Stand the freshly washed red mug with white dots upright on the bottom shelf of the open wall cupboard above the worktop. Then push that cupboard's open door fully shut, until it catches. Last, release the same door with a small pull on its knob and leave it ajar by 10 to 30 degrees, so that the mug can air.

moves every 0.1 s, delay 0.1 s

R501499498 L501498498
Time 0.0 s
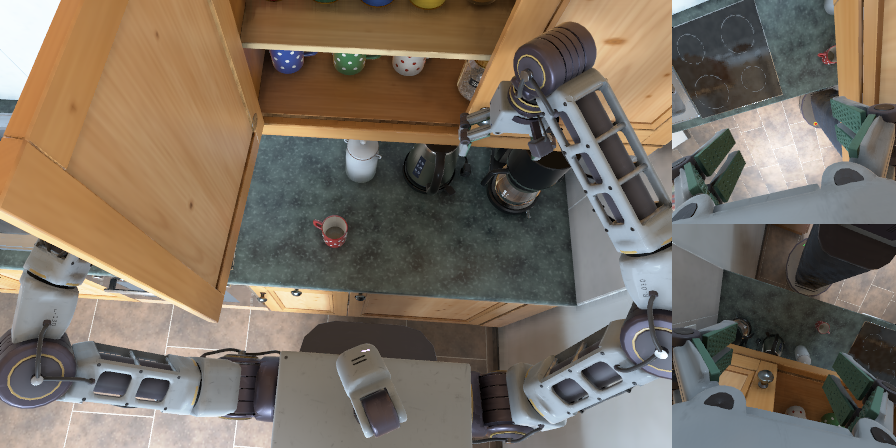C572 R574686348501600499400501507112e618667266 L427717348500600500600500493112e390685258

R499503498
R496509499e507507509
R491521501501501500500e515513516
R485534503e520519521
R479545503501501500500e517518520
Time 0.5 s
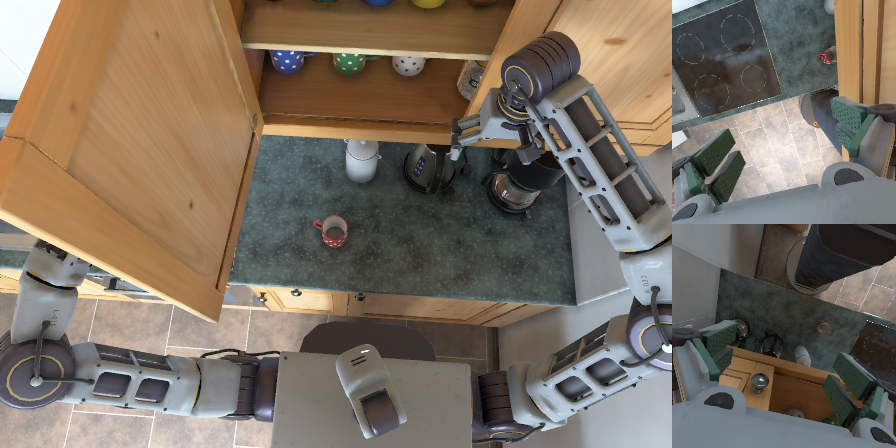C572 R570693349501600500400501508112e622670268 L426717348501600500600499493112e390685258

R475553504502501501500e510514515
R473558503502501501500e503508511
R473560502e497503509
R474560502502500502500e495503511
R475561503502499503500e497506514 L501499498
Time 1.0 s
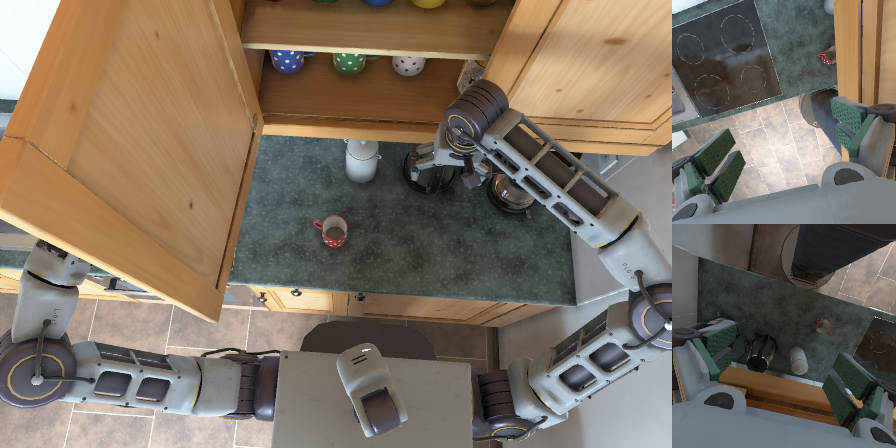C572 R557722351501600502400501509112e626675275 L427717348500600500600500493112e390685258

R477561502502498504500e498510518
R478561501502498505500e498511519
R478562499502497507500e500513519
R477561496502497509500e501515520
R475560492501498511500e504518521
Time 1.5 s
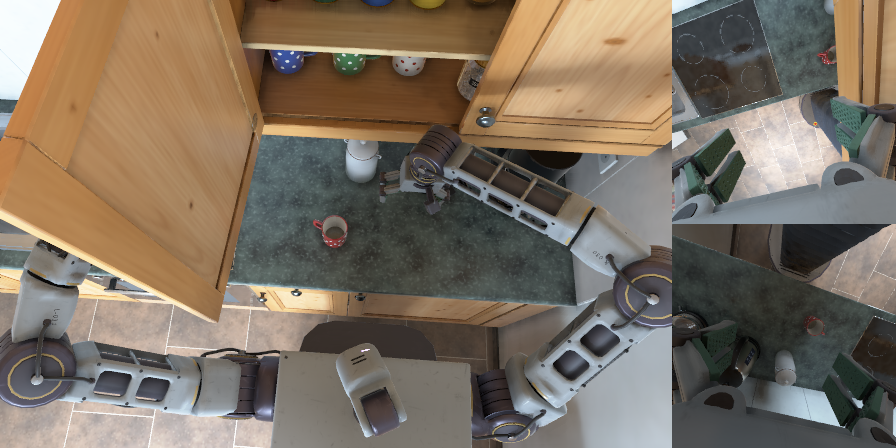C572 R544756352493600505400492506112e625680283 L427717348500600500600500493112e390685258

R474560490501499514500e506521521
R473558488500501517500e509525520
R473555486499503520500e511528520
R473551484498506523500e513532519
R473546483497508525500e515534517
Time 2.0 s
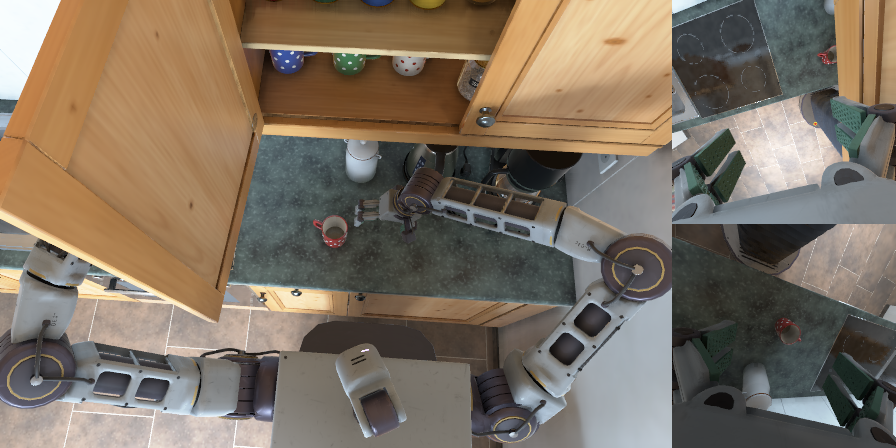C572 R529787347466594504407465508112e628691294 L426717348501600500600499493112e390685258

R474540484496511525500
R475534485494514525500
R477527487494515524500
R480523489493517523500
R483520492492518522500
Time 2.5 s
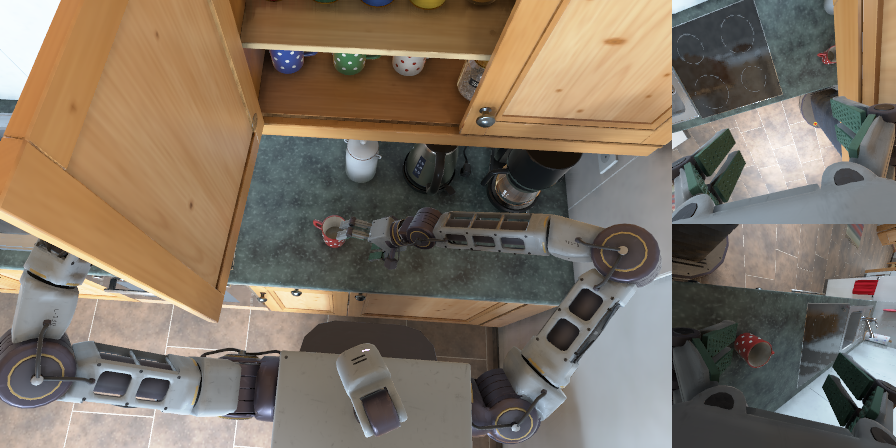C572 R515806339431571509434432531112e633707302 L427717348500600500600499493112e390685258

R485517493492519522500
R487515495491519521500e503538512
R489514497491520520500e505543511
R491513498491521519500e503546510
R492512499490521518500e502547508
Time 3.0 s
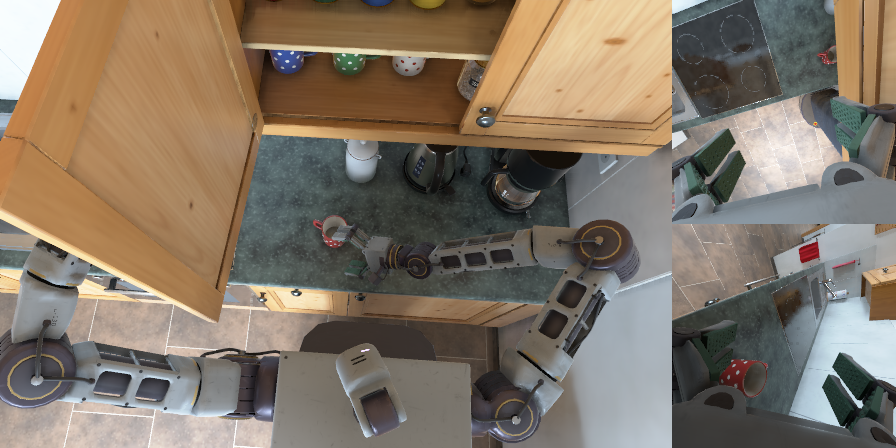C572 R507814336415545527478422559112e634723308 L426717348501600500600499493112e390685258

R494513500490521518500e502548506
R495513502490521518500e499550504 Le501500503
R497513502490522518500e496550503
R498512503491522517500e493550501
R499514502491522517500
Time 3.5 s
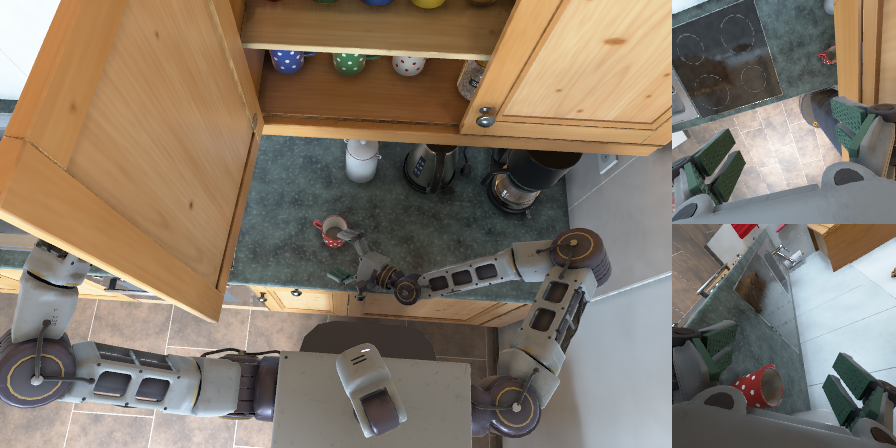C572 R503821337419525553527436572112e634748311 L427717348501600500600499493112e390685258

R500514502490522517500
R501515502490522516500
R502515502491523516500
R503516501492523516500
R504517500492523516500e478544490
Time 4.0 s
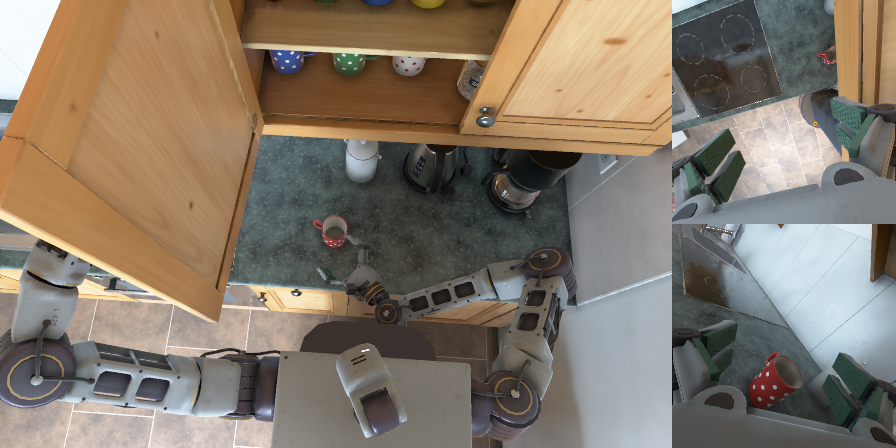C572 R502829338440515579570462561112e628774309 L427717348501600500600499493112e390685258

R505518500492523515500
R506519499492524515500
R506519499493522514500
R506517498494520512500
R505513499496516509500
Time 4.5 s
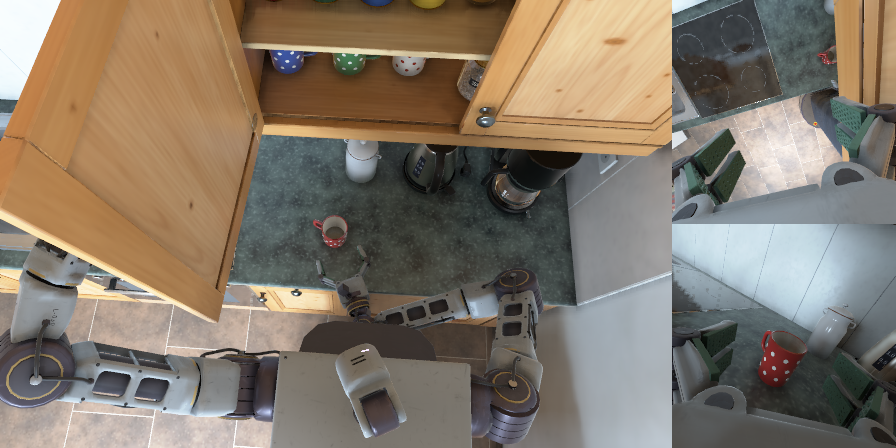C572 R504838339472515595595492530112e616796302 L426717348501600500600499493112e390685258

R504508498497511506500
R502503499499505503500
R501501499499502501500
hold
R501498498500500500500
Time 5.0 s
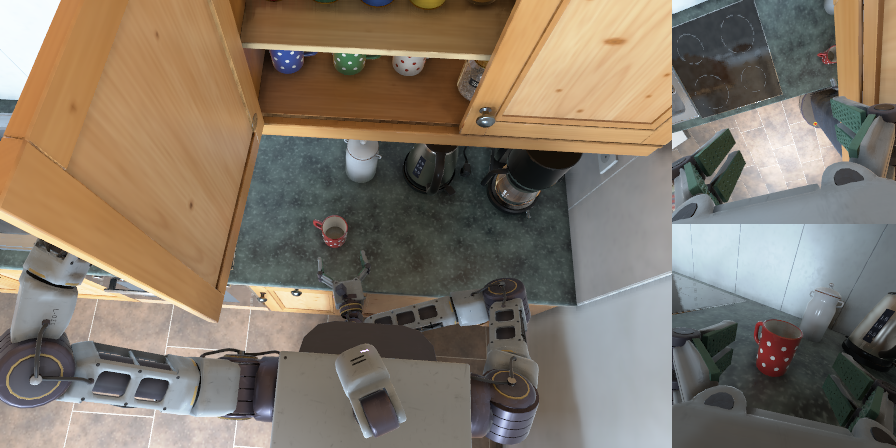C572 R505842339484518597599500516112e611803297 L427717348500600500600499493112e390685258

R501498499
R500500501
R499503505
R498508511
R496514518
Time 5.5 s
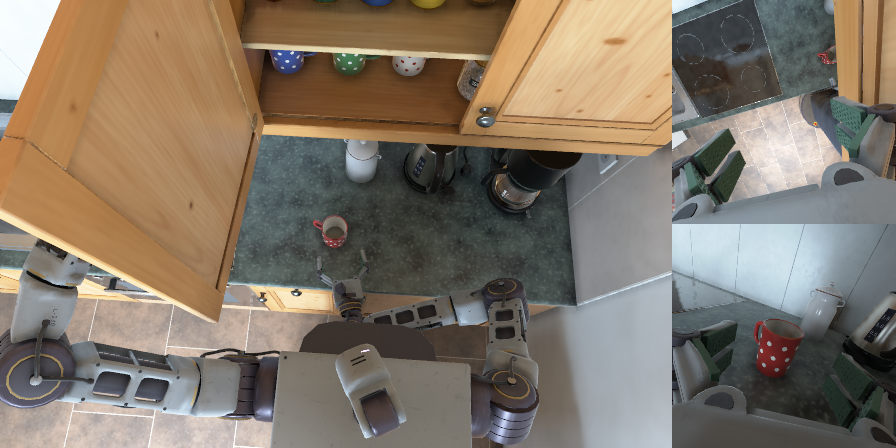C572 R505843340484517597599500516112e610804298 L427717348500600500600499493112e390685258

R495517523e490499506
R495517526501499500500
R495513526
R496508525
R497503521
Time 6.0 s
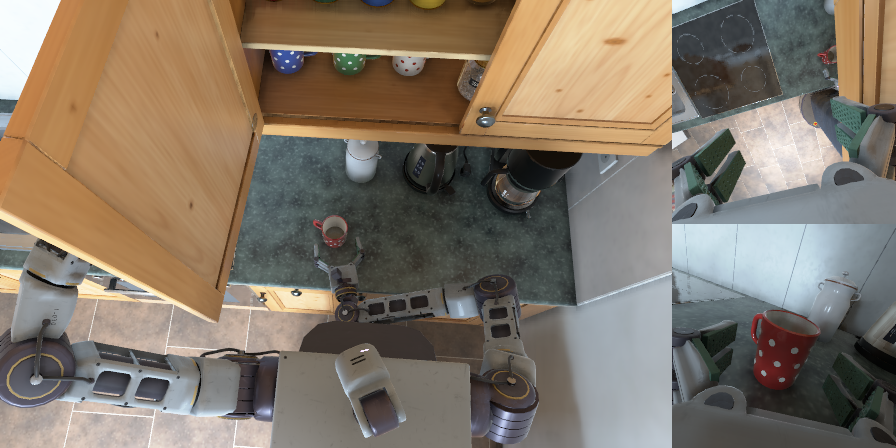C572 R502852353484516597599500517112e606804300 L426717348500600500600499493112e390685258

R498502518
R499500513
R500500509
R500499504
hold
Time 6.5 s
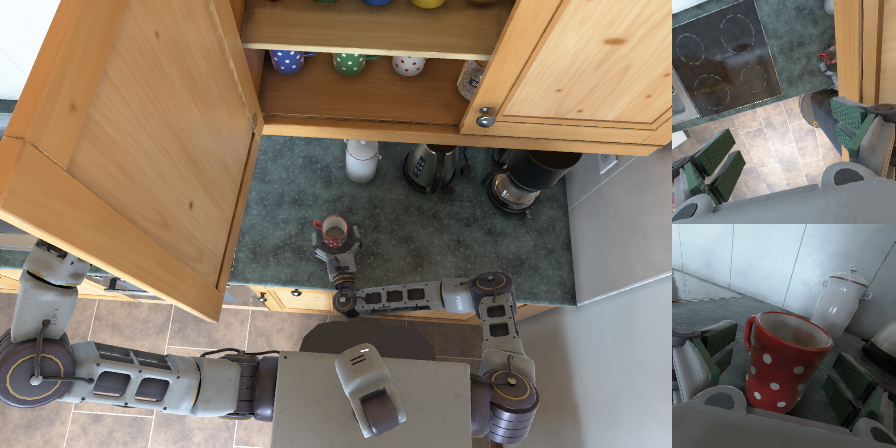C572 R500853361483516597599500517112e603803301 L427717348500600500600500493112e390685258

hold
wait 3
R501498498
R502497498
hold
hold
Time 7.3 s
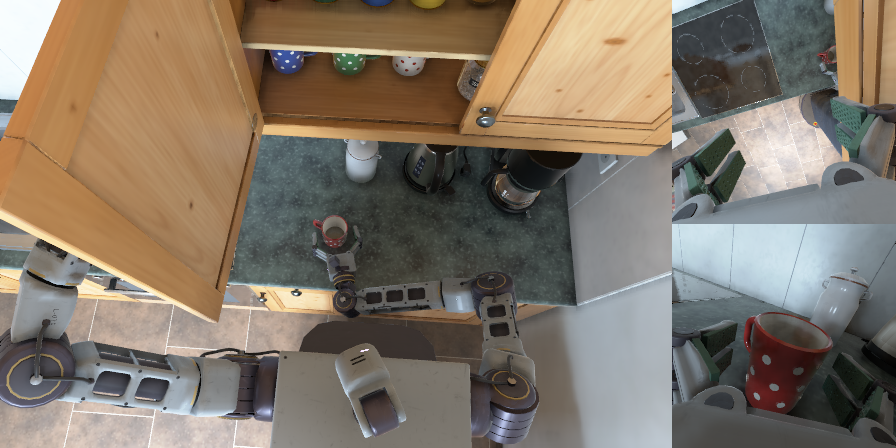C572 R501853361483517597599500517112e603803301 L426717348501600500600499493112e390685258

R500499499500500500460
R500499499500500500460
R501499499500500500460
R501498499500500500463
hold
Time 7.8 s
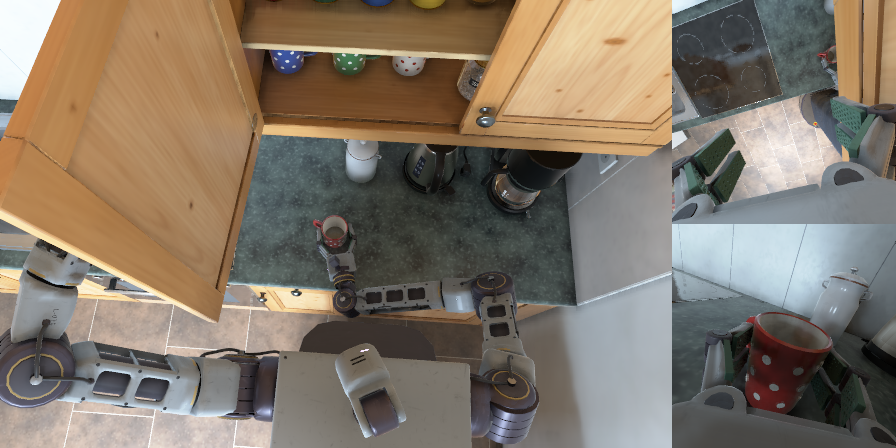C572 R501853361483517597599500517078e603803301 L426717348501600500600499493112e390685258

hold
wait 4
R501494499
R501488499
R502476499e505491507
R502466499
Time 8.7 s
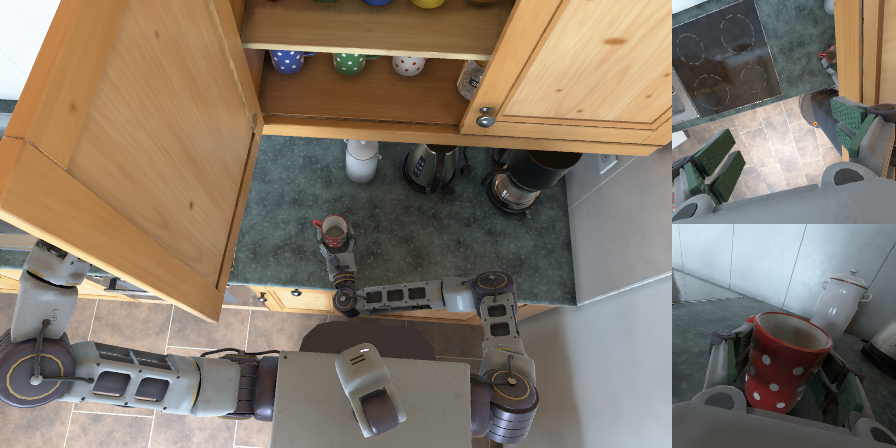C572 R501851361483517597599500517078e604802302 L426717348501600500600499493112e390685258

R502455499
R503447499
R504442499501500501500e513480510
R504440499e512479511
R505439499e511479511
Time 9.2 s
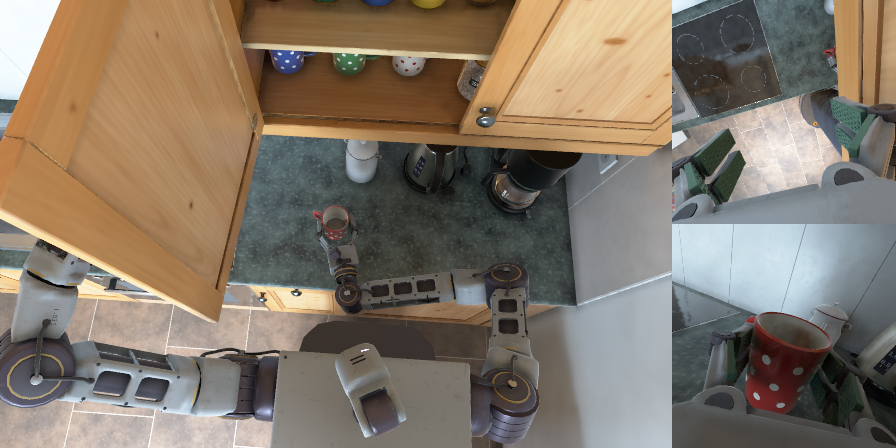C572 R502828361483517597598500517078e610794306 L427717348501600500600499493112e390685258

R505439499500500500500e510479510
R505438499e508479510
R504438499501499501500e506479509
R505440499e505479509
R505439499
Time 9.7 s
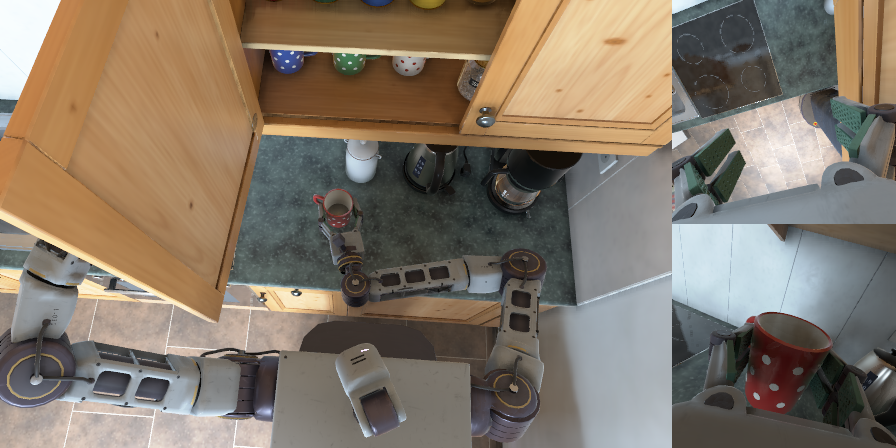C572 R504798361482518597598500519078e615783311 L427717348501600500600499493112e390685258

R505439498
R505439498
R505439497501499500500
R505439496501498500500
R506440495
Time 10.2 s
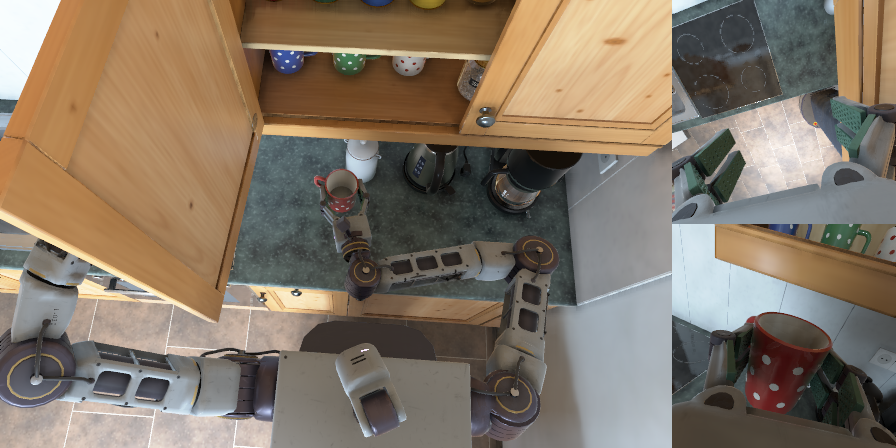C572 R506766361481518597598500520078e617772316 L426717348501600500600499493112e390685258

R506440494501498501500
R505446494500498501500
R505453494500498501500
R504466495501499500500
R503478497501499500500
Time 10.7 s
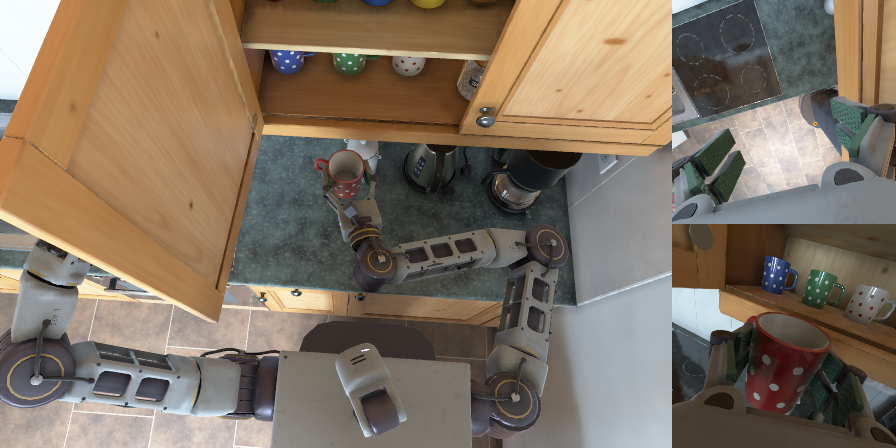C572 R508738358477518596597501523078e616760319 L427717348500600500600499493112e390685258

R502489498
hold
hold
hold
R500492500
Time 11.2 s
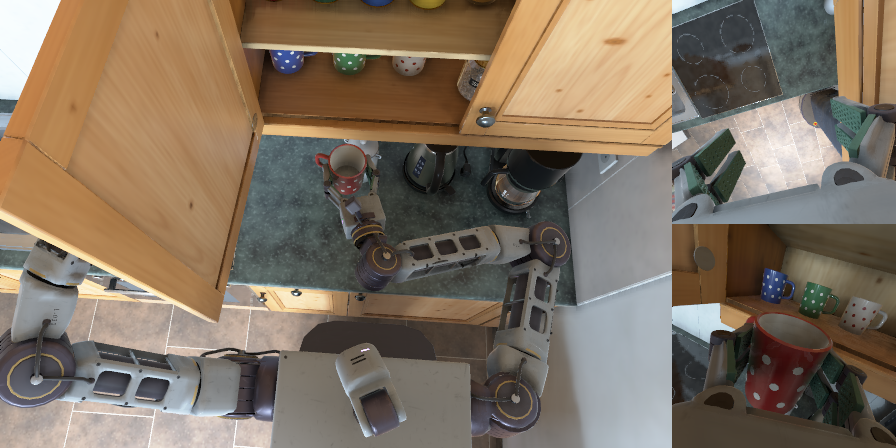C572 R509733358476518595597500524078e616757320 L427717348500600500600499493112e390685258

R500485503
R498473507501499500500
R497464511
R495460518
R494463526
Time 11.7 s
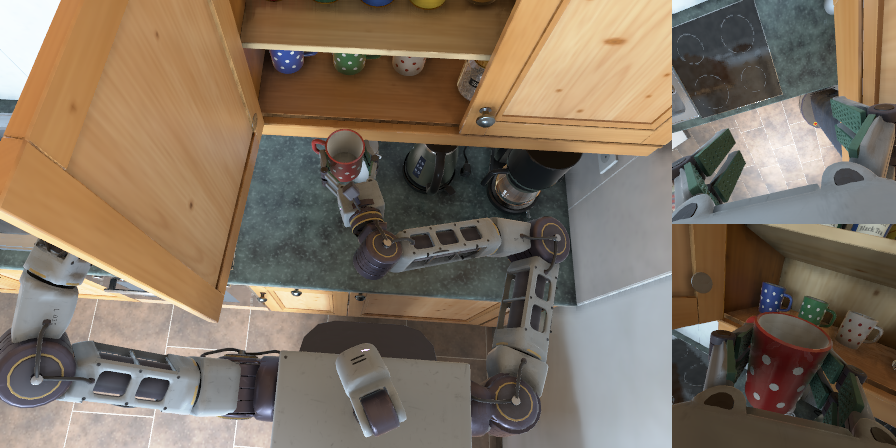C572 R507722363475517595597500525078e614752321 L427717348500600500600500493112e390685258

R491474534501499501500
R490485541
R489496545
R490501546
R490503542
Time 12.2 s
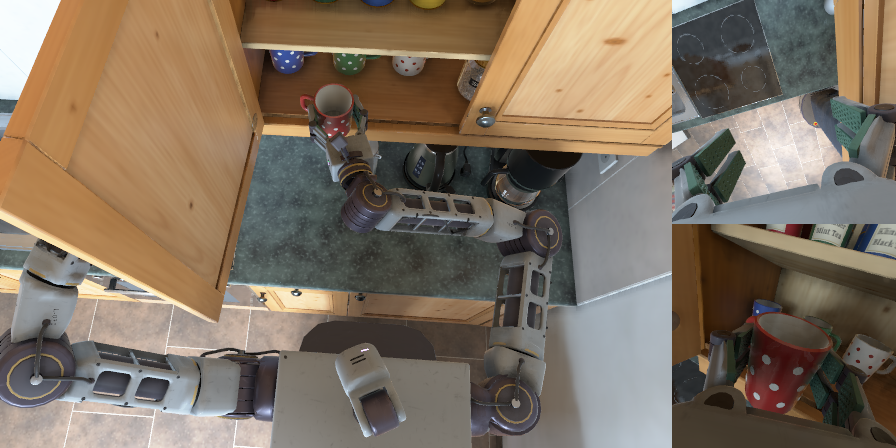C572 R501713384475517595597500525078e607746324 L427717348500600500600500493112e390685258

R491503538
R492504533
R493505530
R495505523
R497505517
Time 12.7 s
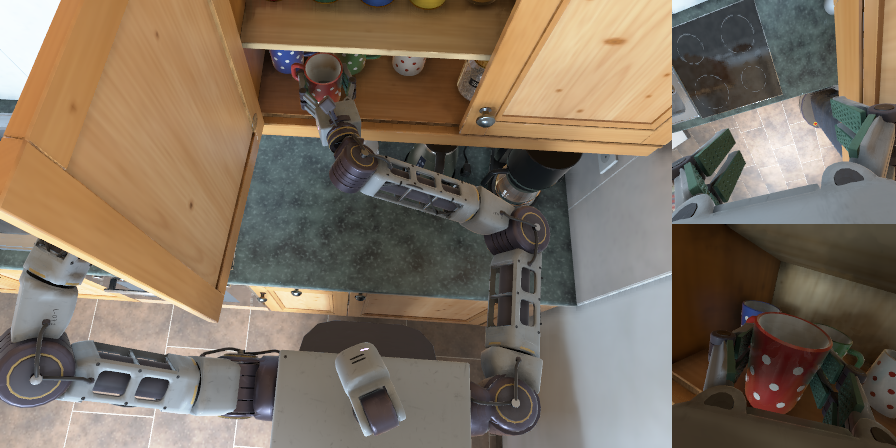C572 R496716403475517595597501525078e601747325 L426717348500600500600500493112e390685258

R499504511
R500502505
R500500501
hold
R501498498
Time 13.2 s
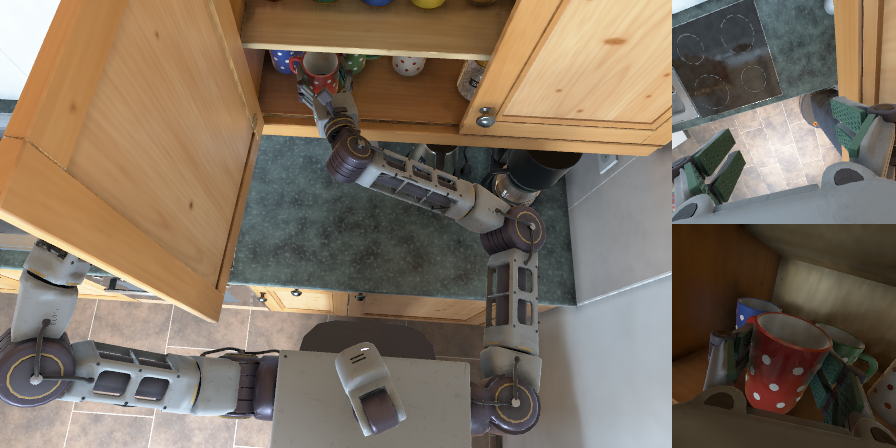C572 R495718408475517595597501526078e599747326 L427717348500600500600500493112e390685258

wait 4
R502497497
hold
hold
hold
R501499499
R501501499
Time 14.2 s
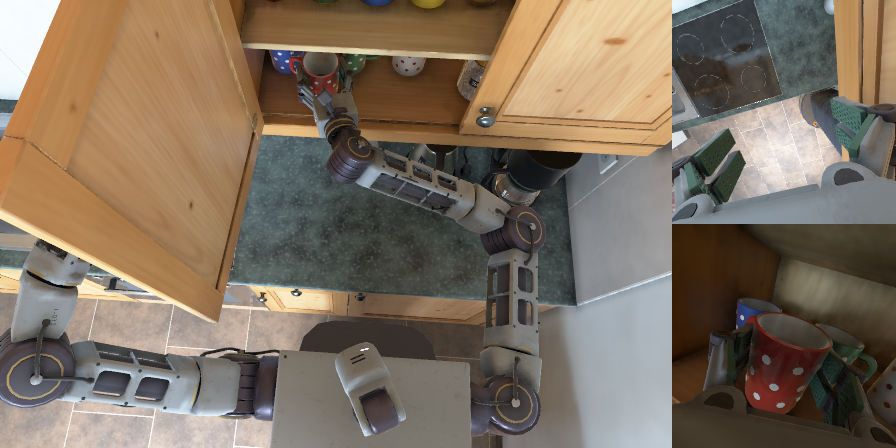C572 R495718408475517595597501526078e599747326 L427717348500600500600499493112e390685258

R501503498
R502503498
R502503498
R502502498
R501503498
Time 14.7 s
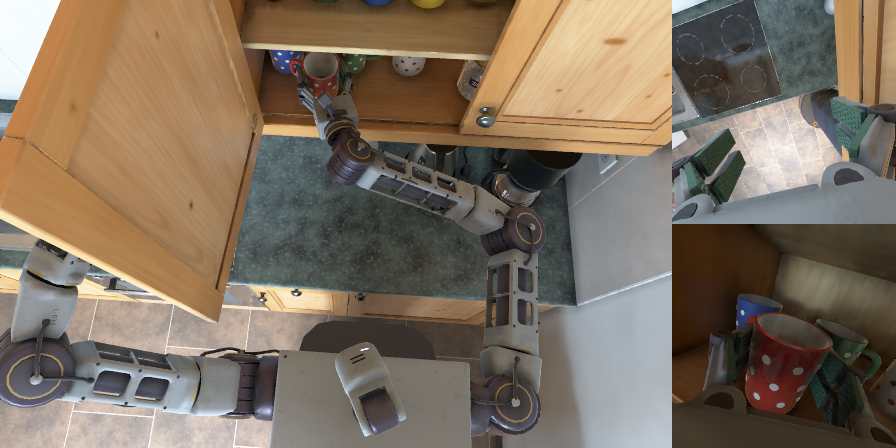C572 R495720408475517595597500526078e600748326 L427717348500600500600499493112e390685258

R501503499
R501503499
R502498498
hold
hold
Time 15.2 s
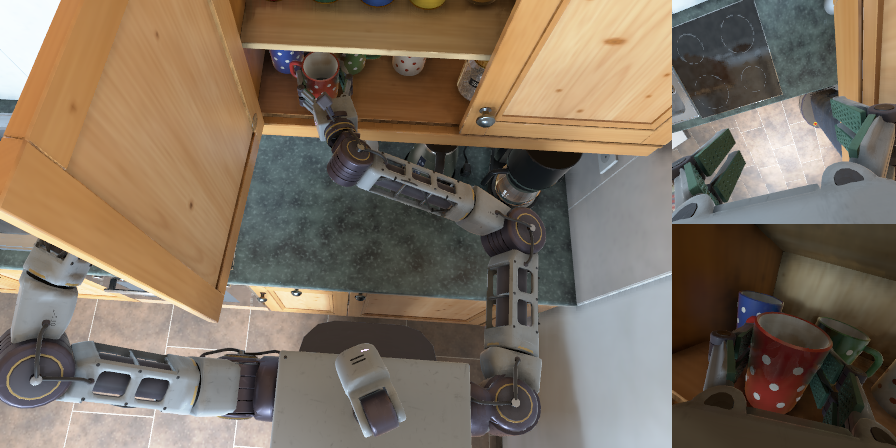C572 R495721408474517595597500526078e600749325 L426717348501600500600499493112e390685258

R501498499
hold
hold
R501498498500500500520 L497498499501500499460
L492497499502500496460
L484495500504501493460
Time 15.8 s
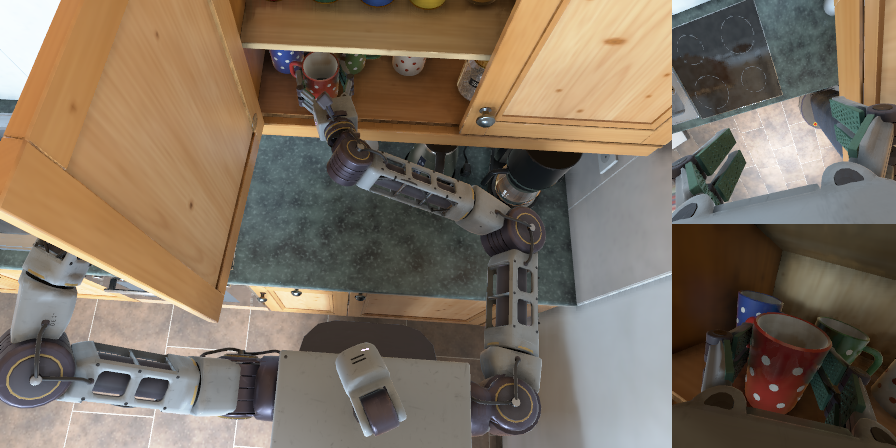C572 R495721408475517595597500526089e600749326 L426717348502600500600498493106e389686258

R501499498 L477492501505501490460
R501499497 L476491501506501488460
R502498495 L480490500507502486460
R505498487 L491489498508502485460
R508497478 L502489496508502485471
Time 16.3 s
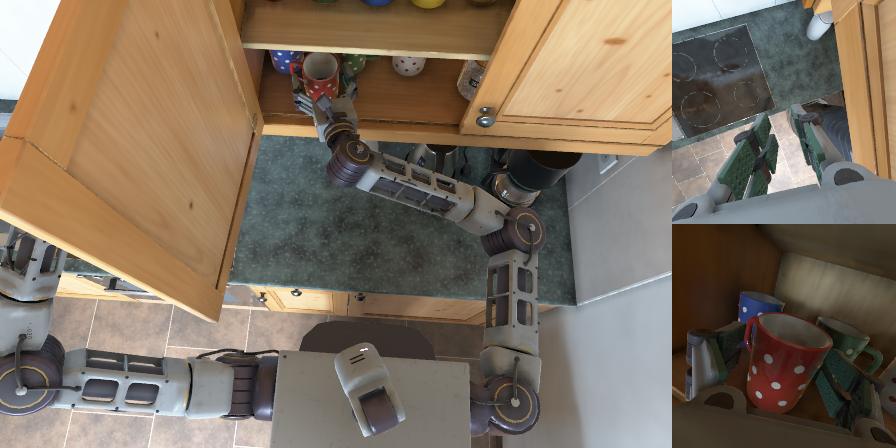C572 R495721407475517595597500526098e600749325 L414714349523597510597478489018e380698255

R512496467 L511489494508502485500
R514494458 L515490493508502484500
R515495451 L516490493508502484500
R516497448 L516490493508502484500
R518500448 L515490494508502484500
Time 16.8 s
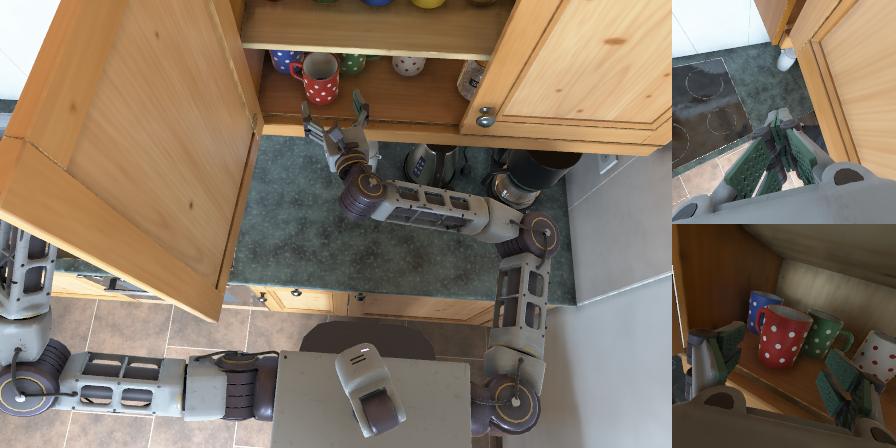C572 R501720387474517595597500526098e608750324 L420709347550584523586454481000e372716254

R521503450499500500500 L516490494507502484500
R520512460499500501500 L515491494507502485500
R519520470 L515491494507502486500
R517532481498501501500 L514492495507502486500e503548523
R517543489 L512493495507502485500e506547520
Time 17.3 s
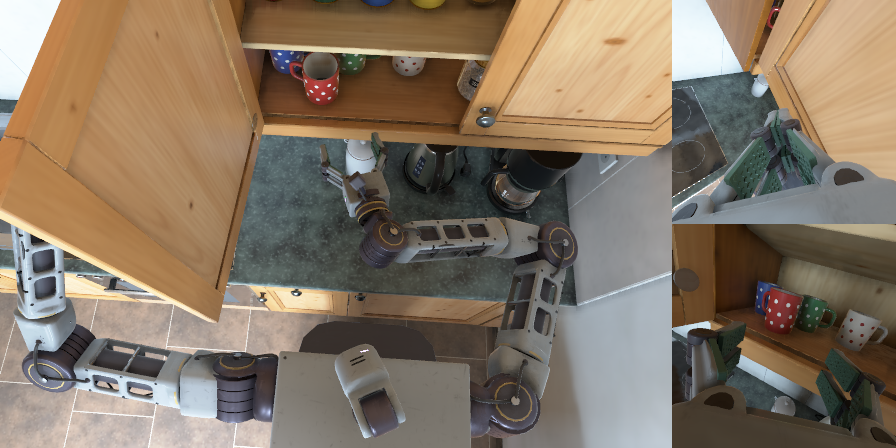C572 R510726366474517595596502526098e618753319 L428704345571563531570435471000e368742264

R516554496499500501500 L511495494508502484500e509548518
R516556499499500501500 L509494494508502484500
R515560500498500501500 L510496493508503484500
R515558500499500501500 L509495494508503484500
R515559500499500501500 L509495494508502484500
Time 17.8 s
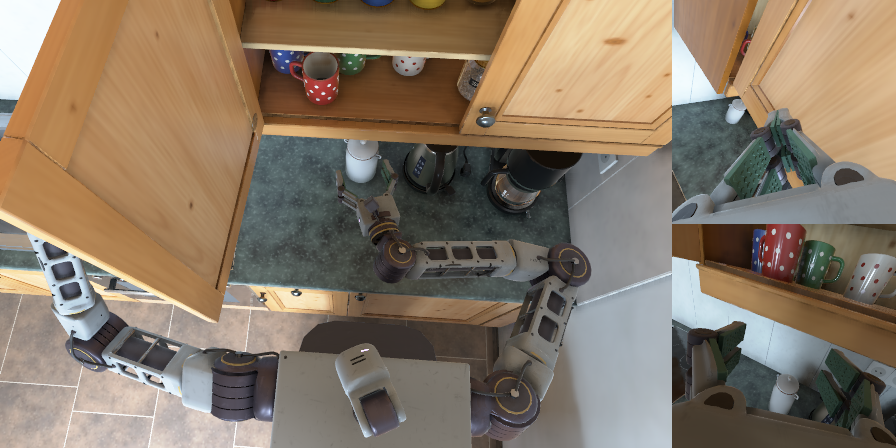C572 R518755365474519595596505526098e630768310 L432702343587535535548423458000e374767273

R515559500499500501500 L509496494508502484500
R514555500499500501500 L508496495508502485500
R513548500499500501500 L507496495507502486500
R510537500499500501500 L506496496505502490500
R507525500499500501500 L505497497503501493500
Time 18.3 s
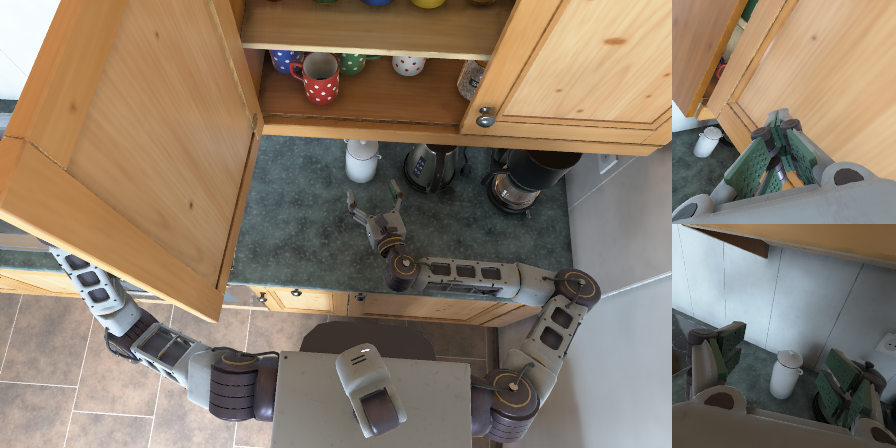C572 R525784366473520594596507526098e640779297 L436701341593505535525419447000e384787278

R504512499
R503504499
hold
hold
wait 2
L502498498
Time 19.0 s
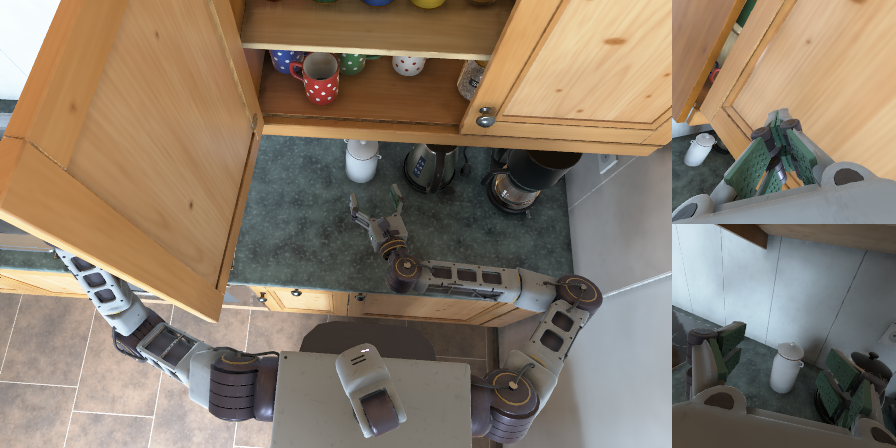C572 R526789366473520594596508526098e641781294 L437701341594501535521419445000e387791279

L503497497
L503497496
hold
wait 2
L504499499501501500500
L507499498
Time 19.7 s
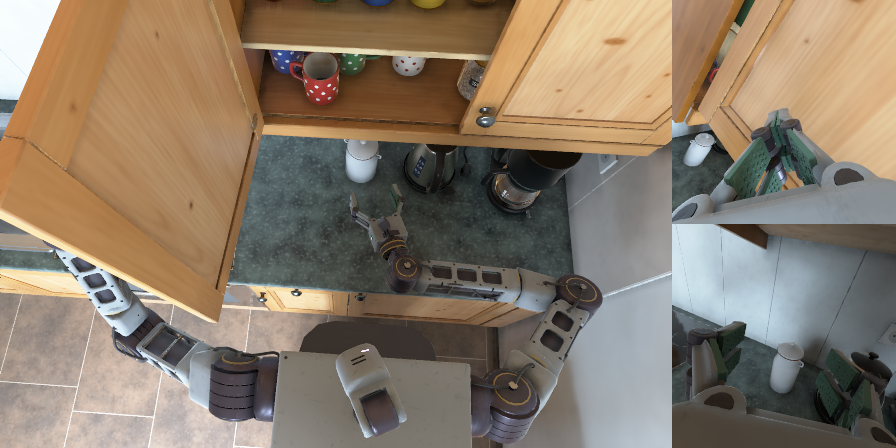C572 R526789366473520594596508526098e641781294 L437700340594501535521419445000e387791279

L512499497
L517499497500499499500
L521499496
L524499495500498500500
L527499495500497500500e498500495
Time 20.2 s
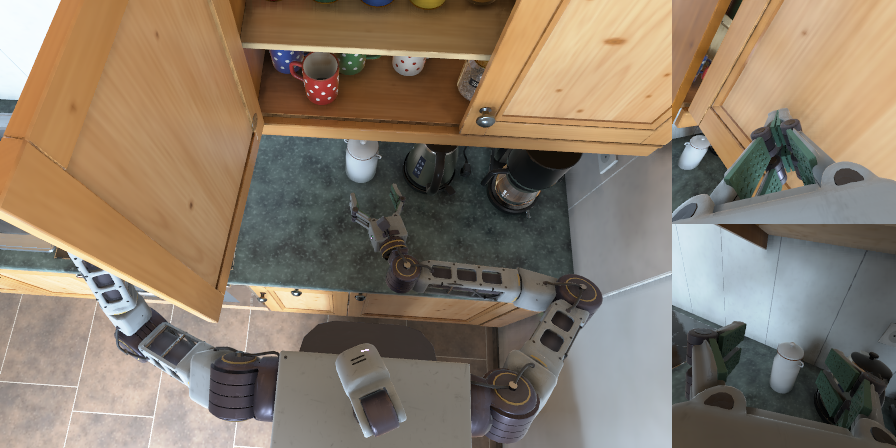C572 R526789366473521594596508526098e641781294 L443701340594500535520419445000e388792279

L533499496500496500500
L538499498501495500500
L542499501501495500500
L544499505500494500500
L545499509500494500500
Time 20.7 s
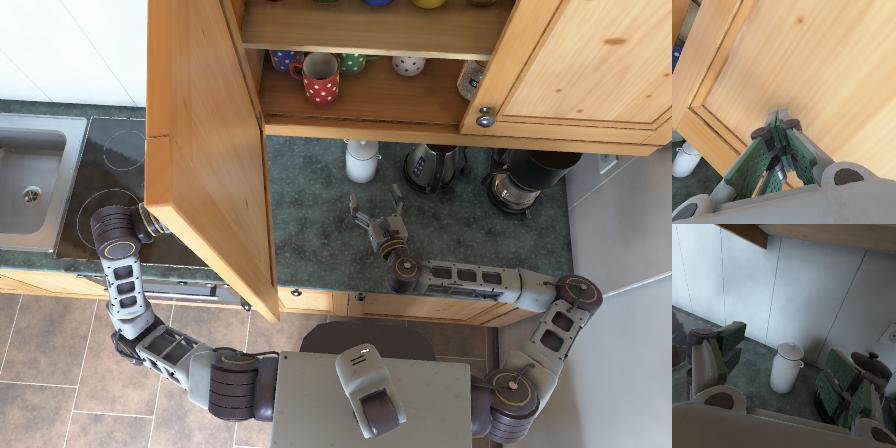C572 R526789366473520594596508526098e641781294 L461701339591500542525419446000e386790278

L544499513500494500500
L541499516500494499500
L534499517500494499500
L527498516500494499500
L523498516500495500500
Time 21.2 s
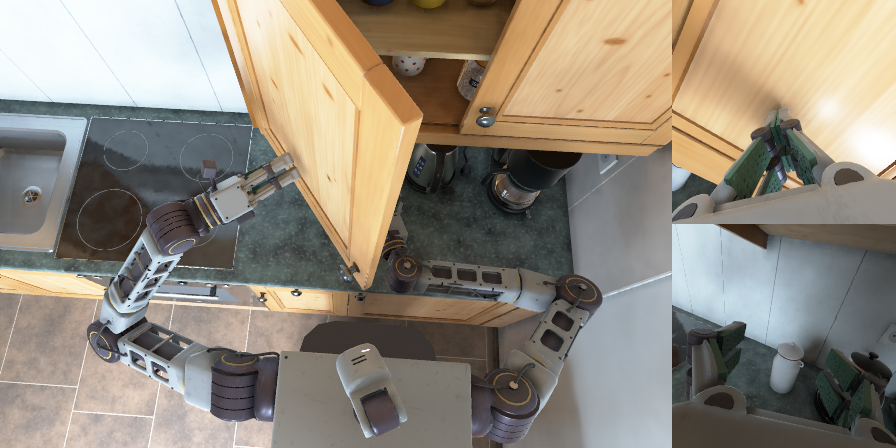C572 R526789366473520594596508526098e641781294 L482701347586500551530419450000e378775279

L520498516501495500500e499476514
L517498518501495500500e509495525
L517498519500495499500e518508534
L518498522500495499500e526513540
L519498524500494500500e526511539
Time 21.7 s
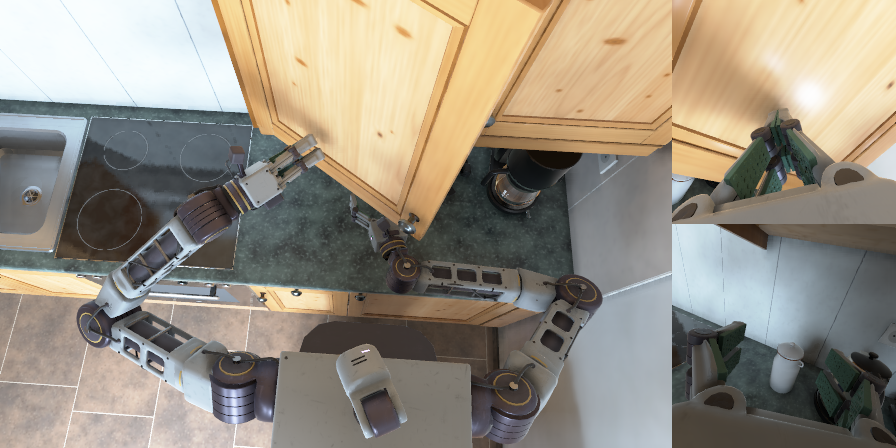C572 R526789366473520594596508526098e641781294 L493700356581500558534419452000e379766288

L517498525500494500500e523505533
L515498524500495500500e519502526
L512498522500496500500
R500498498 L509498519500496500500
L506499517500496500500
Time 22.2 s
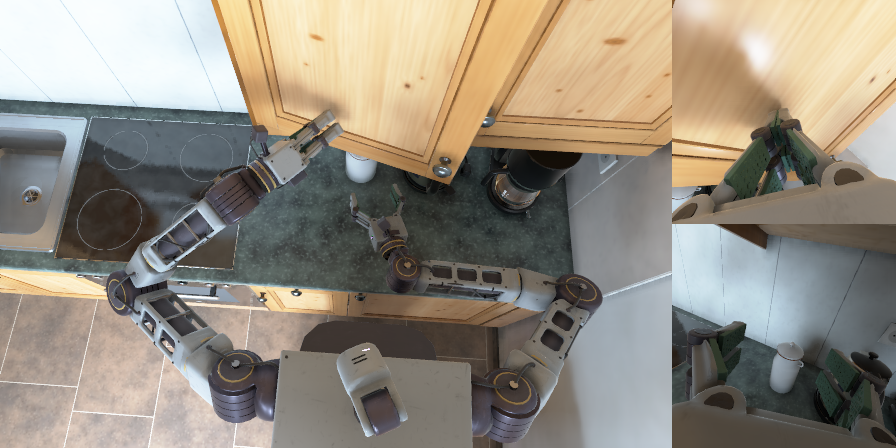C572 R526789366473520594596508526098e641781294 L502700369576500565538419455000e390769303

L505498514500497500500
L504498511500498500500
L503498509500498500500
L502498506
L501498503
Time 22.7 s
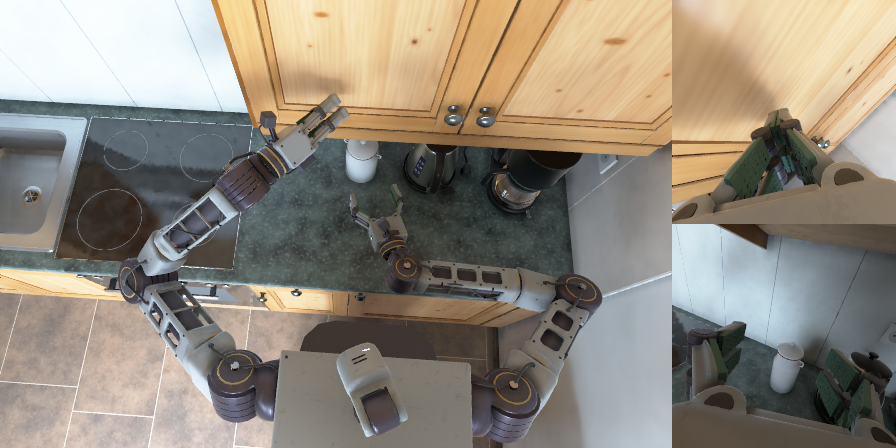C572 R526789366473521594596508526098e641781294 L504700377573500569540419457000e395769309

hold
hold
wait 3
L500499498
hold
hold
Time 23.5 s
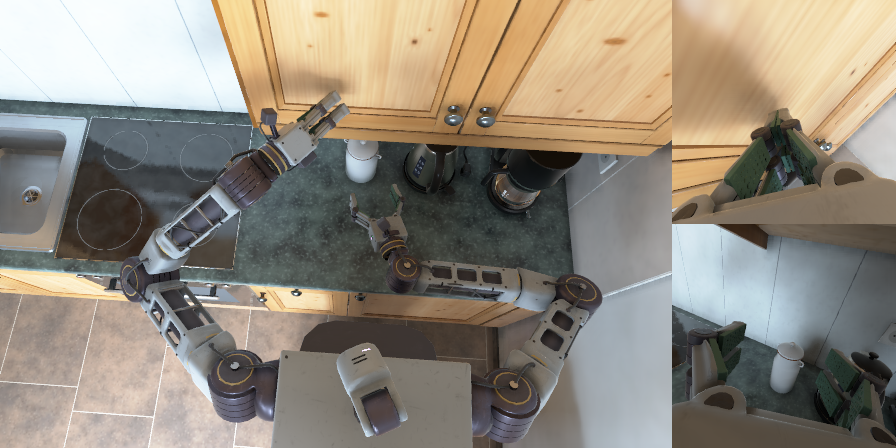C572 R526789366473520594596508526098e641781294 L504700378572500569541419458000e396769309

hold
L502498495500499499540
L504499491499498498540
L508499485498497497540
L513500479497495496540
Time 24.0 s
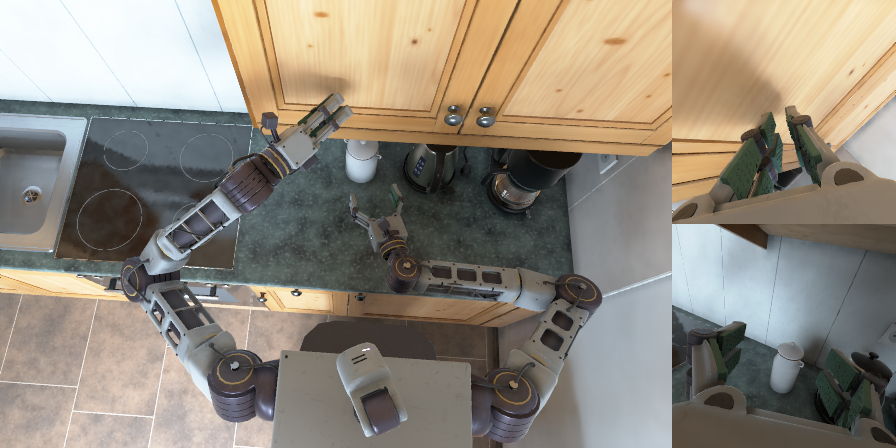C572 R526789366473521594596508526098e641781294 L505700376571499570540418459026e396770309

L522502476495493494530
L530503476493491492500
L536505479492489490500e543502531
L540506481491488489500e545495532
L541506483491488489500e553492532
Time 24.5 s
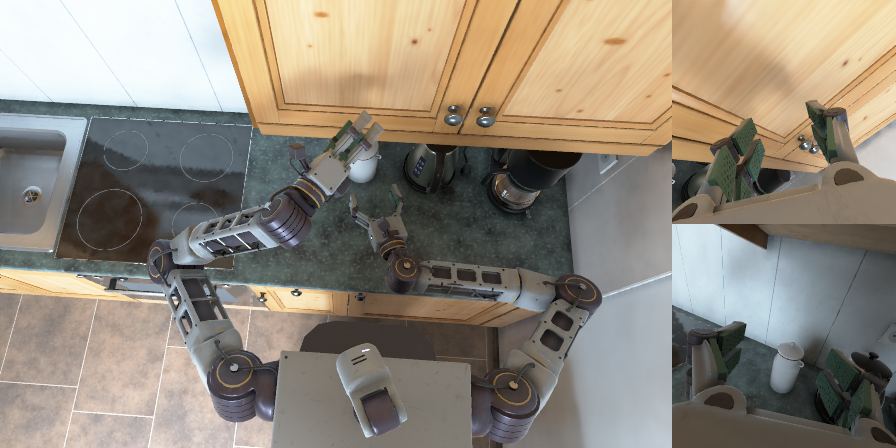C572 R526789366473520594596508526098e641781294 L518703365559499581533409475066e409772319

L541505482491488489500e560493530
L541507483491488489500e565494525
L541506483491488488500e565491520
L540506486491489489500e563490514
L539506492491489490500e558491509
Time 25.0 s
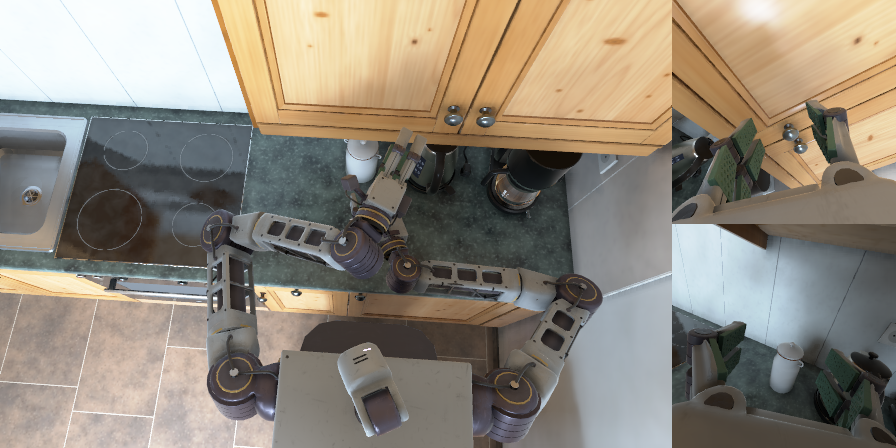C572 R526789366473520594596508526098e641781294 L540706357540503591516401496066e440767333

L536504499493491491500e551492503
L530502506495493493500e538494500
L521502509496495496500e525498499
L512500508e513498499
L506499505499499499500e504500500
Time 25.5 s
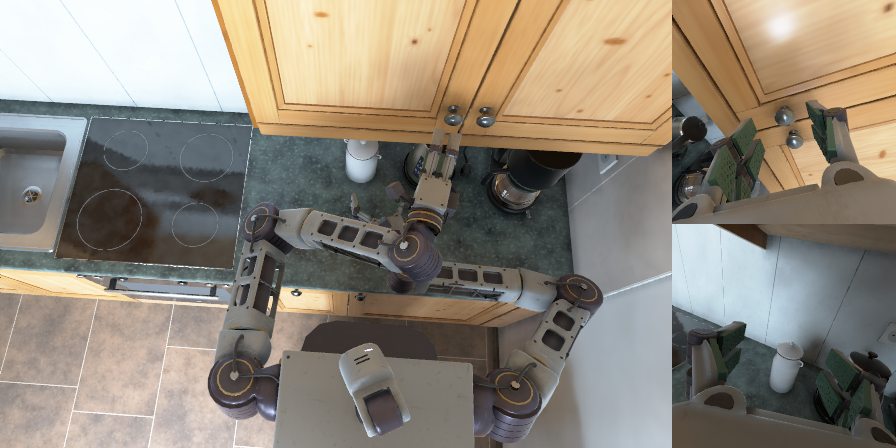C572 R527789366473520594596508526098e641781294 L557709358528509596503400508066e465763335

hold
L499498499500500499500
hold
L499499499
L499499499
hold
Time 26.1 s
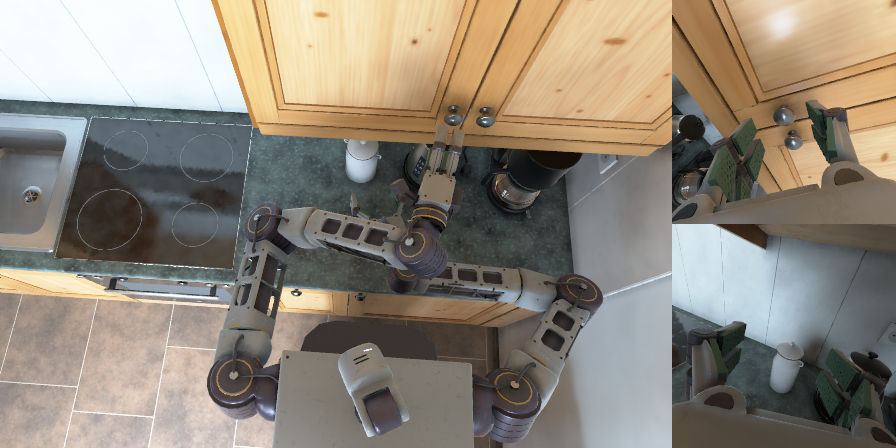C572 R527789366473520594596508526098e641781294 L558709360527509596502400509066e466763334

L497498499
L496499499
L497499499
hold
hold
L500499501
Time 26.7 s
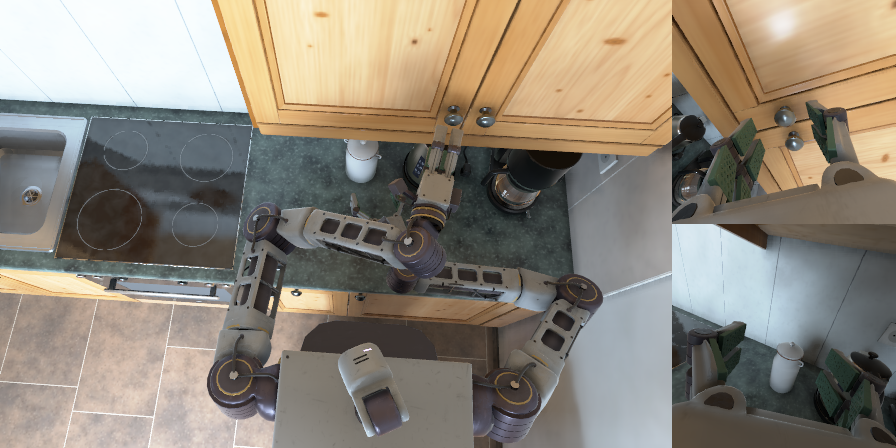C572 R527789366473520594596508526098e641781294 L557709360528509596502400509066e466763334

L502499505
L504500512
L505500517500501500500
L506501520e497501500
L506501520e496498501
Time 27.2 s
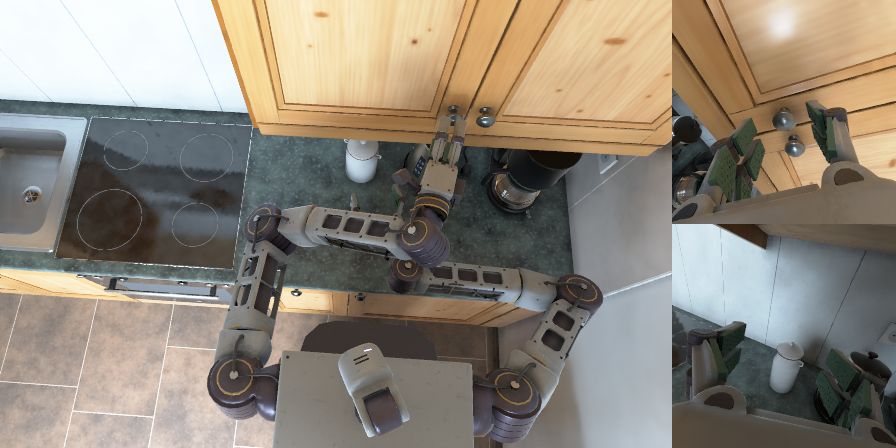C572 R527789366473520594596508526098e641781294 L560710366528509596502400509066e466764334

L505500518e499500500
L503500514e498501500
L502499509e499501500
L500499504
L499498501
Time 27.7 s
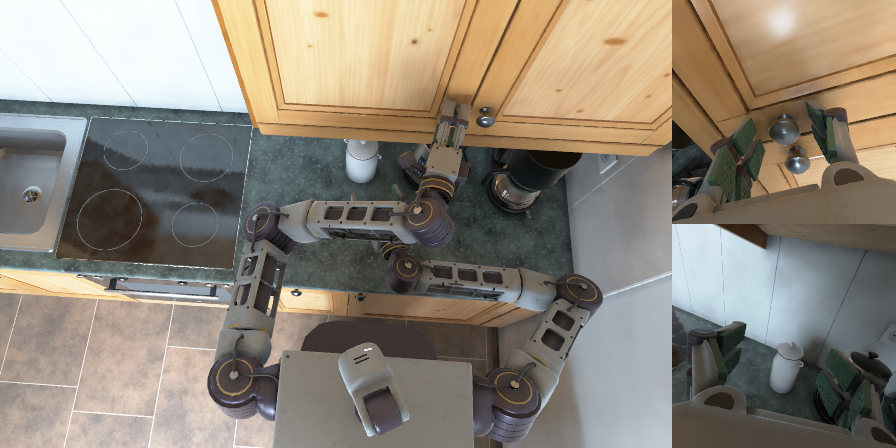C572 R527789366473520594596508526098e641781294 L563711374528509596503400509066e466763335

hold
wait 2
L499499499500500500460
L499499499500500500460
L498499498500500500460
L498498498500500500465
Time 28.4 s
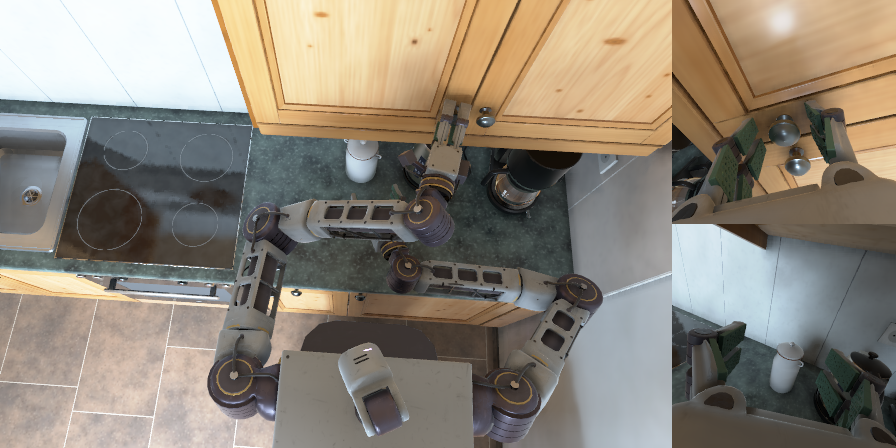C572 R527789366473520594596508526098e641781294 L563711375528509595503400509056e466763334

hold
hold
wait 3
L498498497
L498498493500501500500
L497498489500502500500
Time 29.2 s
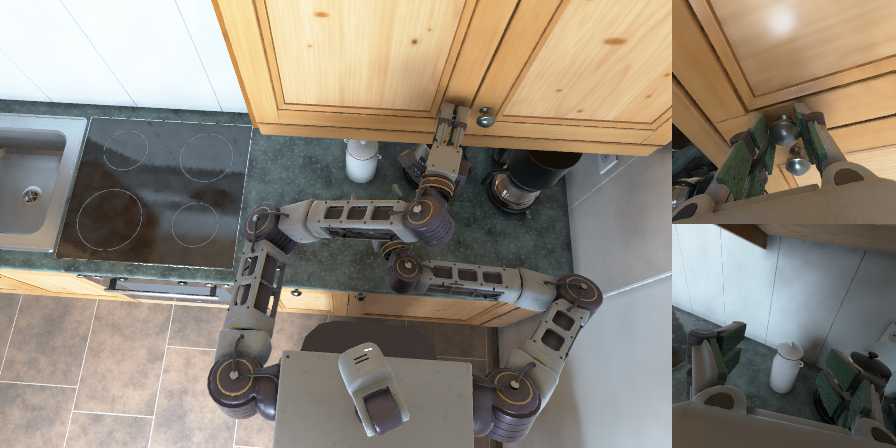C572 R527789366473520594596508526098e641781294 L563711375528509595503400509035e466763334

L496498484500504500500
L494498479500505500500
L493498473500506500500
L491498470500507500500
L490499467500507500500
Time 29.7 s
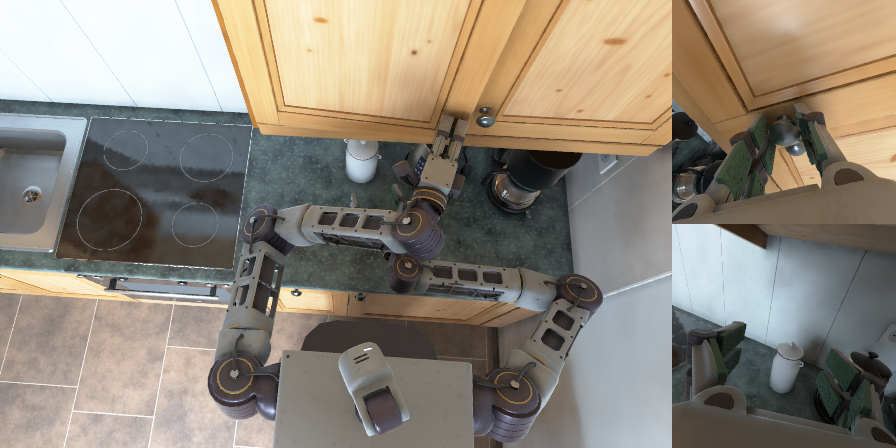C572 R527789366473520594596508526098e641781294 L561710366536509593503400509035e464766334

L489499467500507500500
L488499469500507500500
L489499471500507500500
L490499476500506500500
L492499481500504500500
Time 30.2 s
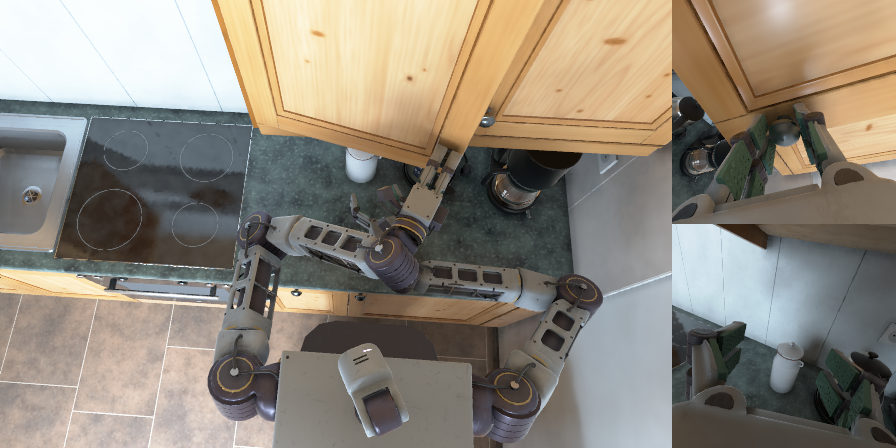C572 R526789366473520594596508526098e641781294 L556710350549509587504400508035e460772333

L494499486500503500500
L496499490
L498499494500501500500
hold
hold
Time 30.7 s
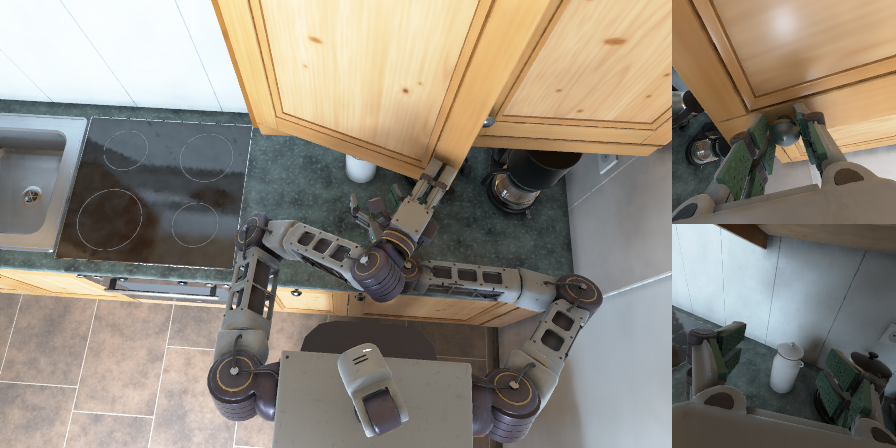C572 R526789366473520594596508526098e641781294 L553710344553509584505400508035e459773332

hold
L500499498500500500530
hold
hold
hold
hold
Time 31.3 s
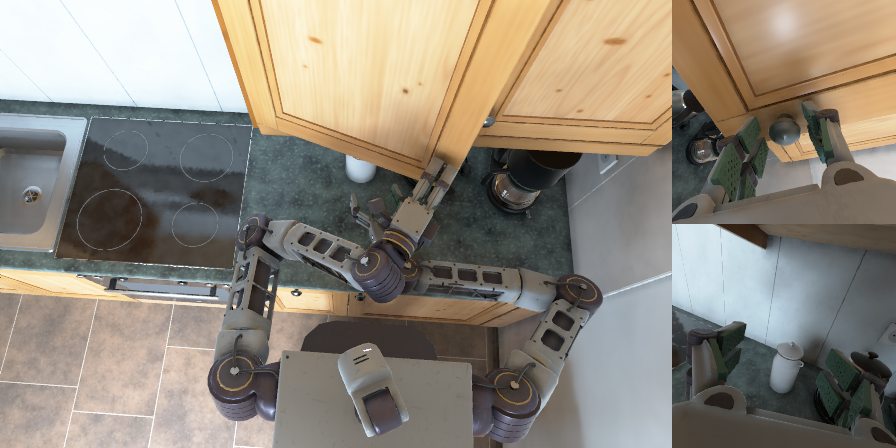C572 R527789366473520594596508526098e641781294 L553711343553509584505400508065e460773332

L498498499
L497498498
L496498495
L494497490
L491496484500501500500
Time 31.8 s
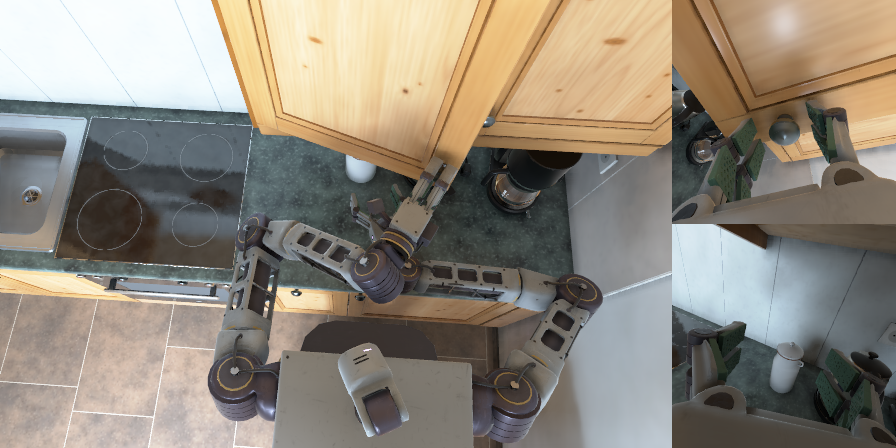C572 R526789366473520594596508526098e641781294 L553710343553509584505400508066e459774332

L491493480500503500500e498497501
L494489477500506501500
L499483476500509501500
L505477476499513501500
L509475477499515501500
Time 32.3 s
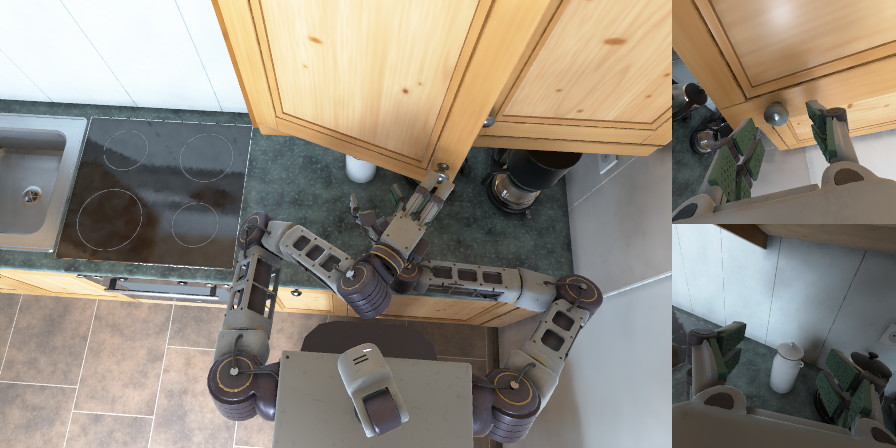C572 R526789366473520594596508526098e641781294 L550706333560510579506401508065e461771333

L510475480499515500500
L508480484500513500500
L505486489500509500500e504496500
L502491493500505500500
hold
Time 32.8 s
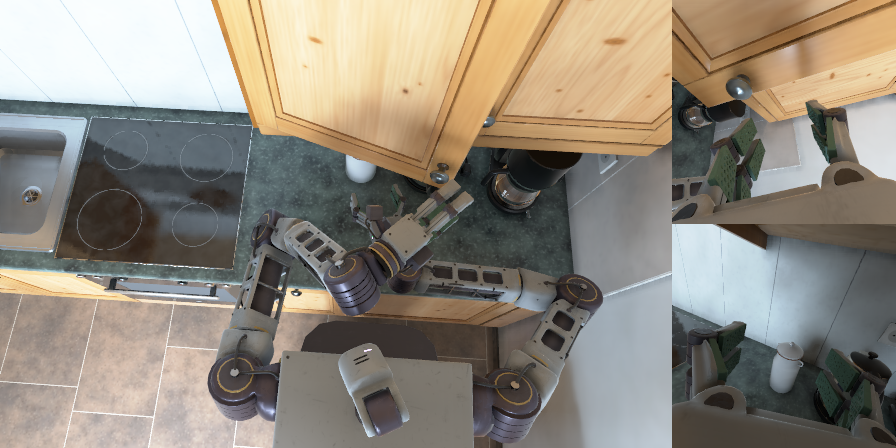C572 R527789366473520594596508526098e641781294 L555696324577512563510401508065e469768333

hold
hold
hold
hold
hold
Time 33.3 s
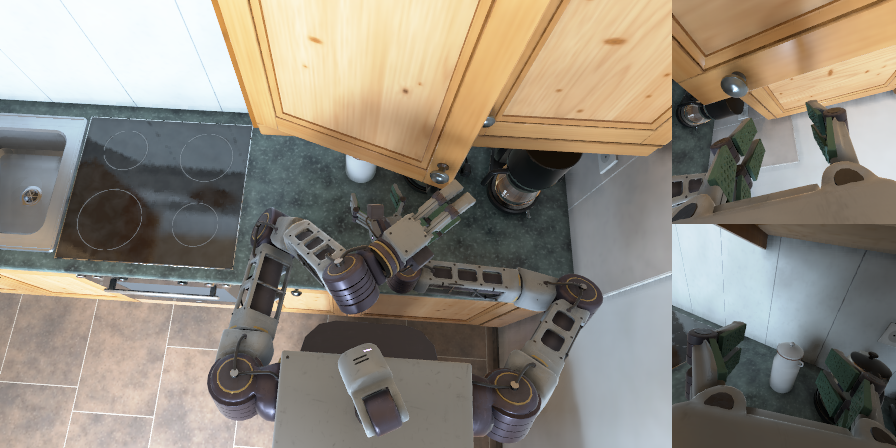C572 R527789366473520594596508526098e641781294 L555695324578512562510401507065e469767333

hold
hold
hold
hold
hold
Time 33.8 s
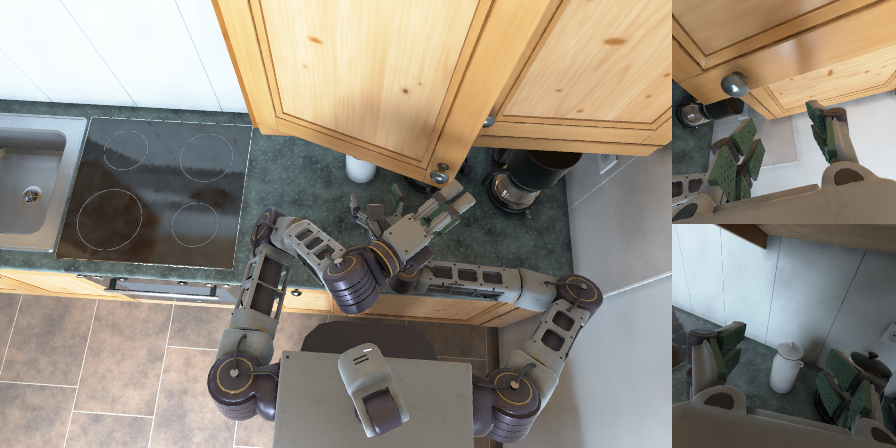C572 R527789366473520594596508526098e641781294 L555695324578512562510401507065e469767333

done
